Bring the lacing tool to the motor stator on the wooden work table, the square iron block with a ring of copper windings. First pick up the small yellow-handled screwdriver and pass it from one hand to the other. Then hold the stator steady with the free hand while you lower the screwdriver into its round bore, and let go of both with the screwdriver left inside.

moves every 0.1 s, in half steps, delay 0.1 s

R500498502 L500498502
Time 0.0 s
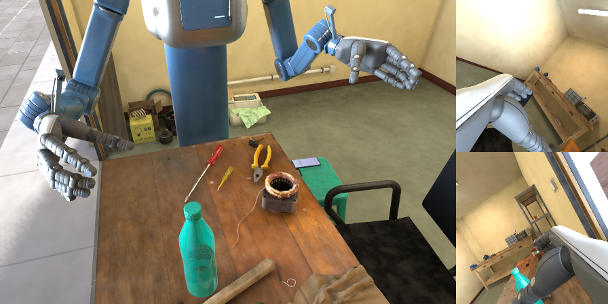C537 R439606385593527477485471405136t521485675i530648677m506649678r482650673l460647646e362644526 L608601462502524403400504499136t521515675i530352677m506351678r482350673l460353646e569655612

Ri499500500m500497500
Ri497500500m500473498r500485502l500497502
R502496502i494500500m501438479r501441491l502469509
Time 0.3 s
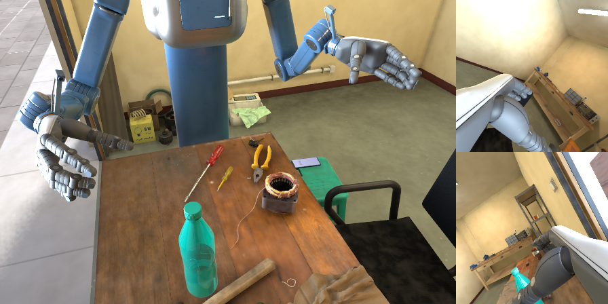C537 R439607385593527477485471405136t521485675i529648677m506646678r482649673l460647646e362644526 L608601462502524403400504499136t521515675i530352677m506351678r482350673l460353646e569655612

Ri493500499m502425446r502417458l509424494 L502498504
Rm503447440r503432425l510415454
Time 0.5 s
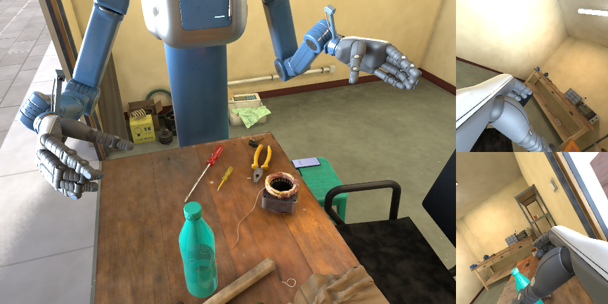C537 R439606385593527477485471405117t521484675i525648677m506598664r483605669l462624654e362644526 L608601462502524403400504499136t521515675i530352677m506351678r482350673l460353646e569655612

Rm502479459r502471436l506449436
Rm501496485l501487452
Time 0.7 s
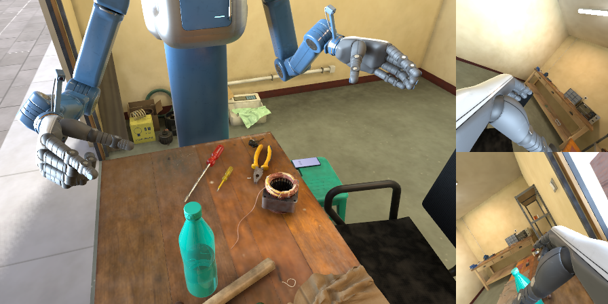C537 R439606385593527477485471405098t521484675i522644678m508564619r485557612l469556620e362644526 L608601463502524403400504499136t521515675i530352677m506351678r482350673l460353646e569655612

Rm500499491r501500493l500502483
Rr501500498l501500495
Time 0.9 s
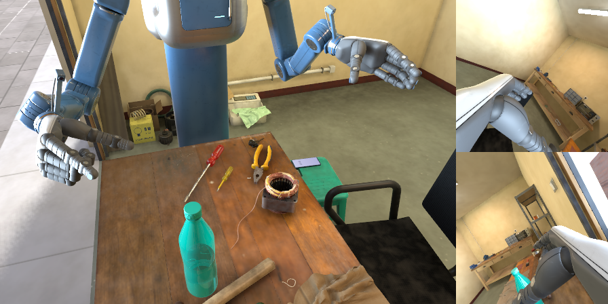C537 R439606385593527477485471405097t521484675i522643678m509562611r485557596l469554590e363644526 L608601463502524403400504499136t521515675i530352677m506351678r482350673l460353646e569655612

Rl501500497
Rl501500497 Li501500500m501500500r500515502l500503502
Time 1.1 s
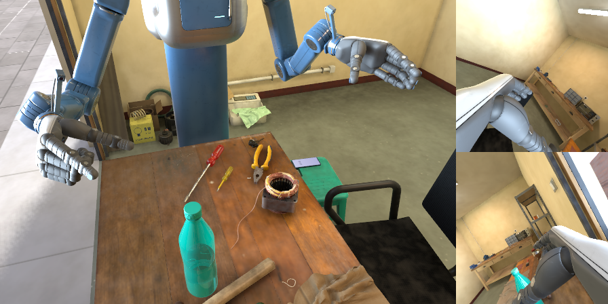C537 R439606385593527477485471405097t521484675i522643678m509562606r486557595l470554588e363644526 L608601463502524403400504499136t521515675i530352677m506351678r482350673l460353646e569655612

Li503500500m502500500r501559491l502531509
Rl500501498 Li503500500m503500500r502583458l509576494
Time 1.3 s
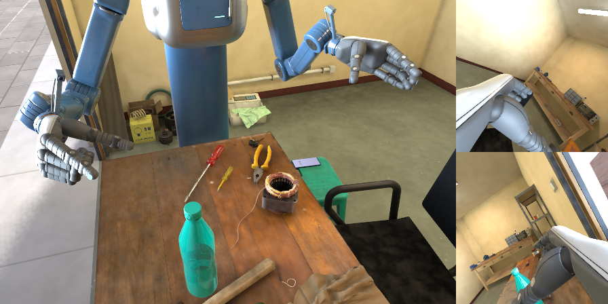C537 R439606385593527477485471405097t521484675i522643678m509561606r486557594l470554586e363644526 L608601463502524403400504499136t521515675i531352677m506351678r482362674l460356648e569655612

Lr503568425l510585454
Lr502529437l506551436
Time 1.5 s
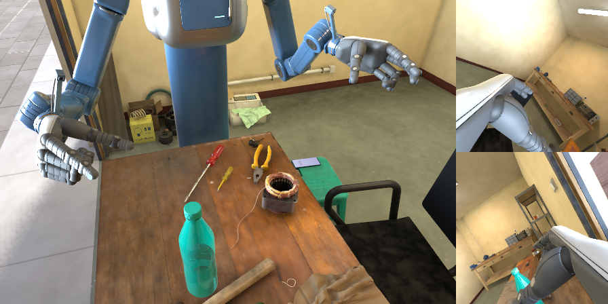C537 R439606385593527477485471405097t521484675i522643678m509561606r486557594l470555585e363644526 L608601463502524403400504499136t521515675i533352677m508351678r484429644l467415648e569655612

Ll501513452
Ll500498483
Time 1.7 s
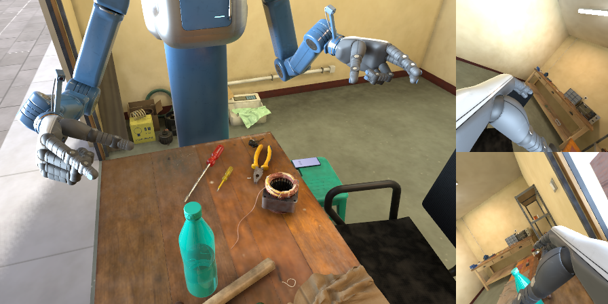C537 R439606385593527477485471405097t521484675i522643678m509561606r486557594l470555585e363644526 L608601463502524403400504499136t521516675i533352677m509351678r485443599l470447598e569655612

Ri500501500 Li501502501r501500497l501498492
R505500509498498504500t500503501i500498500 Lt500496501i501507501m500504500
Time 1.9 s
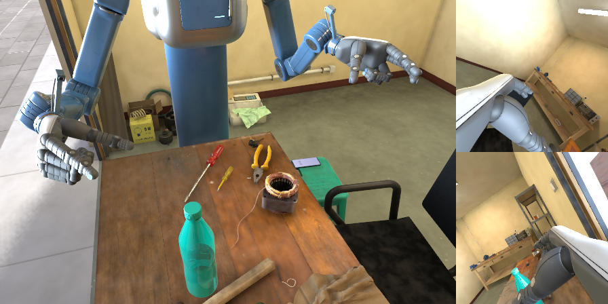C537 R439606385593527477485471405097t521484675i522643678m509561606r486557594l470555585e363644526 L608601463502524403400504499136t521516675i533352677m509351678r485443596l469445589e569655612

R512504517495496510500t500507501i500494500 Lt500493502i500510501m500507500
R523510529494492517500t500510501i500491500 L500498502t500491501i500510500m500510500
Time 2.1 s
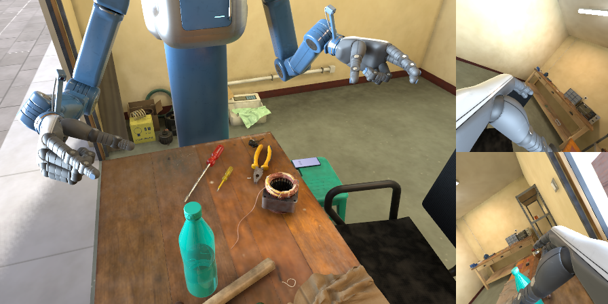C537 R439607386593529477486470406094t522486676i522641678m509561606r486557594l470555585e362644526 L608601463502524403400504499136t521513676i534358678m509354678r486443594l470444585e569655612

R532516538491488523500t500510501i500491500 Lt500490500i500509499m500510500
R538520544489486527500t500510500i500491500 Lt500490500i500510500m500510500
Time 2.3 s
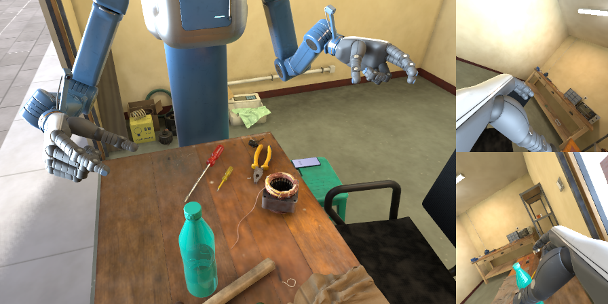C537 R442609389591535479492467406083t522494677i522635678m509561606r486557594l470555585e360643527 L608601463502524403400504499123t522507677i534364678m509360678r486443594l470444585e569655612

R541522549489486529500t500510500i500490500 Lt500490500i500510500m500510500
R543522551487486531500t500511500i500490500 Lt500490500i500510500m500511500
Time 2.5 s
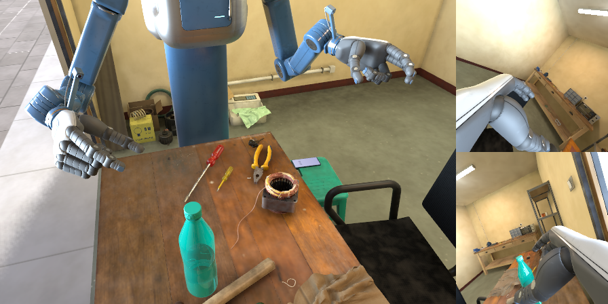C537 R446612394588544482500462407074t522500677i522629678m509561606r486557594l470555585e358642527 L608601463502524403400504499110t522500677i534371678m509367678r486443594l470444585e569655612

R543522551487484531500t499510500i499490500 Lt500489500i500510500m500511500
R543522549489484531500t500511500i500490500 Lt500490500i500510500m500511500
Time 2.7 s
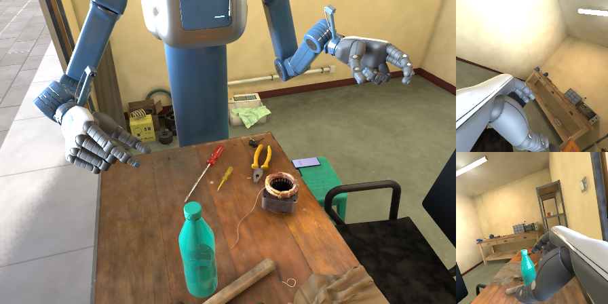C537 R451615399583553484509458410064t522507677i522622678m509561606r486557594l470555585e355641528 L608601463502524403400504499096t522494677i534378678m509374678r486443594l470444585e569655612

R545522549489484531500t500510500i500489494 Lt500490500i500510500m500510500
R545522549489486531500t500509499i500489488 Lt500490500i500511500m500510500
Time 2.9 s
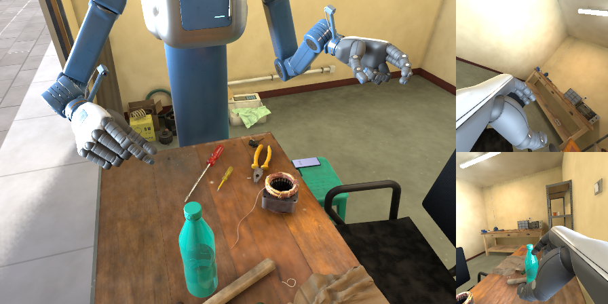C537 R456619406576564486522455413050t521515677i522612677m509561606r486557594l470555585e351638527 L608601463502524403400504499080t522486677i534386678m509383678r486443594l470444585e569655612

R545522551489486531500t500509494i501491483 Lt500490500i500511500m500511500
R545522551489484531500t501510486i502492485 Lt500490500i500511500m500511500
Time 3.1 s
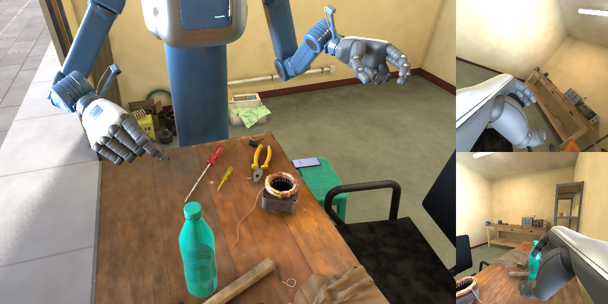C537 R459622409570570486528455415043t521520676i522606668m509561606r486557594l470555585e351638527 L608601462502524403400504499070t522481677i534392678m509388678r486443594l470444585e569655612

R545522551489484531500t501508483i502492491e500494482 Lt500490500i500506500m500511500
R545524551489484531500t499503491i501491497 Lt500490500i500505500m500505500
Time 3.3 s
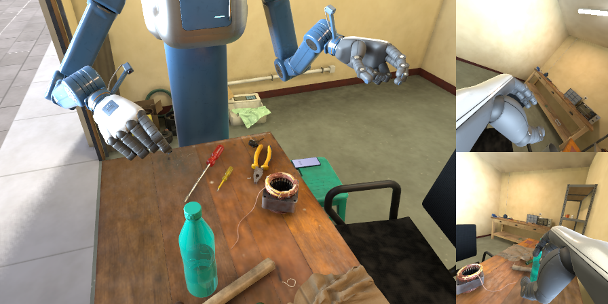C537 R464625415562577487538455419032t523527667i523600658m509561606r486557594l470555585e350637526 L608601463502524403400504499056t522474677i534399678m509395678r486443594l470444585e569655612

R545524551489484531500t500503491i500497499 Lt500491500i500504500m500505500
R545524551489484531500t501506495i500497500 Lt500496500m500504500
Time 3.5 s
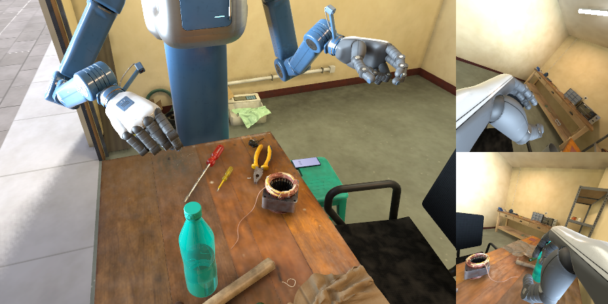C537 R468628420554583486548457424028t522529660i524595657m509561606r486557594l470555585e350636524 L608601463502524403400504499047t522468677i534401678m509399678r486443594l470444585e569655612

R545524551489486529500t502509496i500498500 Li500501500m500501500
R545524551489486529500t500501501i500497499m500501499r499500499 Lt500494498i500503499m500503499r499500498l500500498
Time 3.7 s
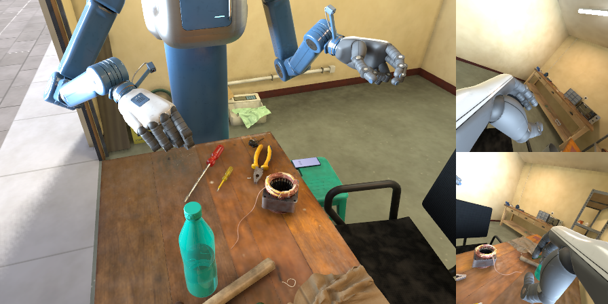C537 R473631425544588485557459429023t523533655i524595657m509561606r486557594l470555585e351636521 L608601463502524403400504499041t522465677i534403678m509402678r486443594l470444585e569655612

R547524553487484531500t501507499i502490496m500500496r499501497l501501497 Lt500499500i501500500m500501500r499500500l500501500
R547526553489484531500t500498499i500499500m500501500r500501500l501500500 Li500499500
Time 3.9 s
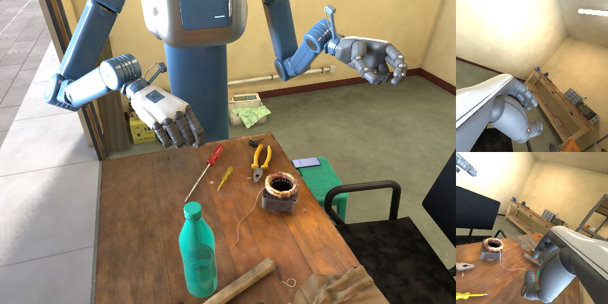C537 R477634430535592483565463433021t523536656i524593656m509562605r486557594l470555585e353636519 L608601463502524403400504499037t522462676i534404677m509403677r486443593l470444584e569655612

R547526553489486531500t501501499m500500502r500500501l500500501 Ll500500501
R547526553489486531500t500500499i499502501
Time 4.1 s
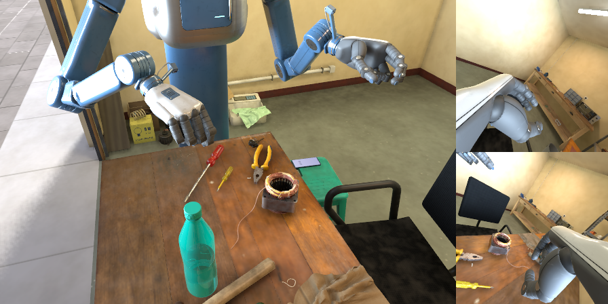C537 R481638436525595480572468439018t523537655i525590656m509562604r486557593l470556584e356637516 L608601463502524403400504499040t522464677i534403678m509403678r486443594l470445585e569655612

R547526553489484531500t501504500i500501500
R545526551489484531500
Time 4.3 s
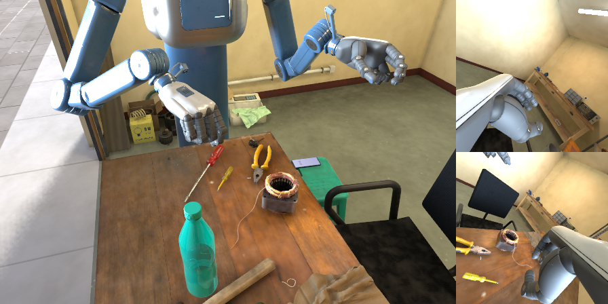C537 R486641441515596477579474444018t524538654i524592656m509561606r486557594l469556585e361638513 L608601463502524403400504499040t521464677i534403678m509403678r485443594l469445585e569655612

R545526553489484529500
R545530553489486529500
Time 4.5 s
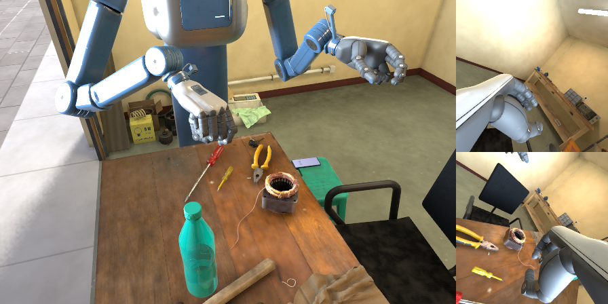C537 R490644446505596473584481450016t524540655i525593656m509562606r486557594l469556585e366639509 L608601463502524403400504499040t521464677i534403678m509403678r485443594l469445585e569655612

R545534553489486531500
R540550544491486529500
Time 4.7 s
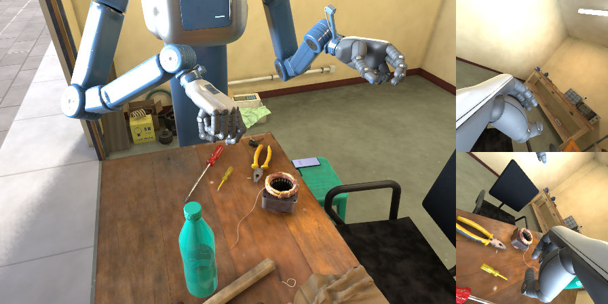C537 R495648452496595468588489455015t524540655i525593656m509562606r486557594l469556585e372641507 L608601463502524403400504499040t521464677i534403678m509403678r485443594l469445585e569655612

R531574533493488523500
R516580516495492514500
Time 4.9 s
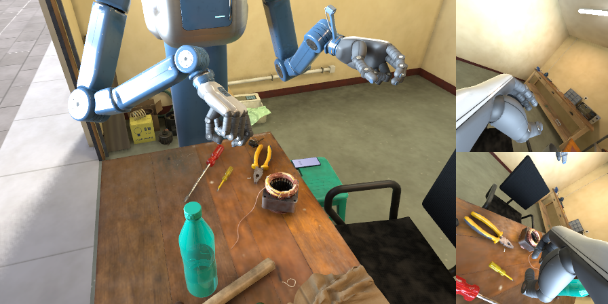C537 R499654456487593464591497460015t524540655i525593656m509562606r486557594l469556585e378643505 L608601463502524403400504499040t521464677i534403678m509403678r485443594l469445585e569655612

R504568504
R496542498
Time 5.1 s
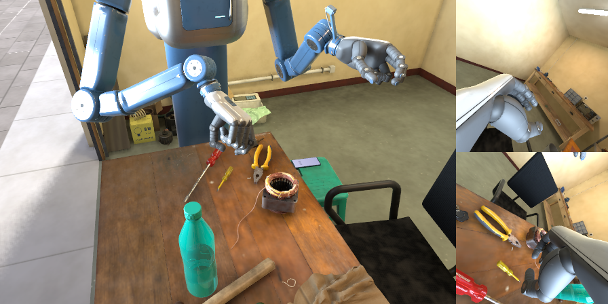C537 R500663457484591462592501462015t524541655i525593656m509562606r486557594l469556585e380644507 L608601463502524403400504499040t521464677i534403678m509403678r485443594l469445585e569655612

R494518497
hold
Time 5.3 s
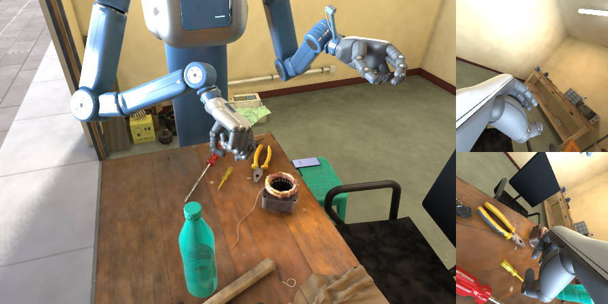C537 R500667456484591462592500462015t524541655i525593656m509562606r486557594l469556585e379645509 L608601463502524403400504499040t521464677i534403678m509403678r485443594l469445585e569655612

hold
hold
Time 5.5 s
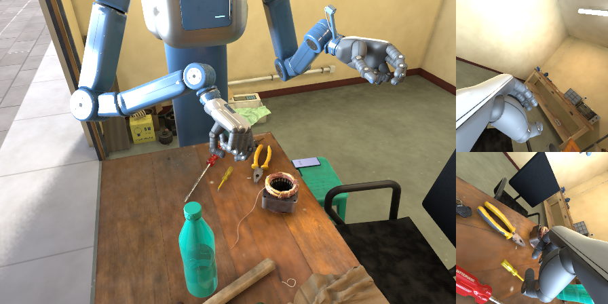C537 R500667456485591463592500462015t524541655i525593656m509562606r486557594l469556585e378644509 L608601463502524403400504499040t521464677i534403678m509403678r485443594l469445585e569655612

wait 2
R496496502 L496496504
hold
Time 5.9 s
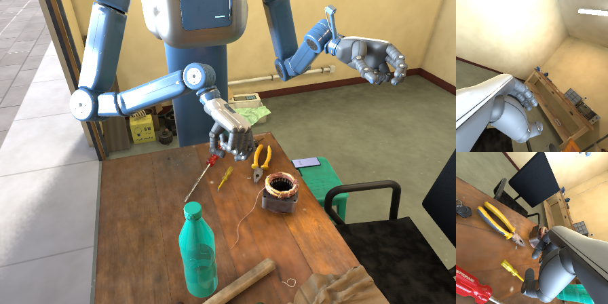C537 R500667456485592463592500462015t524541655i525593656m509562606r486557594l469556585e378644509 L608601463502524403400504499040t521464677i534403678m509403678r485443594l469445585e569655612

R498496502
hold
hold
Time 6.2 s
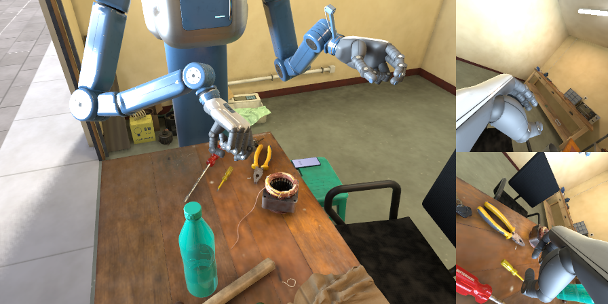C537 R499667456485592463592500462015t524541655i525593656m509562606r486557594l469556585e378644509 L608601463502524403400504499040t521464677i534403678m509403678r485443594l469445585e568655612

R492518495
R487540491
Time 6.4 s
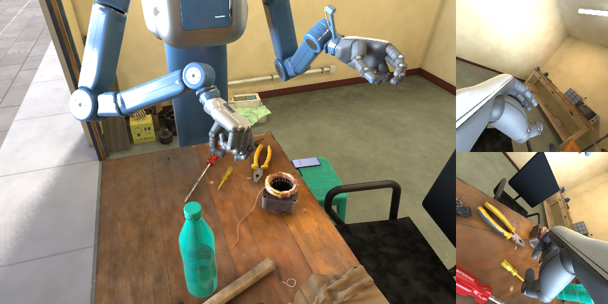C537 R499667456485592463592499462015t524541655i525593656m509562606r486557594l469556585e378644509 L608601463502524403400504499040t521464677i534403678m509403678r485443594l469445585e568655612

R483560486500498500500
R485568486
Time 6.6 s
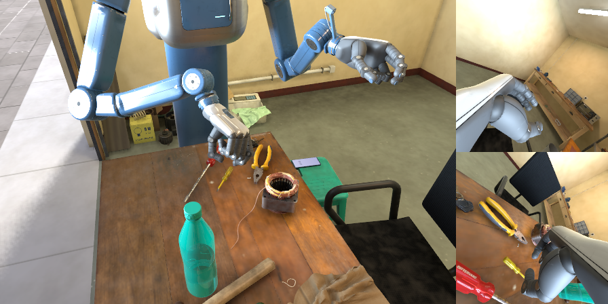C537 R498672455485592463592500462015t524541655i525593656m509562606r486557594l469556585e376644511 L608601463502524403400504499040t521464677i534403678m509403678r485443594l469445585e568655612

R489566491500498500500
R492554497
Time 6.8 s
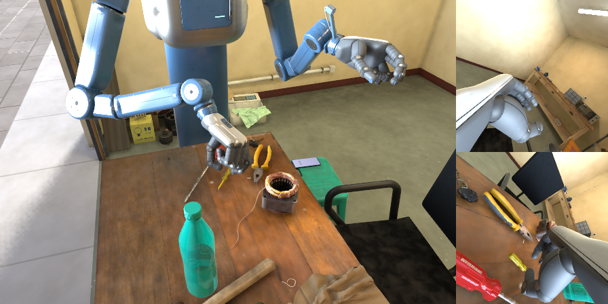C537 R497680453485592463593500463015t524541655i525593656m509562606r486557594l469556585e374644512 L608601463502524403400504499040t521464677i534403678m509403678r485443594l469445585e569655612

R496540502
R498528502
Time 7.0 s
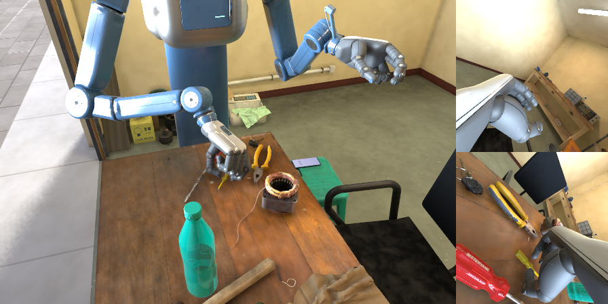C537 R496686453485592463593501463015t524541655i525593656m509562606r486557594l469556585e372644514 L608601463502524403400504499040t521464677i534403678m509403678r485443594l469445585e569655612

R498514502
Rt500499500 L498498500
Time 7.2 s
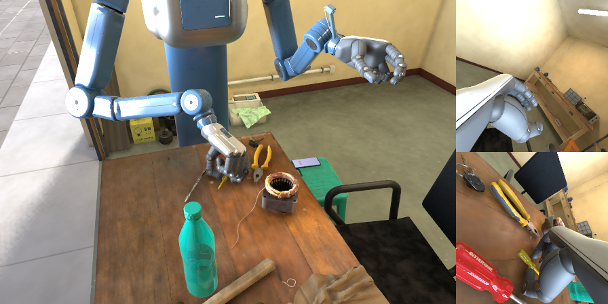C537 R496687453485591462593500463015t524540654i525592655m509562606r486557594l469556585e372645515 L608601463502524403400504499040t521464677i534403678m509403678r485443594l469445585e568655612

Rt500501500i500499501m500500498r500500498l501500499
Rt501504500i501496500m500499495r500500496l501501496
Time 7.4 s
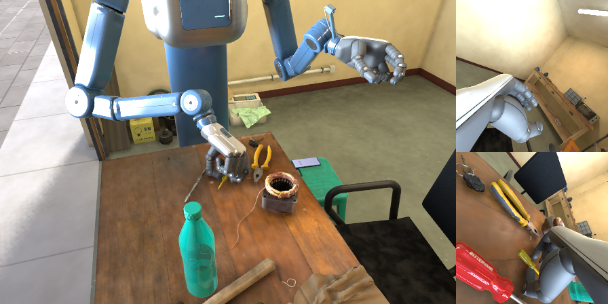C537 R496687453486592462593499463015t524540653i525592655m509562606r486557594l469556585e372645515 L608601463502524403400504499040t521464677i534403678m509403678r485443594l469445585e568655612

R498510504t501505500i501496500r500500496
R496504504m500500495r500500496l501501496
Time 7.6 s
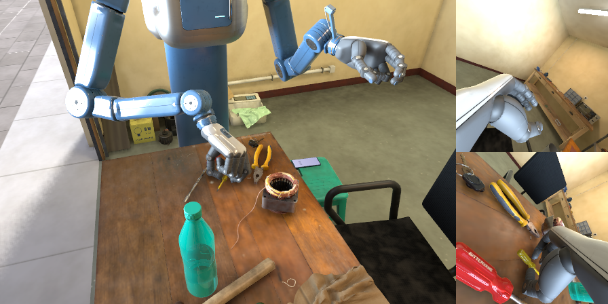C537 R497687452486592463593499463012t524542653i525591654m509561602r486557591l470556582e372645515 L608601463502524403400504499040t521464677i534403678m509403678r485443594l469445585e568655612

R496498504t501501500i500499501m500500495r500500496l501501497
Rt500499500i499501501m500500496r500501496l501501497
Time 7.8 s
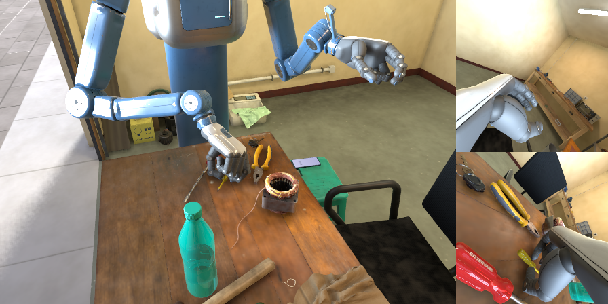C537 R496687453486592463593500463008t524545653i526588654m509561599r486557589l470557580e372645515 L608601463502524403400504499040t521464677i534403678m509403678r485443594l469445585e568655612

R498498502t500498501i499502502m500500496r500501496l500501497
Rt500496501i499505502m500501509r500501505l501498506
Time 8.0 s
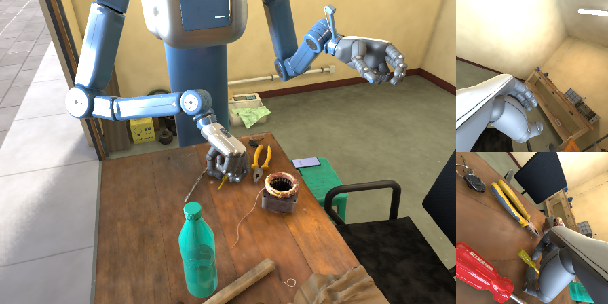C537 R496687453485592463593500463009t524544653i525589655m509561596r486557586l470558578e372645515 L608601463502524403400504499040t521464677i534403678m509403678r485443594l469445585e569655612

Rt500496501i499506502m500501509r499502506l501498507
Rt500502501i500501502m500501508r500500507l500498506
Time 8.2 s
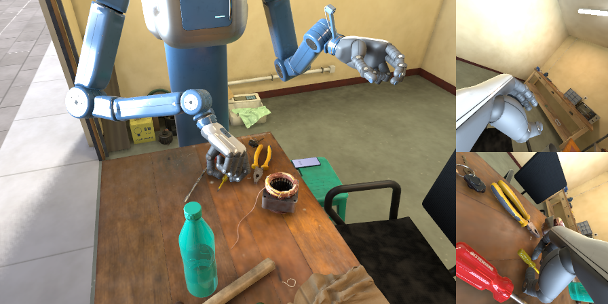C537 R496686453485592463593500463012t524542654i525591655m509561601r486558589l470556581e372645515 L608601463502524403400504499040t521464677i534403678m509403678r485443594l469445585e569655612

Rt500507500i500497501
Ri500496501
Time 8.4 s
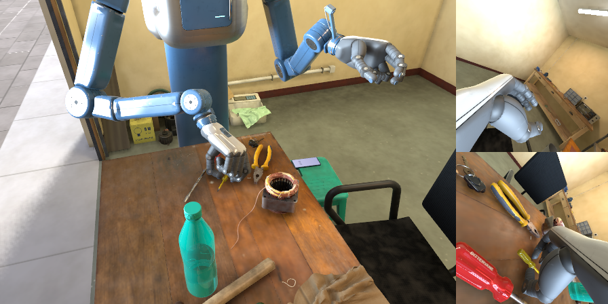C537 R496686453485592463593500463013t524543655i525592656m509562605r486558593l470555584e372645515 L608601463502524403400504499040t521464677i534403678m509403678r485443594l469445585e569655612

Rt500504500i500495500
Ri500495500
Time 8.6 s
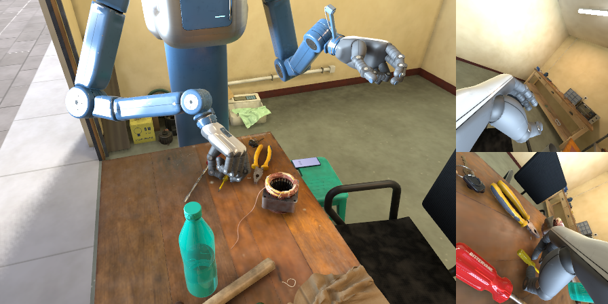C537 R496686453485592463593500463007t524548654i525590656m509562605r486557594l470555585e372645515 L608601463502524403400504499040t521464677i534403678m509403678r485443594l469445585e568655612

Ri501495500
Rt500501500i500495500
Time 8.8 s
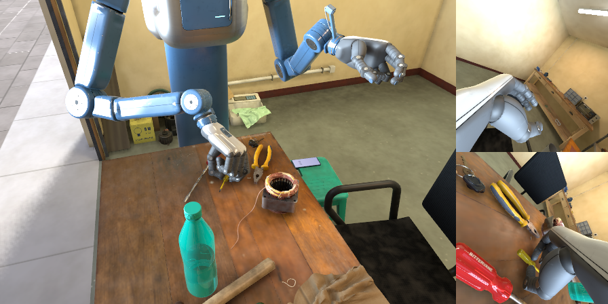C537 R496686453485592463593500463004t524549654i525587656m509562605r486557594l470555585e372645515 L608601463502524403400504499040t521464677i534403678m509403678r485443594l469445585e568655612

Rt500503500i500496500
Rt500503500i500496500
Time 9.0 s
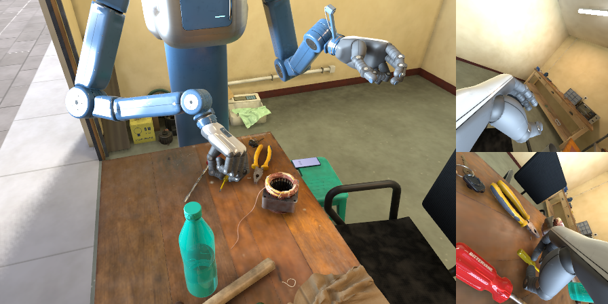C537 R496686453485592463593500463003t524549655i525584656m509562605r486557594l470555585e372645515 L608601463502524403400504499040t521464677i534403678m509403678r485443594l469445585e568655612

Rt500501499i500498499
Rt501501498i501497498m500500498r500500498l501501498
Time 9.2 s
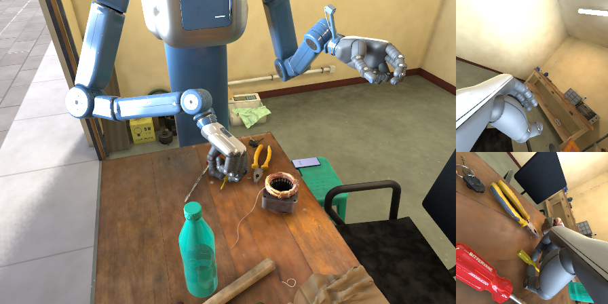C537 R496686453485592463593500463001t524550655i525584656m509562605r486557594l470555585e372645515 L608601463502524403400504499040t521464677i534403678m509403678r485443594l469445585e568655612

Rt501503498i501496498m500500497r500500497l501501497
Ri500497500m500500496r500500497
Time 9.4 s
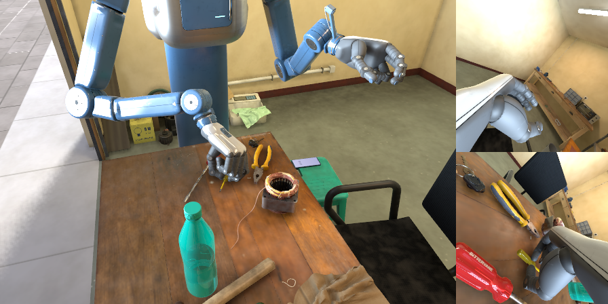C537 R496686453485592463593500463002t525550654i526583655m509562604r486558592l470556583e372645515 L608601463502524403400504499040t521464677i534403678m509403678r485443594l469445585e568655612

Rl500500498
Rt500503499r500500499
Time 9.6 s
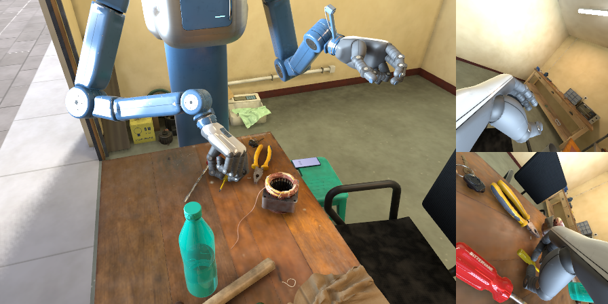C537 R496686453485592463593500463001t525550654i526583656m509562602r486557591l470556582e372645515 L608601463502524403400504499040t521464677i534403678m509403678r485443594l469445585e568655612

R498498502m500500499 L498498502
R498490502r499500499 L490500499500506500500
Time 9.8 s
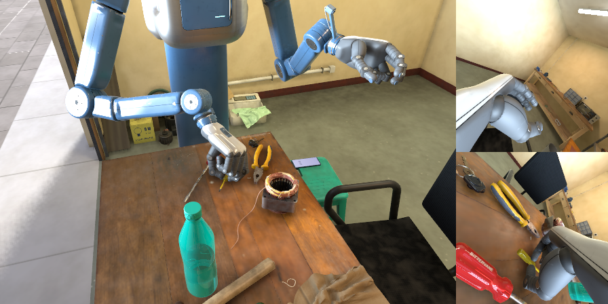C537 R496686453485592463593500463001t525550654i526583656m509562601r486557590l470556581e372645515 L608601463502524403400504499040t521464677i534403678m509403678r485443594l469445585e568655612

R498478500 L481500494500512498500
R498458500t500503499i501496498 L469500491500518498500
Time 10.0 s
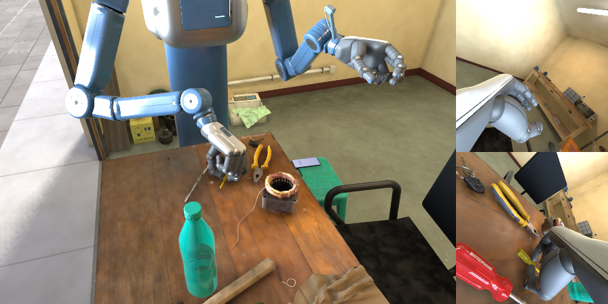C537 R496685453485592463593500463001t525550654i525583656m509562601r486557589l470556581e372645515 L606601462499524403400504502040t521464677i534403678m509403678r485443594l469445585e569655612

R500440498502502498500t500504499m500500498r500501498l500501498 L461502486502524496500e552478520
R503424492507506493500t500504499i501496498m500501496r500501497l501501497 L458504483502526496500e564472521
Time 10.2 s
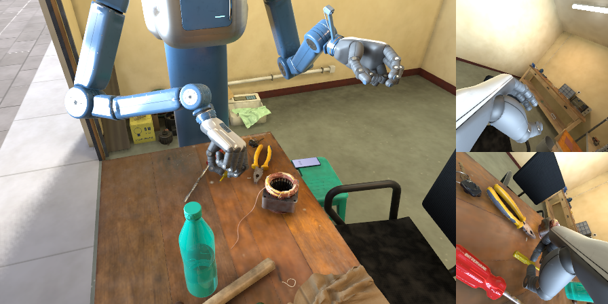C537 R496680453485592463593500463000t525551654i526582656m509562600r486557589l470556581e372644514 L602601461492524403401505509040t521464677i534403678m509403678r485443594l469445585e572653614

R508416485511510487500t500505498i500495498r500501497 L456504483502528496500
R511432475516512482500i501495498r500501498 L454502481502530496500
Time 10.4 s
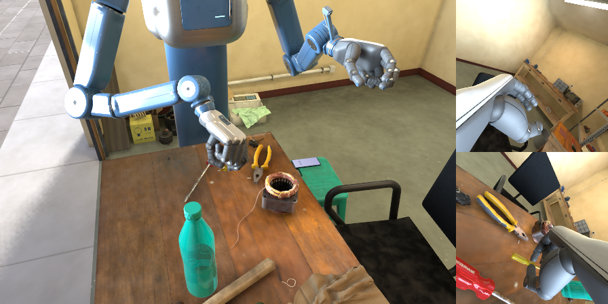C537 R497672452488593466592497460000t525551654i526582656m509562597r486558587l470557579e373643511 L598602458483526405402506519040t521464677i534403678m509403678r485443594l469445585e578651616

R511454471518514478500t501506498i501494498m500500499l500500499 L454502481502530496500
R511468469521516474500t501507497i501493497 L454504481502530496500
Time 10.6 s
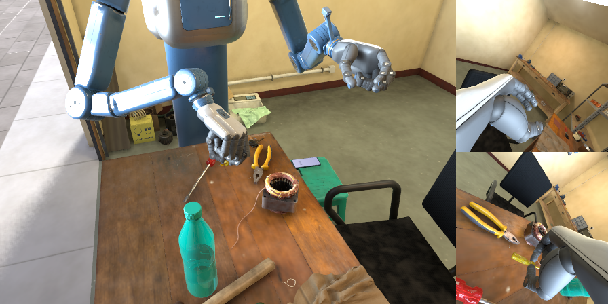C537 R499665448495596474589492454000t525551654i526581656m509563596r486559586l470557578e375643509 L591603456471527408406508532040t521464677i534403678m509403678r485443594l469445585e588646618

R513470469519518474500t501508497m500500498r500501498l500501499 L454502481502530496500e578456500
R511472471519518476500i502492496m500500496r500501497l501501497 L454502481502530496500e581452493
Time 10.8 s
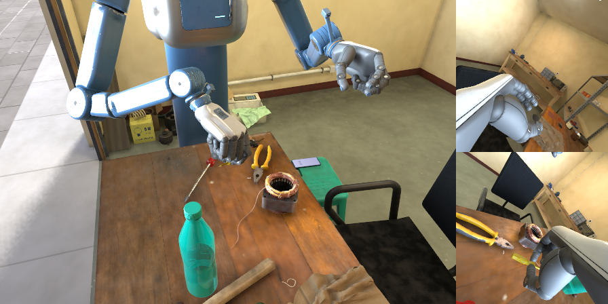C537 R500663446501598480586489450000t525551654i526581656m509563596r486559586l469557577e376643509 L587604454464528411409508540040t522464677i534403678m509403678r485443594l469445585e592644618

R511472473519516476500t501509496m500500496r500501496 L454502481502530496500e580450486
R511472471519516474500m500501496r500501496l500501497 L454502481502530496500e578448482
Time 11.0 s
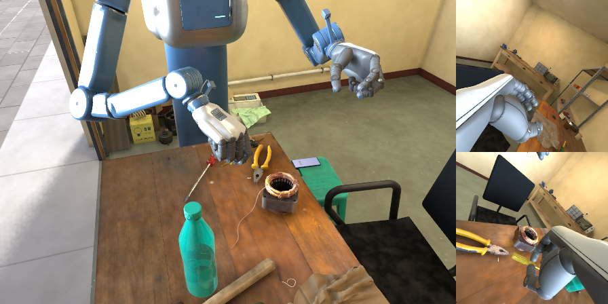C537 R502660443508599487581486443000t525551654i526581656m509563593r486559583l470558576e377644509 L581604452455529416413509549040t522464677i534403678m509403678r485443594l469445585e600639618

R511472471519518474500t500508497i501492496m500501497 L454502481502530496500e577444476
R509474471519518476500t500509496i501491495r499501498l500501498 L452502479502530496500e576442470
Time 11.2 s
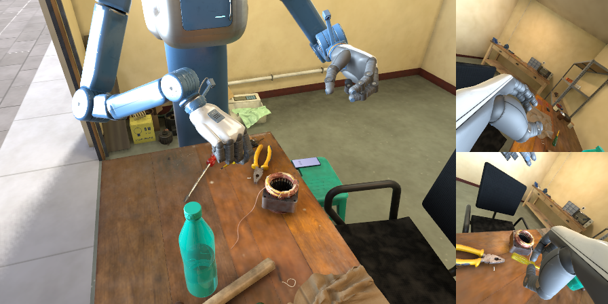C537 R504657440517598494576483437000t525552654i526581656m509563591r486560581l469559574e379645509 L576605450447530421419510558040t522464677i534403678m509403678r485443594l469445585e607634616

R509476473517516476500t500508497i501492496 L452502479502530496500e572440463
R511474473517516476500 L454502479502530496500e571438457
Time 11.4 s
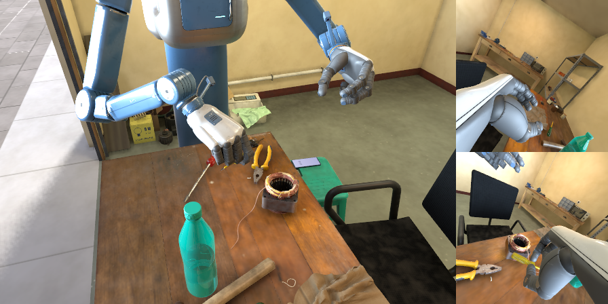C537 R506654437526597500570481431000t525552655i526581656m509564590r486560580l469559573e381646510 L570605447439532428426510567040t522464677i534403678m509403678r485443594l469445585e615629613

R509474473519518476500t501509496i502491496r500501499 L454502479502528496500e569434453
R509474473519518476500t500508496i501492496m500500499 L454502479502528496500e566432447
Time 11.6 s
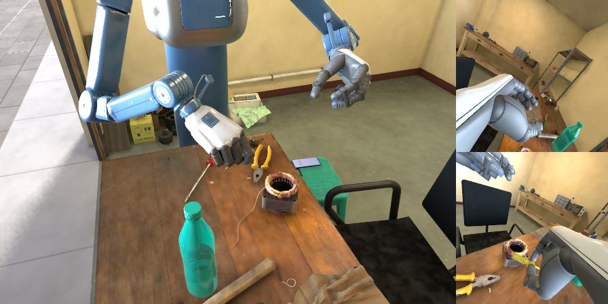C537 R508651435535594505564480426000t525552655i526581656m509564590r485560580l469559572e383647511 L565606445432533435434511574040t522464677i534403678m509403678r485443594l469445585e622623609

R509476473519516476500 L452502479502530496500
R511476473519516474500t501509496i502491495 L452502479503530494500
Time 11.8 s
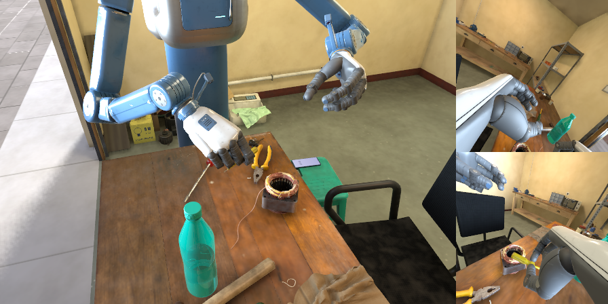C537 R509649432543590509557481420000t525552655i526581657m509564589r486561579l469559572e386648512 L560607443426534443442511581040t522464677i534403678m509403678r485443594l469445585e628616604

R511474473517518474500t501508496i502492496 L452502477503528494500e541442432
R511476475517518476500t501509495i502491495 L448508474502526496500e520470430
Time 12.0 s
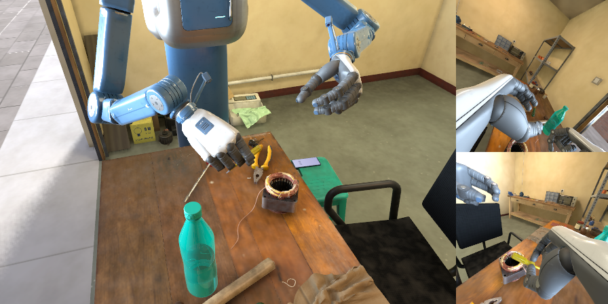C537 R511646429552584513551482416000t525552655i526581657m509564589r486561579l469559572e389649513 L554607441420536451452511587040t522464677i534403678m509403678r485443594l469445585e634609597

R511476475519518476500t500508496i501492496 L438514473502526496500e502496428
R511478475519516476500 L431522473500522496500
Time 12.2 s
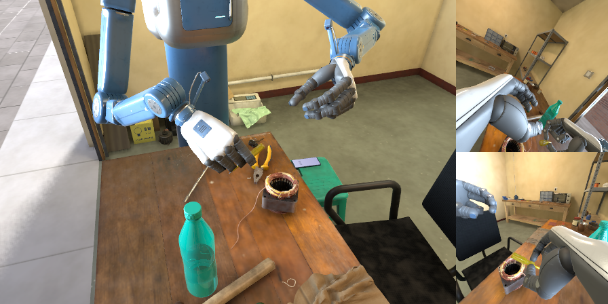C537 R514642425562577515542484411000t525552655i526581657m509564589r486561579l469559572e394651515 L546610438415537462463510592040t522464677i534403678m509403678r485443594l469445585e636606587

R510478477516516478500t500509496i501491495 L429528470500514496500
R508480481514514481500t500508496i501492496 L431532472500508498500
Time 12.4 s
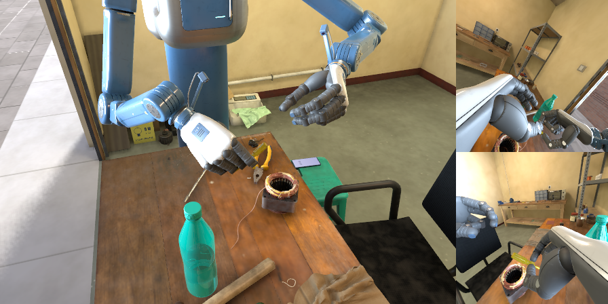C537 R515640423568571517537486408000t525552655i526581657m509564589r486561579l469559572e396652515 L541612435414538466468511594040t522464677i534403678m509403678r485443594l469445585e635606583

R505486487510510485500t501509496i502491495 L436532479
R503492494505506490500t501508496i502492496 L447528484
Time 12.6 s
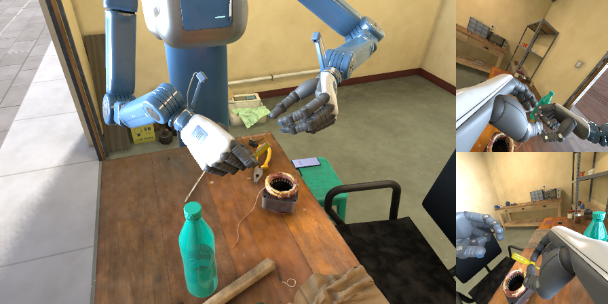C537 R516638421573566517532489406000t525552655i526581657m509564589r486561579l469559572e399653517 L534616432413538469470510595040t522464677i534403678m509403678r485443594l469445585e632611577

L461522488
L479510494
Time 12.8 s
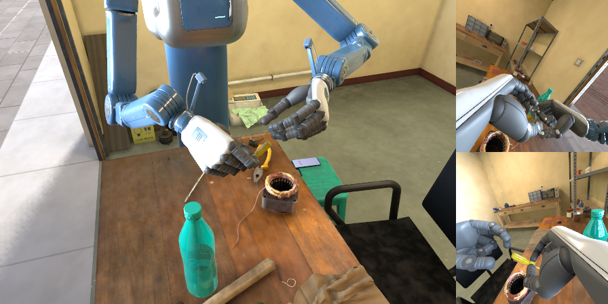C537 R517638420575564517530490405000t525552655i526581657m509564589r486561579l469559572e401653518 L529619431413538469470511595040t522464677i534403678m509403678r485443594l469445585e627616575

R498496502 L492502499
hold
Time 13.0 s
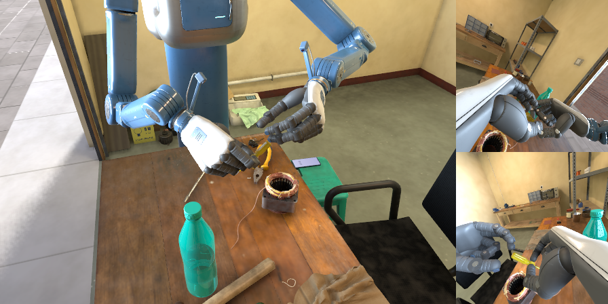C537 R517638420575564517530490405000t525552655i526581657m509564589r486561579l469559572e401653518 L527620430413538468470511595040t522464677i534403678m509403678r485443594l469445585e625619573

hold
L502506498497502508500
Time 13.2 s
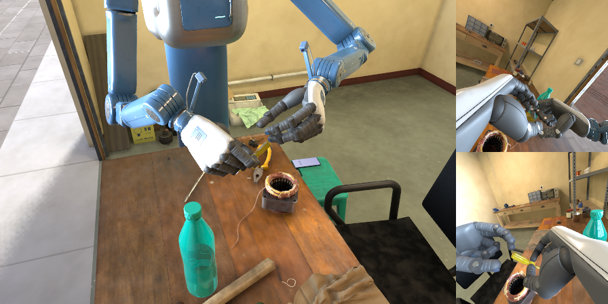C537 R517638420575564517530490405000t525552655i526581657m509564589r486561579l469559572e401653518 L527620430413538468470511595040t522464677i534403678m509403678r485443594l469445585e625619574

L507516493496504518500
L509520491496504522500
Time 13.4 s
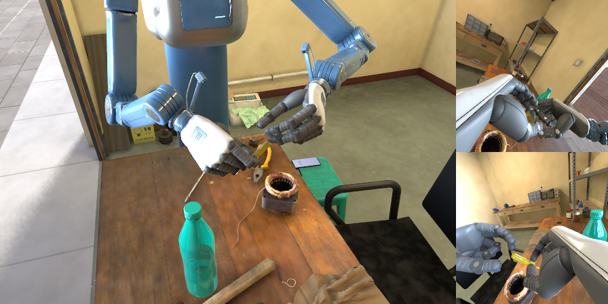C537 R517638420575564517530489405000t525552655i526581657m509564589r486561579l469559572e401653518 L528621430412535469471511595040t522464677i534403678m509403678r485443594l469445585e625619574

L505516492494502519500
R498498502 L507516493494502517500
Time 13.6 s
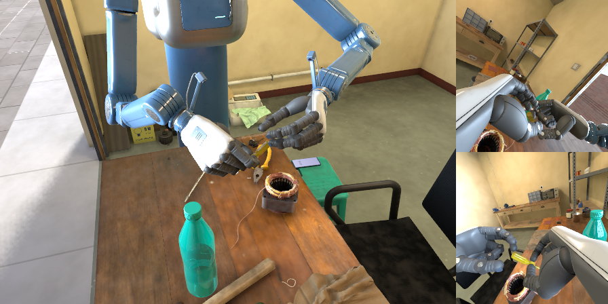C537 R517638420575564517530489405000t525552655i526581657m509564589r486561579l469559572e401653518 L528623428409527470471510595040t522464677i534403678m509403678r485443594l469445585e628615573

L501522490496500516500
L498528484497500514500e522442444
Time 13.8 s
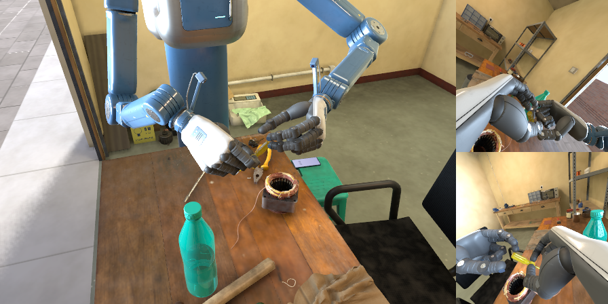C537 R517638420575564517530489405000t525552655i526581657m509564589r486561579l469559572e401654518 L529624427407520470471511595040t522464677i534403678m509403678r485443594l469445585e631609570

L483528490499502510500e503474454
L479516494e491502473
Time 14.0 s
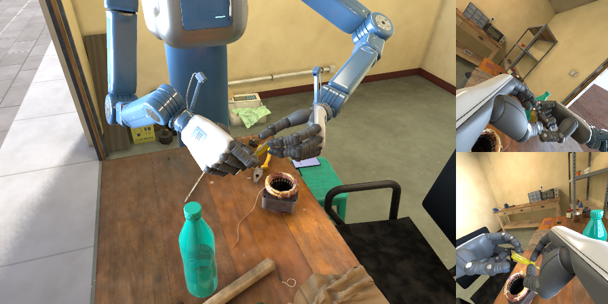C537 R517638420575564517530489405000t525552655i526581657m509564589r486561579l469559572e401653518 L528628425406515470471510595040t522464677i534403678m509403678r485443594l469445585e634604564

L484510498e489512489
Le495506493
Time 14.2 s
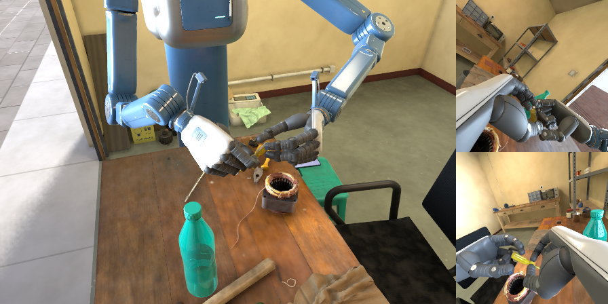C537 R517638420575564517530490405000t525552655i526581657m509564589r486561579l469559572e401653518 L526629425405513470471510595040t522464677i534403678m509403678r485443594l469445585e633603562

Le498500496
Le498500496
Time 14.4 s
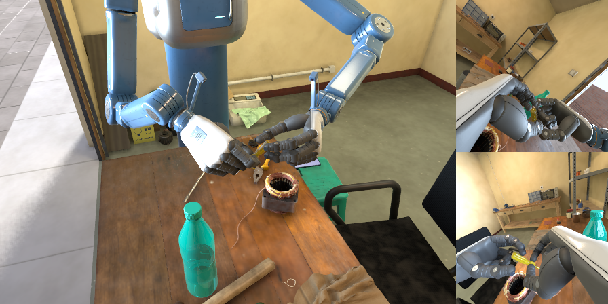C537 R517638420575564517530489405000t525552655i526581657m509564589r486561579l469559572e401653518 L526630425406514470471509595040t522464677i534403678m509403678r485443594l469445585e633604562

Le499498494
Le501498494
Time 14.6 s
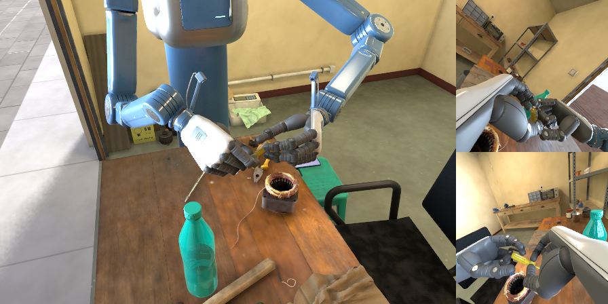C537 R517638420575564517530489405000t525552655i526581657m509564589r486561579l469559572e401653518 L526630425406514470471509595040t522464677i534403678m509403678r485443594l469445585e632604562

Le501498494
Lt500498500m500501500
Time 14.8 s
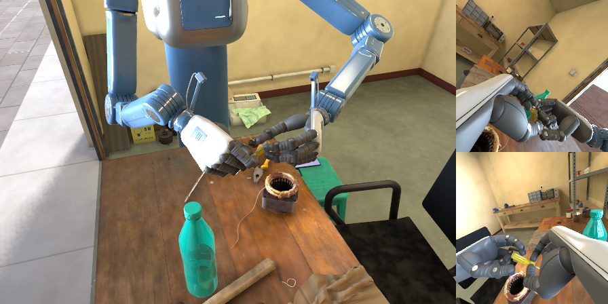C537 R517638420575564517530489405000t525552655i526581657m509564589r486561579l469559572e401653518 L526630425406514470471509595040t522464677i534403678m509403678r485443594l469445585e632605562

Lt500494500i500504500m500504500
Lm500505500
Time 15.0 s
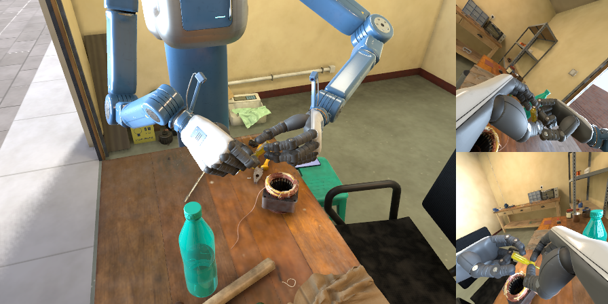C537 R517638420575564517530489405000t525552655i526581657m509564589r486561579l469559572e401654518 L526630425406514470471509595039t522463677i534403678m509404678r485443594l469445585e632605562

Lt500494500i500504500m500505500
Lt500495500i500504500m500505500
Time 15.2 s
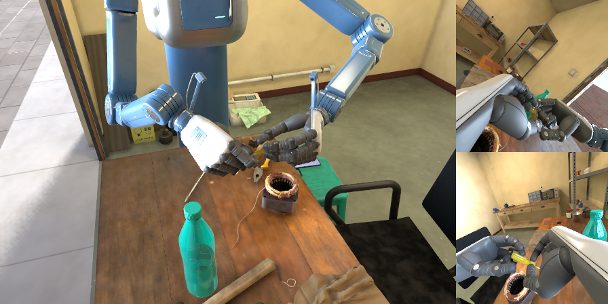C537 R517638420575564517530489405000t525552655i526581657m509564589r486561579l469559572e401653518 L526630425406514470471509595031t522459677i534406678m509407678r485443594l469445585e632605562

Lt500495500i500504500m500505500
Lt499495500i500504500m500505500
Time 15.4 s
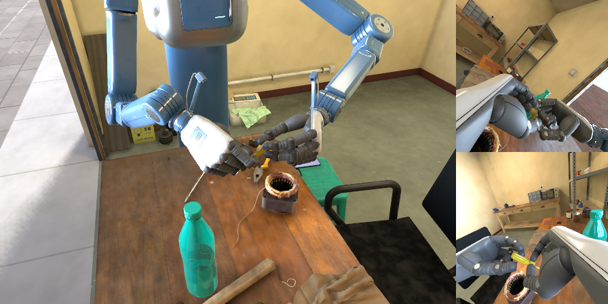C537 R517638420575564517530489405000t525552655i526581657m509564589r486561579l469559572e401653518 L526630425406514470471509595025t522456677i534409678m509411678r485443594l469445585e632605562

Lt499495500i500504500m500505500
Lt500495500i500504500m500505500
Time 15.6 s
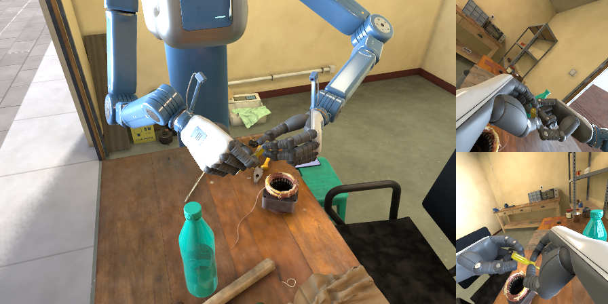C537 R517638420575564517530489405000t525552655i526581657m509564589r486561579l469559572e401653518 L526630425406514470471509595019t521453677i534411678m508414678r485443594l469445585e632605562

Lt500495500i500504500m500505500
Lt500495500i500505500m501500500
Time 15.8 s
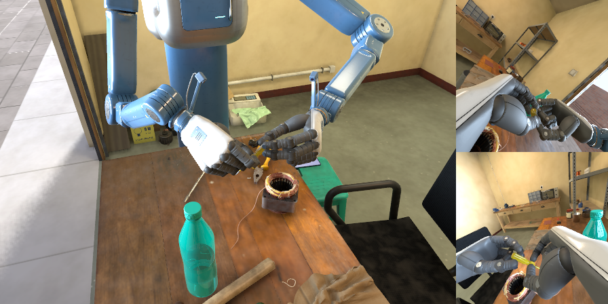C537 R517638420575564517530489405000t525552655i526581657m509564589r486561579l469559572e401653518 L526630425406514470471509595013t521450677i534414678m509416678r485443594l469445585e632605562

Lt500500499i500505500
Lt500500499i500505500m500499499
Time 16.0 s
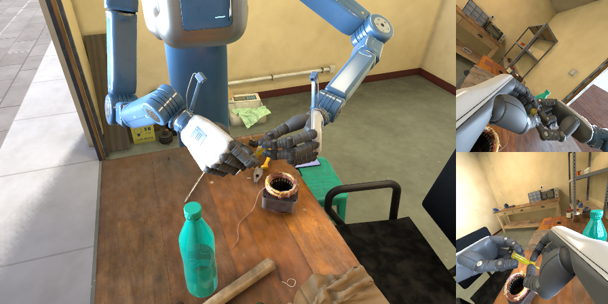C537 R517638420575564517530489405000t525552655i526581657m509564589r486561579l469559572e401653518 L526630425406514470471509595011t522448677i534417678m509415679r485443594l469445585e632605562

Lt500496499i500500499m500503499
Lt500491498i500500499m499504498r500499498l501500498
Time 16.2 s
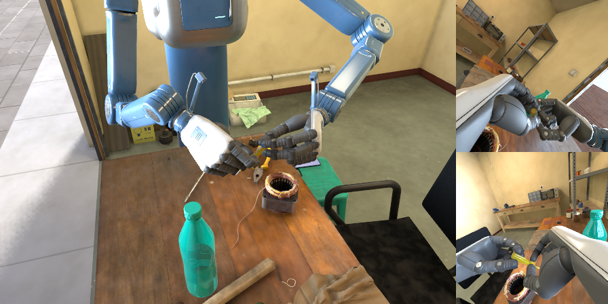C537 R517638420575564517530489405000t525552655i526581657m509564589r486561579l469559572e401653518 L526630425406514470471509595011t521449677i534419678m509415678r485443594l469445585e632605562

Lt501490498i499501499m500505499r500500496l501499496
Li499503499r500500496
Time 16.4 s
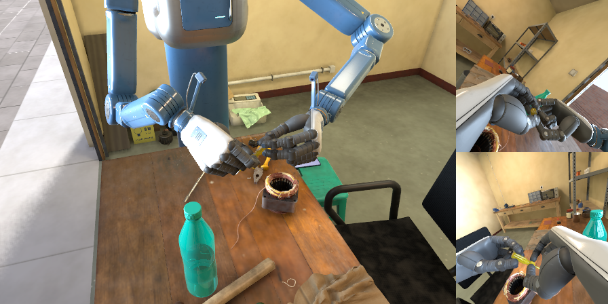C537 R517638420575564517530489405000t525552655i526581657m509564589r486561579l469559572e401653518 L526630425406514470471509595009t521447677i534417678m509416678r486443593l470444584e632605562

Lm500505498r500500496l501499496
R498498502 Lr500500496l501499497
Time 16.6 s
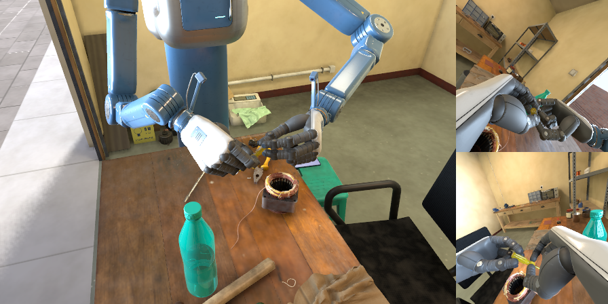C537 R517638420575564517530489405000t525552655i526581657m509564589r486561579l469559572e401653518 L526630425406514470471509595009t522447677i534417678m509415679r486443590l470444581e632605562

Li499504499r500499496l501499497
Lr500499496l500499497
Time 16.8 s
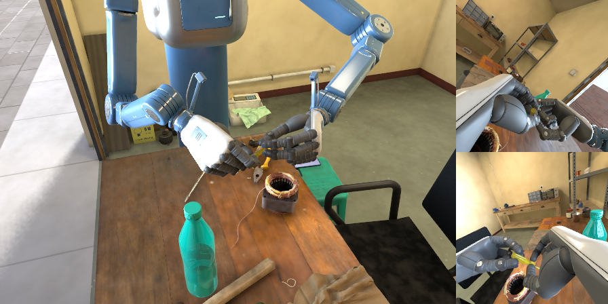C537 R517638420575564517530489405000t525552655i526581657m509564589r486561579l469559572e401653518 L526630425406514470471509595009t522447677i533417678m509416678r486443587l470443579e632605562

Rt501507497i501493496 Lm499506498r500499496l500499497
Rt500503499i500497499 Lt500491497r500499496l500499497
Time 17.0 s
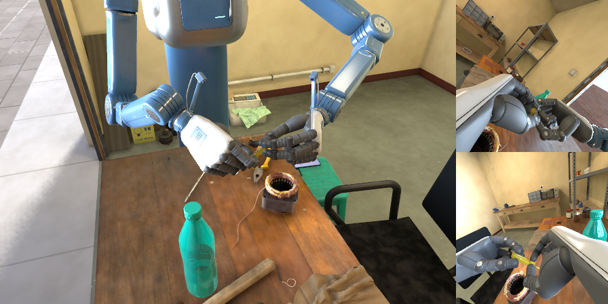C537 R517638420575564517530489405000t525552655i526581657m509564589r486561579l469559572e401653518 L526630425406514470471509595009t522447677i533418678m509416678r486442585l470442577e632605562

R496496502t500499500i500501500 Lr500499496l500499497
Lr500499497l500499497
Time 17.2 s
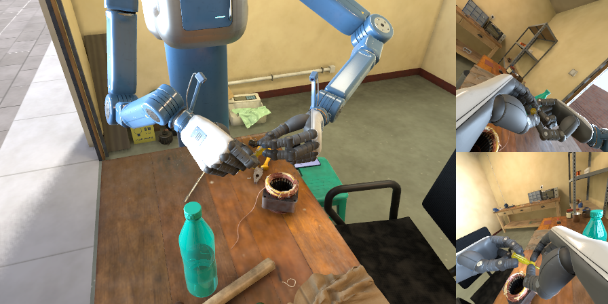C537 R517638420575564517530489405000t525551655i526581657m509564589r486561579l469559572e401653518 L526630425406514470471509595008t521447677i533418678m508416678r486442582l469441575e632605562

R496496502t500499500i500501500 Lr500498498
R496496500t500499500i500501500
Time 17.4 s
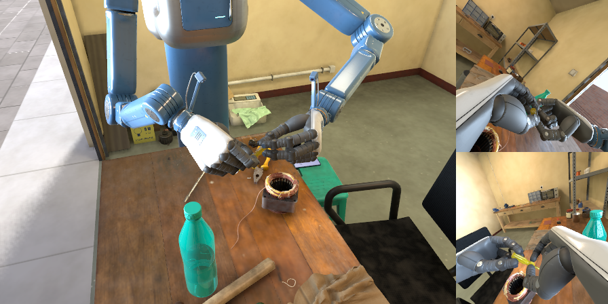C537 R517637420575564517530489405001t525550655i526582657m509564589r486561579l469559572e400653518 L526630425406514470471509595008t521446677i533418678m508416678r486441580l469440573e632605562

R496494500t500497500i500503500 Lr499498499
R496494502t500494500i499506500m500499503r500499502l500499502 Li500504499
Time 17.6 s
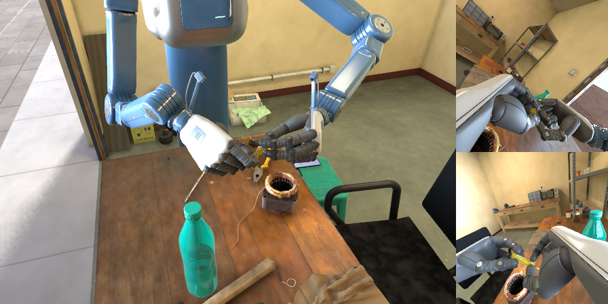C537 R516637420575564517530489405002t525550655i526583657m509564589r486561579l469559572e400653518 L526630425406514470471509595008t521446677i533418678m508416678r486440580l469440572e632605562

R494494501t499491500i498509500m500499508r500498506l501498505 Lt501491497
R484488498t499489501i498510500m500499508r500498505l502496506 Lt501490497
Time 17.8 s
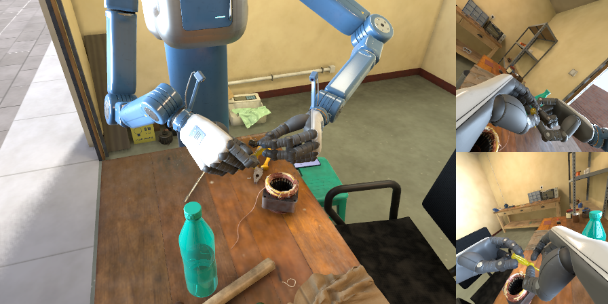C537 R516637420575564517530489405008t525546655i526587657m509563591r486560581l469559573e400653518 L526630425406514470471509595008t521446676i534418678m508416678r486439580l469440572e632605562

R474478495t499489500i499510500m500500509r500498509l501498507 Li499505498m500506497
R464470498500506500500t498490502i498510502m499500508 L502496504503498494500
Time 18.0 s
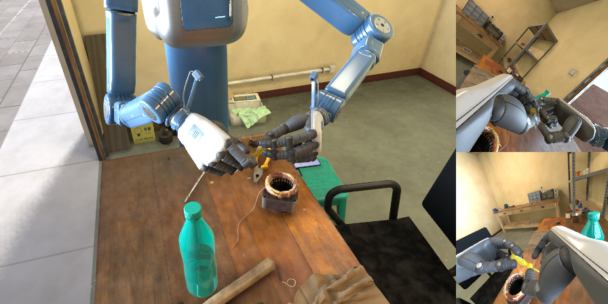C537 R514635420575564516530489405018t524539655i524594657m509562597r486559585l470556578e399653517 L526630425406514470471509595008t521446676i534418678m508416678r485439580l469440572e632605562

R462470502502512500500t495490508i497510508m499500507r500499507l500500505 L507492507505498487500
R483486512504520502500t495490514i498507511r500500503 L513488511508498479500e484538537
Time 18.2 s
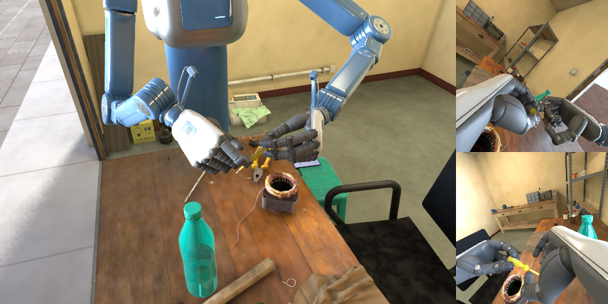C537 R510632419576564514527490404028t523532657i523600658m509562603r486558591l469556581e398653517 L527630425406517470471509595008t521446676i534418677m509416678r485439580l469440572e632606563

R508510521506526503500t499495514i499510517r500500502e526516539 L521486514511498471500
R527530527506528503500t502492512l501500501e523516545 L527488515513496469500
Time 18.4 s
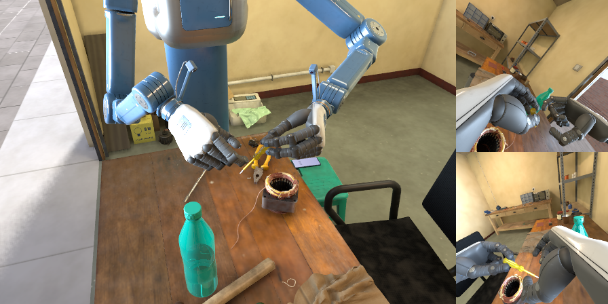C537 R509632420576564509519492402038t519525667i521606667m508562605r486557593l469556584e398654520 L529629426408527470471508595008t521446676i534418677m509416678r485439580l469440572e630610568

R533536528504528502500t503491507i500509507e524514543 L529486511514496467500
R537538528504528500500t503489503i500511502e530516543 L525490511514496467500
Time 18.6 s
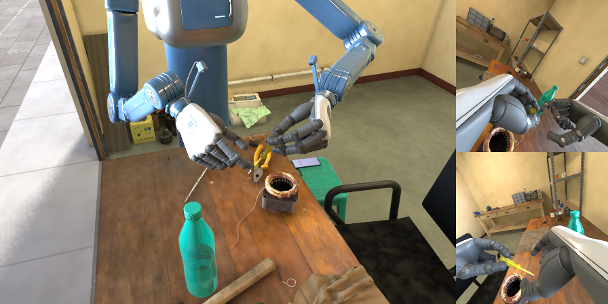C537 R512635423576565502509494401046t521521675i521613677m508562605r486557593l470555584e401655525 L533629428413539470470506595008t521446676i534418677m509416678r485439580l469440572e629613571

R537540528504530500500t501488501i500513501e534514544 L525488511514496467500
R537538528504530502500t500487500i500512500e540512542 L523488510514496467500
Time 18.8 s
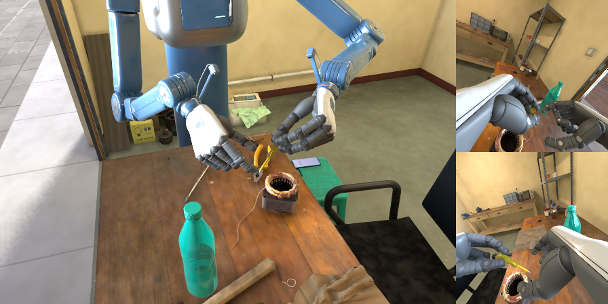C537 R516640425576565495498495400056t523514677i521621678m508562605r486557594l470555584e403657530 L536629429419551471469505595008t521446676i534418677m509416678r485439580l469440572e630611572

R535536530504528502500t498487500i500510500e544510539 L523486510514498467500
R533536528504528502500t498488500i500510500e543508535 L521488512516498467500
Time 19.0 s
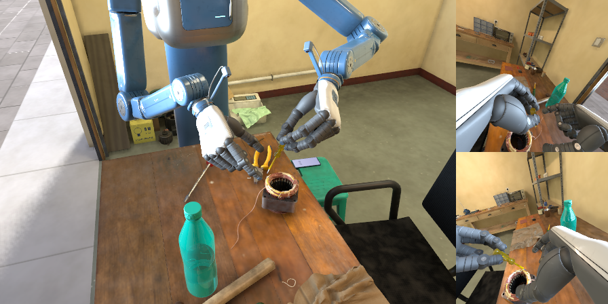C537 R520644427575565488487497401069t523505677i521629678m508562605r486557594l470555584e407659535 L539628430426561472468504595008t521446676i534418677m509416678r485439580l469440572e632609571

R533536526504526502500t499489500i500510500e539506526 L523490512516498465500
R528528521504522500500t500489500i500510499e534502518 L521490510514498465500
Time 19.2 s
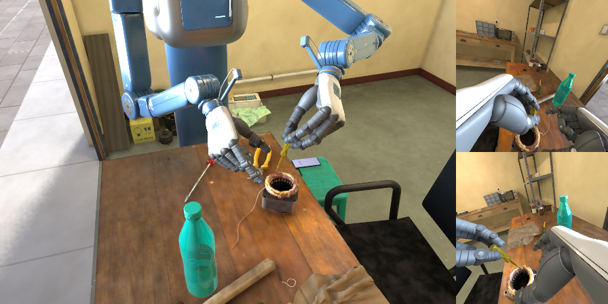C537 R524648429573566481477498403081t521497677i521636678m508562605r486557594l470555584e411660539 L543628431434571475467502594008t521446676i534418677m509416678r485439580l469440572e634605568

R520520516504518500500i500507499e527502511 L521492510514498467500
R509510509t500496499 L515490510513500473500
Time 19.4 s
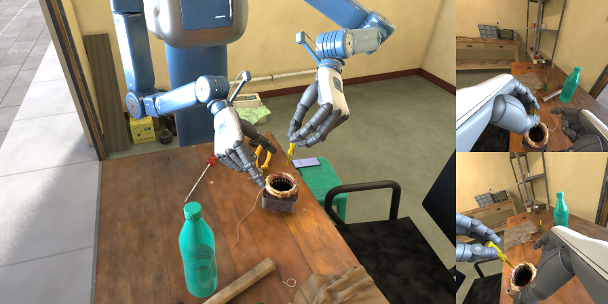C537 R527651431571566477469500405092t521489677i521643678m508562605r486557594l470555584e415660542 L546627432444580478465502594008t521446676i534418677m509416678r485439580l469440572e635602565

Rt500499500 L511492507510500479500
R498500502 L506496505507500487500
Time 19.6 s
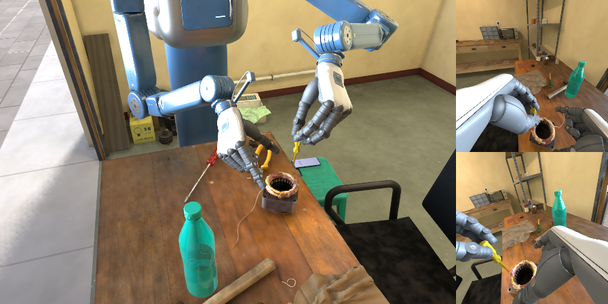C537 R528652432570567475467500406094t521488676i521645677m508562605r486557594l470555584e417660543 L549627433451585481465501594008t521446676i534418677m509416678r485439580l469440572e635600561

R498498502500500500500
hold
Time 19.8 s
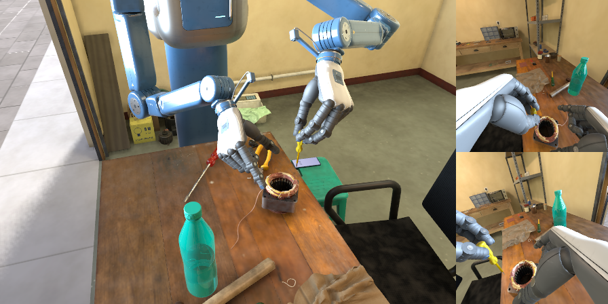C537 R528652432570567475467500406095t521487676i521645677m508562605r486557594l470555584e417660543 L550627434454587483465500594008t521446676i534418677m509416678r485439580l469440572e635598559

hold
R501510506500510500500e504500498 L488502497
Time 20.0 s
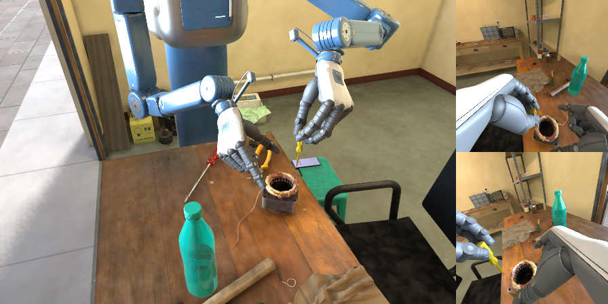C537 R528652432570567475467500406095t521487676i521645677m508562605r486557594l470555584e417660543 L550627434454587483465500594008t521446676i534418677m509416678r485439580l469440572e635598559

R505526509500520500500e508500501 L479506494
R511546507500524500500e503500492 L471512489502500502500
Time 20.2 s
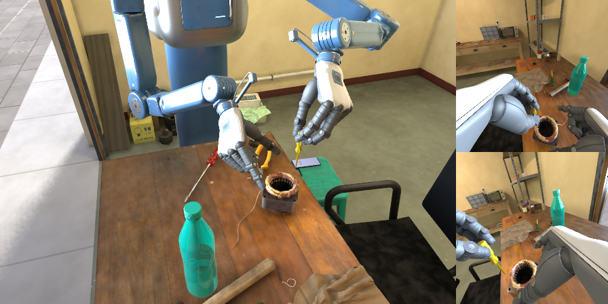C537 R528654432569567472462500408095t521487676i521645677m508562605r486557594l470555584e417660543 L548628433454587483465500594008t521446676i534418677m509416678r485439580l469440572e635598558

R514562503500520500500e492496477 L467514486504500504500
R512566499500512500500e474494457 L465516484504500504500
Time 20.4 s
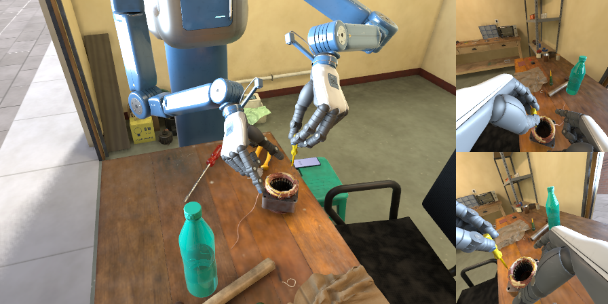C537 R530659432566567466454500411095t521487676i521645677m508562605r486557594l470555584e417660543 L546629432453587484465498594008t521446676i534418677m509416678r485439580l469440572e633600556

R511558495e464490440 L465514486502500504500
R507546495500500500500e464488438 L471512489502500502500
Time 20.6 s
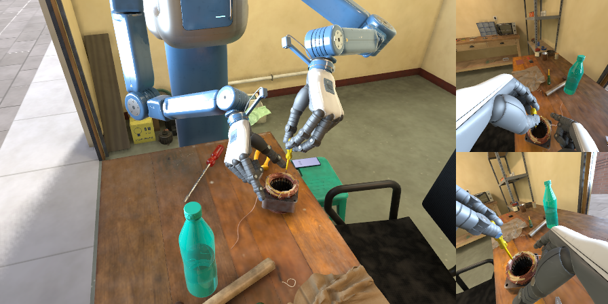C537 R531667432565567463451500413095t521487676i521645677m508562605r486557594l470555584e415660540 L542631430452586485465496594008t521446676i534418677m509416678r485439580l469440572e631602553

R504532496e473488447 L477508493502500502500
R502516500e485492466 L486502497
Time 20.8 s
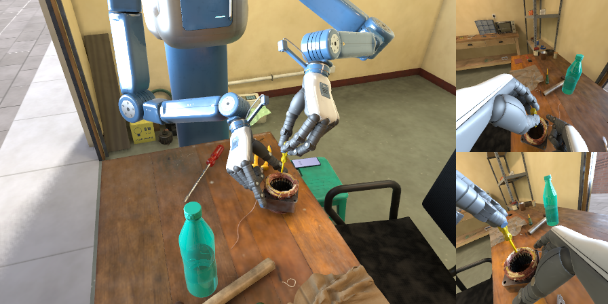C537 R532672431565567463450500413095t521487676i521645677m508562605r486557594l470555584e411659533 L539633428451586486465495594008t521446676i534418677m509416678r485439580l469440572e629604551

hold
hold
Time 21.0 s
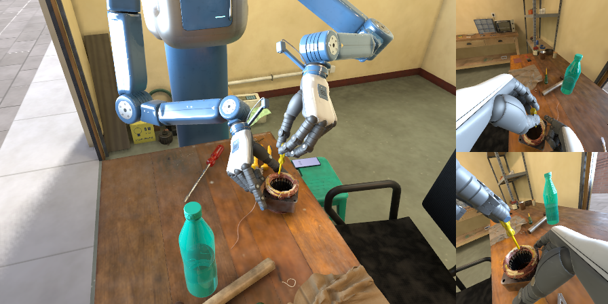C537 R532674431565567463451500413095t521487676i521645677m508562605r486557594l470555584e409658530 L538633428450586486465495594008t521446676i534418677m509416678r485439580l469440572e628605550

hold
Rt500503501i500498501
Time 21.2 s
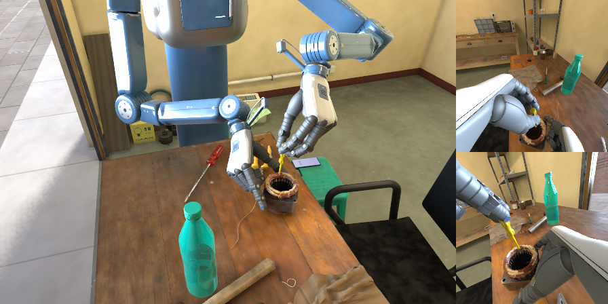C537 R532673431565567463451500413095t521488676i521645677m508562605r486557594l470555584e409658530 L538633428450586486465495594008t521446676i534418677m509416678r485439580l469440572e628605550

Rt500506501i500495501
Rt500505500i500494500
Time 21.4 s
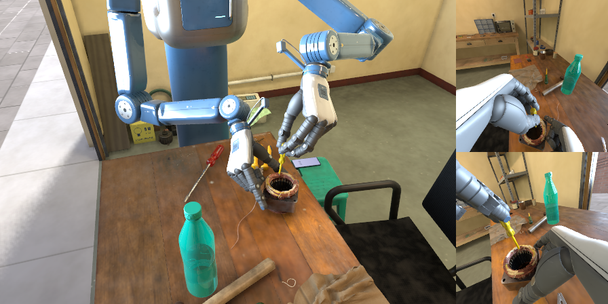C537 R532673431565567464451500413093t521489677i521643678m508562605r486557594l470555584e409658530 L538633428450586486465495594008t521446676i534418677m509416678r485439580l469440572e628605550

R498498502i500495500
Rt500501500i500496500
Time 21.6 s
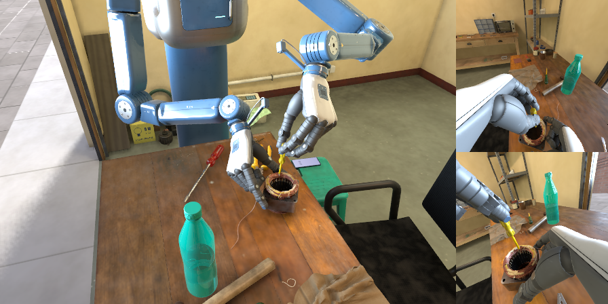C537 R532673431565567464451500413087t521492677i521638678m508562605r486557594l470555584e409658530 L538633428450586486465495594008t521446676i534418677m509416678r485439580l469440572e628605550

Ri500495500
Rt500495500i500495500
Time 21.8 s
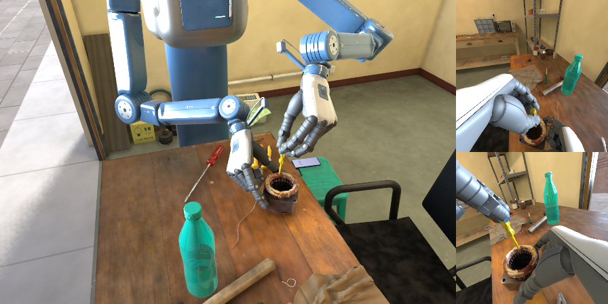C537 R532673431565567464451500413085t521493677i521636678m508562605r486557594l470555584e409658530 L538633428450586486465495594008t521446676i534418677m509416678r485439580l469440572e628605550

Rt500497499i500499500
Rt500503501i500495502m500500498r500500498l500500498
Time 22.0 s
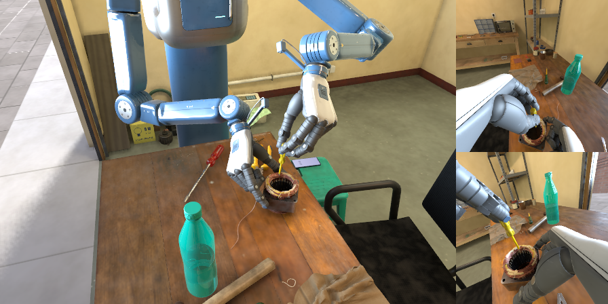C537 R532673431565567464451500413087t521490677i521634678m508562605r486557594l470555584e409658530 L538633428450586486465495594008t521446676i534418677m509416678r485439580l469440572e628605550

Rt500512503i500489502m501500495r500500496l501500496
Rt500514503i501485502r500500496l501501496
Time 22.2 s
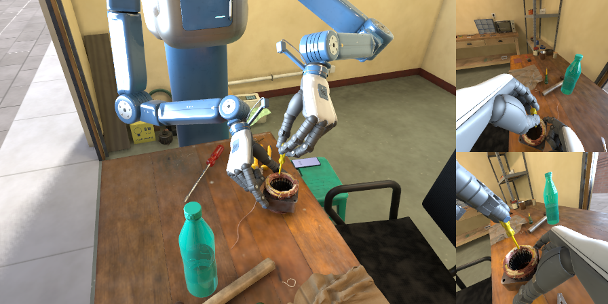C537 R532673431565567464451500413084t521493678i521634679m508562604r486557592l470556583e409658530 L538633428450586486465495594008t521446676i534418677m509416678r485439580l469440572e628605550

Rm500500495r500500496l501501496
Rm500500496r500500496l501501496
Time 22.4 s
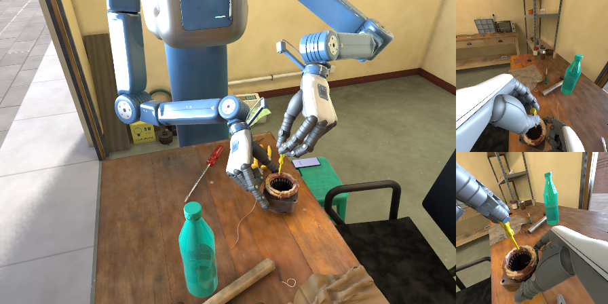C537 R532673431565567464451500413072t521503680i521630679m509562600r486557590l470556580e409658529 L538633428450586486465495594008t521446676i534418677m509416678r485439580l469440572e628605550

Rt500502500i500489501m500500496r500501496
R501498506m500500496r500501496l500501497
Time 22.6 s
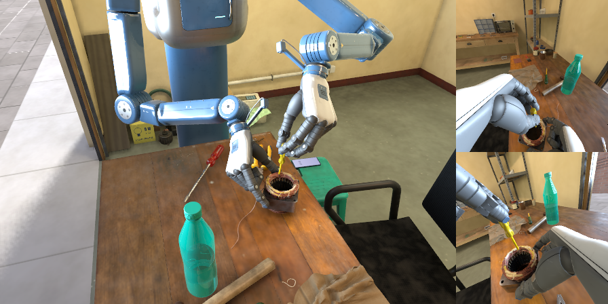C537 R532673431565567463451500413069t522505680i522629679m509562597r486557587l470557578e409658529 L538633428450586486465495594008t521446676i534418677m509416678r485439580l469440572e628605550

Rm500500496r499501496l500501497
Rt500501500m500500496r499501496l500501497
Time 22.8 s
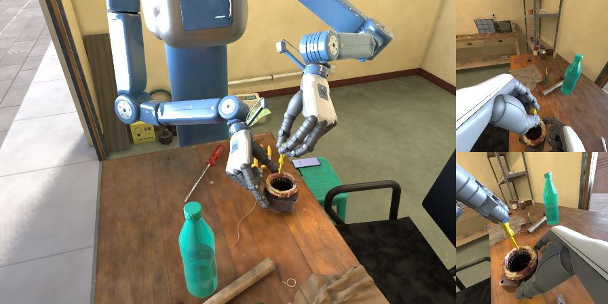C537 R532673431565567463451500413069t522506680i521628679m509562595r486558584l470557576e409658530 L538633428450586486465495594008t521446676i534418677m509416678r485439580l469440572e628605550

Rm500500496r499501497l500501497
R502498504m500501497r500502497 Lt500491498
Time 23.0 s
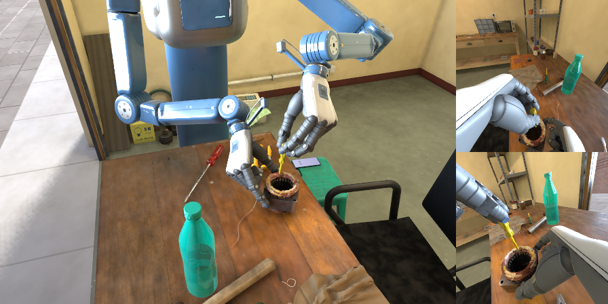C537 R532673431565567463451500413068t522505680i521628679m509562592r486558582l470558574e409658530 L538633428450586486465495594008t521446676i534418677m509416678r485439580l469440572e628605550

Rt500502500i501491500m500502498l500501499
Rr500502499
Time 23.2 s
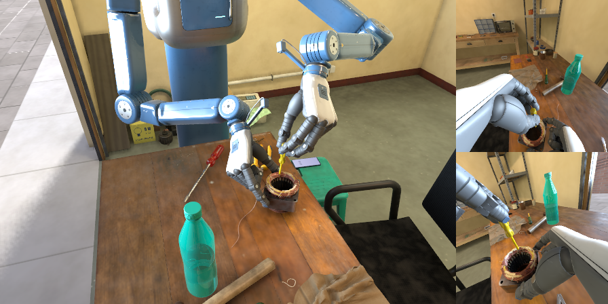C537 R532673431565567463451500413069t522505680i521627680m509563590r486559580l469559572e409658530 L538633428450586486465495594008t521446677i534418677m509416678r485439580l469440572e628605550

Rt500503500i501491500 L498500502
Rt500504500i501490500 L498518502
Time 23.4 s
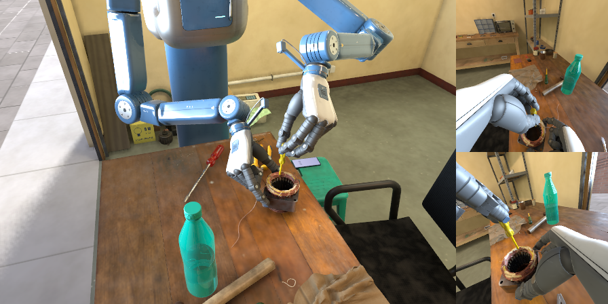C537 R532673431565567463451500413069t522505680i521627679m509564589r486560580l469559572e409658530 L538633428450586486465495594008t521446677i534418677m509416678r485439580l469440572e628605550

Rt500505500 L498540502
Rt500506500 L498554502
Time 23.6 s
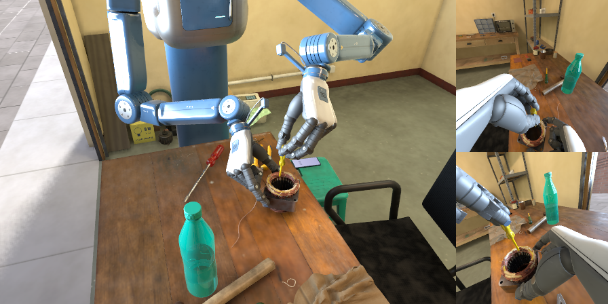C537 R532673431565567463451500413069t522505679i521626679m509564589r486561580l469559572e409658530 L538636428451586486465495594008t521446677i534418677m509416678r485439580l469440572e628605551

Ri501490501 L498560504
Rt500507500i501489500 L498560502
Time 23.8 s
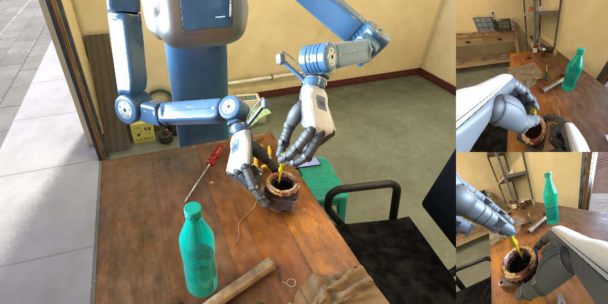C537 R532674431565567464451500413069t522505679i522626679m509564589r486561580l469559572e409658530 L538642428450586487465495594008t521446677i534418677m509416678r485439580l469440572e627608552

L498556502
L496544502
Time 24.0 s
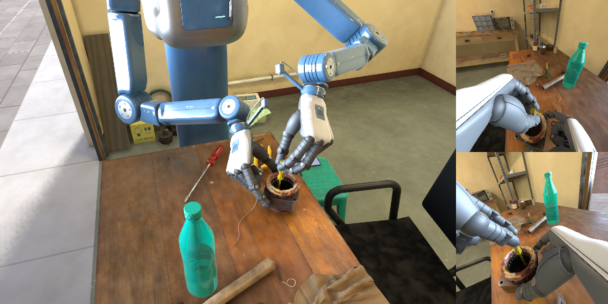C537 R532674431565567463451500413069t522505679i522626679m509564589r486561580l469559572e409658530 L538649428450586487466495594008t521446677i534418677m509416678r485439580l469440572e626610554

Rt500509500i500488500 L496532504
L498522502
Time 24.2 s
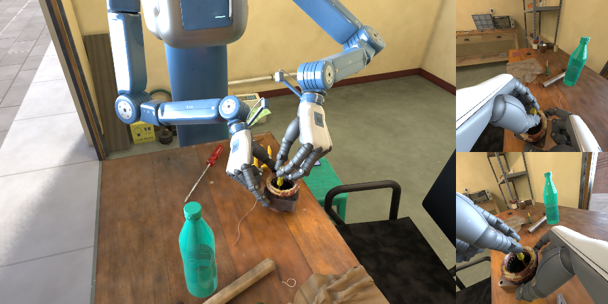C537 R532674431565567464451500413069t522505679i522625678m509564589r486561580l469559572e409658530 L538654428450586487465495594008t521446677i534418677m509416678r485439580l469440572e625612555

L498520502
Rt501510500i501488500
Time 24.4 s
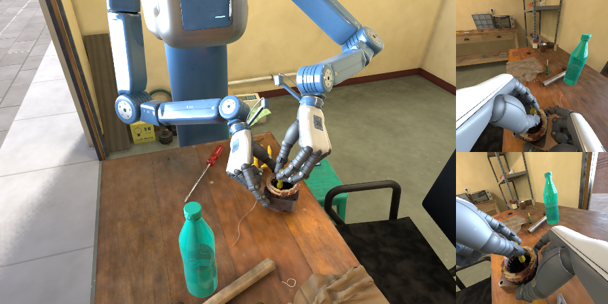C537 R532674431565567464451500413069t521505678i521625678m509564589r486561580l469559572e409658530 L538656428450586486465495594008t521446677i534418677m509416678r485439580l469440572e624614556

L498502502
hold
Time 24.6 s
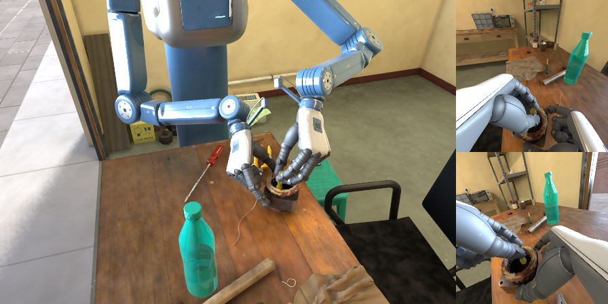C537 R532674431565567464451500413069t521505678i521625678m509564589r486561580l469559572e409658530 L538658428450586486465495594008t521446677i534418677m509416678r485439580l469440572e623614556

hold
Rt501508500i501491500 L498498502t500493498i499504499m500505498
Rt500503500i500497500 L498500502t500498499i500501499m500502499
Rt500500501i500501500 Lt500501500i500499500m500499500
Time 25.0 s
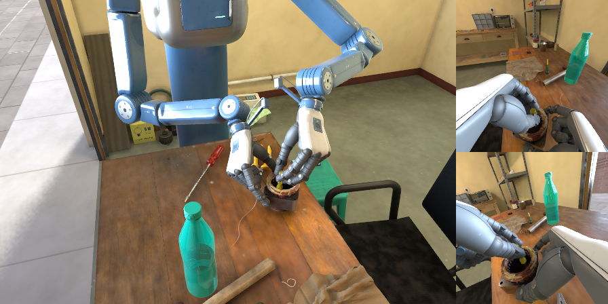C537 R532674431565567464451500413069t521505678i521625678m509564589r486561580l469559572e409658530 L538658428450586486465495594008t521447677i534418677m509416678r485439580l469440572e623614556

Rt500499500 L498500502
L498498502i500499500m500499500
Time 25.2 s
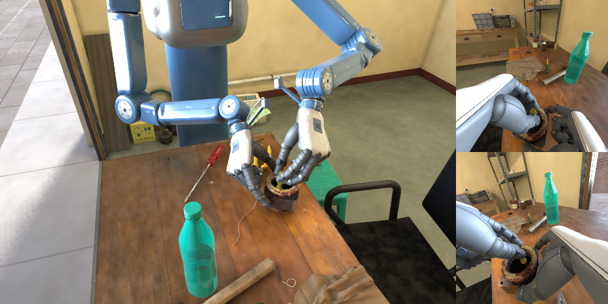C537 R532673431565567464451500413070t521504678i521626678m509564589r486561580l469559572e409658530 L538658428450586486465495594010t521448677i534418677m509415678r485439580l469440572e623614557

Rt501499500i500501500 L498496502t500501500i500499500m500499500
Rt501497500i500503500 L498490502t500503500i500497500m500497500
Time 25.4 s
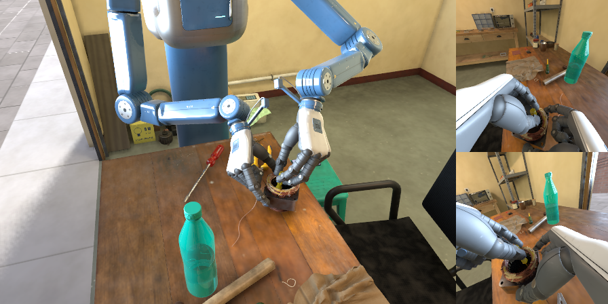C537 R532673431565567464451500413071t520503678i521627678m509564589r486561580l469559572e409658530 L538658428450586486465495594011t521448677i534417677m509414678r485439580l469440572e623615557

R496494502t500492500i500510500m500499505r500499502l501498503 L498486500t500509499i500493500m500494499r500501502l501502503
R491478505t500487499i500513500m500499508r500495505l500499505 L498472500t500511500i500490501m500491500r500501505l500502505e505486488
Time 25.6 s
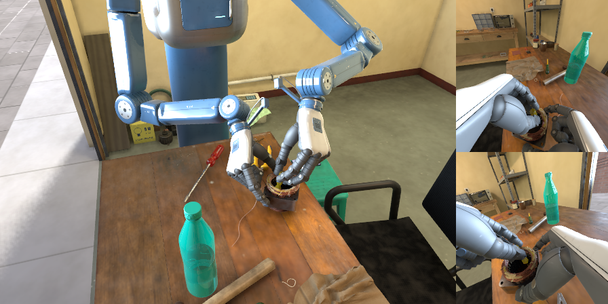C537 R532673431565567464451500413073t521502678i521628678m509564589r486561580l469559572e409658530 L538658428450586486465495594013t521449677i534416677m509413678r485439580l469440572e624614557

R487456507t501486498i501513499m500500508r500498508l501496505e496496485 L498454504t500512500i500488501m500490500r500502505l501503508e511480487
R481432512t501491498i501508499m500500508r500499506l501498507e479486453 L503432512t500511500i500488500m500490500r500502509e517474490
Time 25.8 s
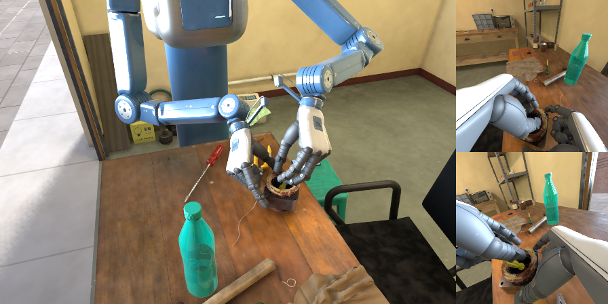C537 R532672431565567464451500413085t521494677i521638678m509563594r486558583l469558575e408658530 L538655428450586486465495594026t521456677i534410678m509408678r486440582l469442575e624613556

R474416517502500502500m500499507r500500504l500500504e477484447 L508420523t500511500i500489500m500490500l500499504e522468498
R467410529503500506500t499500500m500498506r500500503l501500505e490488465 L520420538t500511500i500489500m500490500r500501507l501500502e534460518
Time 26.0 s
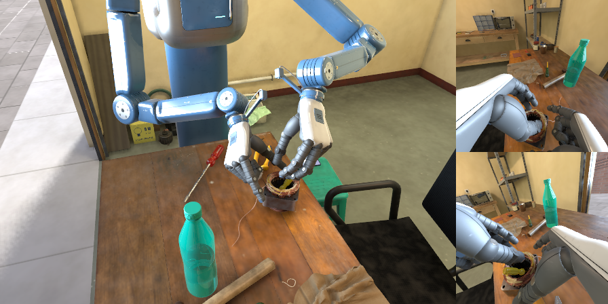C537 R530665433565567463451500413097t522486676i521644677m509563599r486557588l470555579e406657526 L539649429450586486465495593040t521463677i534402678m509401678r486442587l469444580e626611555

R462414540507500511500t500501500r500500503e502494478 L530432558t500511500i500489500m500489500r500500503l501500502e542456537
R458420550508500515500t500502501r500500503l501500502e508496483 L539446572t500511500i500489500m500489500r500500502
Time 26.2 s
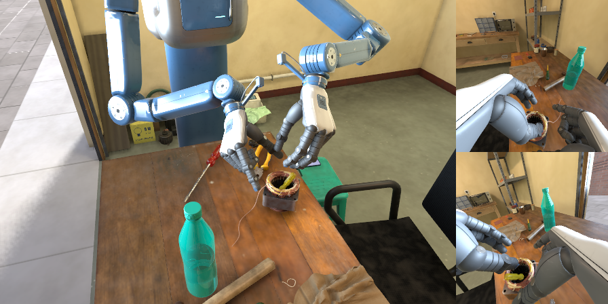C537 R527656435563568464450500413097t521485676i522646677m509562604r486557589l469556582e404655523 L540640433451586486465495593054t521470677i534395678m509394678r486443592l469443581e629607557

R456428556510500517500r500500503l500500501e514494483 L542454577t501511500i500489500m500489500l500501502
R453434559512500519500e520494480 L542460577t501511500i500490500m500490500
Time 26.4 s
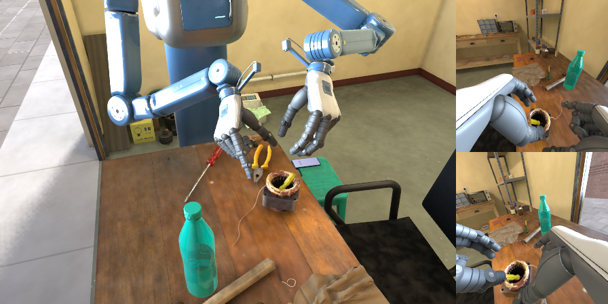C537 R522647441560572466450500413096t521486676i522646677m509561605r486557592l470556584e405655521 L545634440451586485464496593069t521477677i534387678m509387678r486443593l470444583e635602563

R454440557512498519500 L539464572t500511500i500490500m500490500
R461450546510498517500 L532470560t500511500i500490500m500490500l501500501
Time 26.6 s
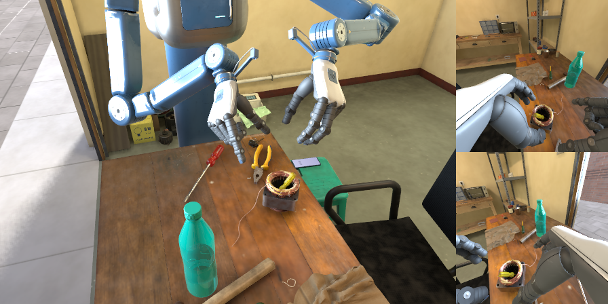C537 R517641447555577468450500413095t521487676i522646677m509561605r486557593l470556584e406654520 L550630448451586485465496593083t521484677i534380678m509380678r486443594l469444584e640596572

R472464535507500513500 L521476545t500511500i500489500m500489500
R484480520505500509500 L509486525t500511500i500489500m500489500
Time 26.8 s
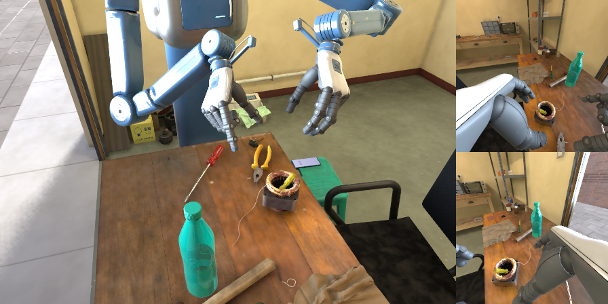C537 R512635452551581471451500413095t522488676i522646677m509561605r486557594l470556584e408654518 L553626455451586485465496593096t521491677i534373678m509374678r486443594l469445584e644590579

Lt500510500i500489500m500489500
Lt500510500i500490500m500490500
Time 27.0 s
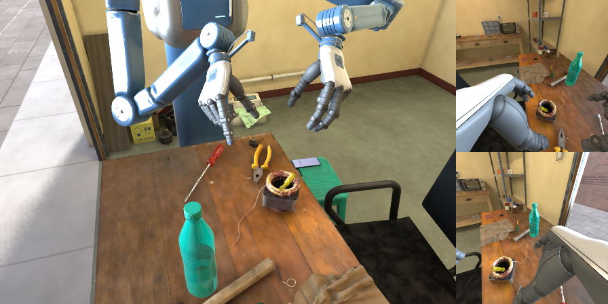C537 R510633455548583473451500413094t521488676i522646677m509561605r486557594l470556584e410654518 L555625458451586485465496594111t521499677i534366678m509366678r486443594l470445585e645587582

Lt500510499i499494500m500490499
Lt500507499i500496499
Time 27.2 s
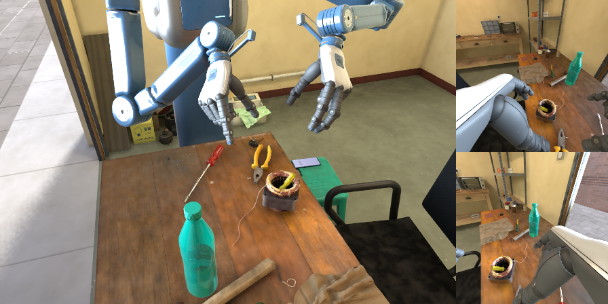C537 R510633455548584473451500413095t521488676i522646677m509561605r486557594l470556584e410654517 L555625458451586486465495594126t521505677i534358678m509359678r486443594l470445585e645587582

L500498504m500497500
R498498502 Li500499500m500501500
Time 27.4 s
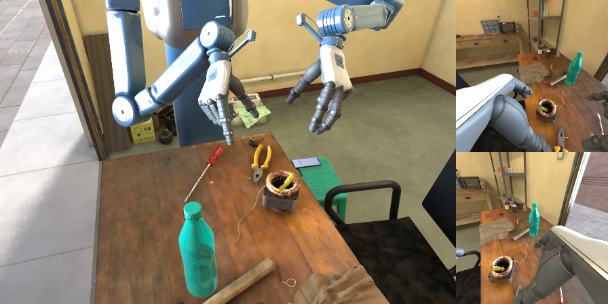C537 R510633455547584473451500413095t521488676i522646677m509561605r486557594l470556584e410654517 L555625458451586486465495594135t521511676i534355678m509354677r486443594l470445585e645587582

L498498502
Lm500501500
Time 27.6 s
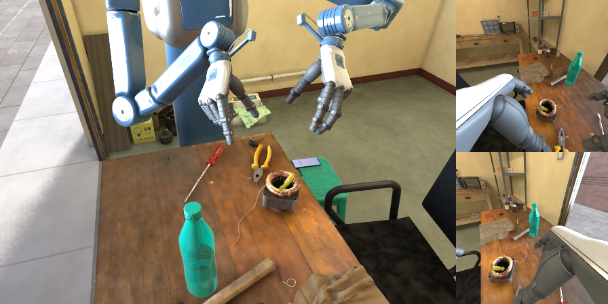C537 R510633455547584473451500413095t521488676i522646677m509561605r486557594l470556584e410654517 L555625458451586486465495594136t521513676i534354677m509353678r486443594l470445585e645587582

hold
hold
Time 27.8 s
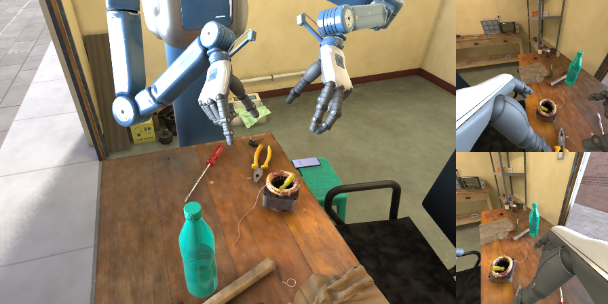C537 R510633455547584473451500413095t521488676i522646677m509561605r486557594l470556584e410654517 L555625458451586486465495594136t521512676i534354678m509354678r486443594l470445585e645587582

hold
hold
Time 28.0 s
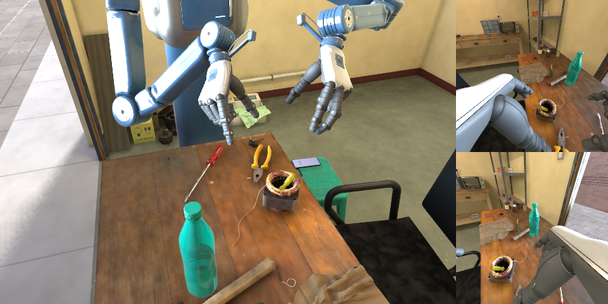C537 R510633455547584473451500413095t521488676i522646677m509561605r486557594l470556584e410654517 L555625458451586486465495594136t521512676i534354678m509354678r486443594l470445585e645587582

hold
hold
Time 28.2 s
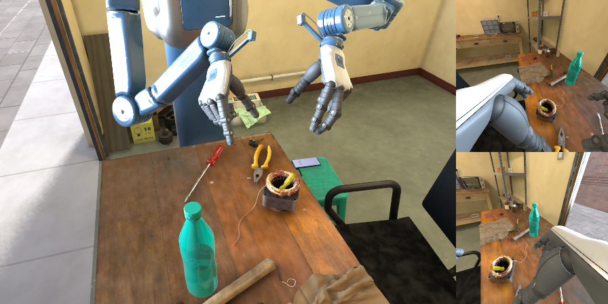C537 R510633455547584473451500413095t521488676i522646677m509561605r486557594l470556584e410654517 L555625458451586486465495594136t521512676i534354678m509354678r486443594l470445585e645587582

hold
hold
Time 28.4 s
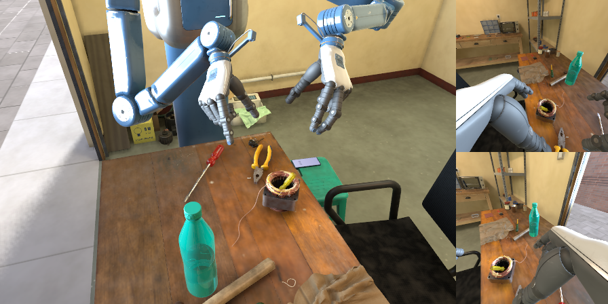C537 R510633455547584473451500413095t521488676i522646677m509561605r486557594l470556584e410654517 L555625458451586486465495594136t521512676i534354678m509354678r486443594l470445585e645587582

done
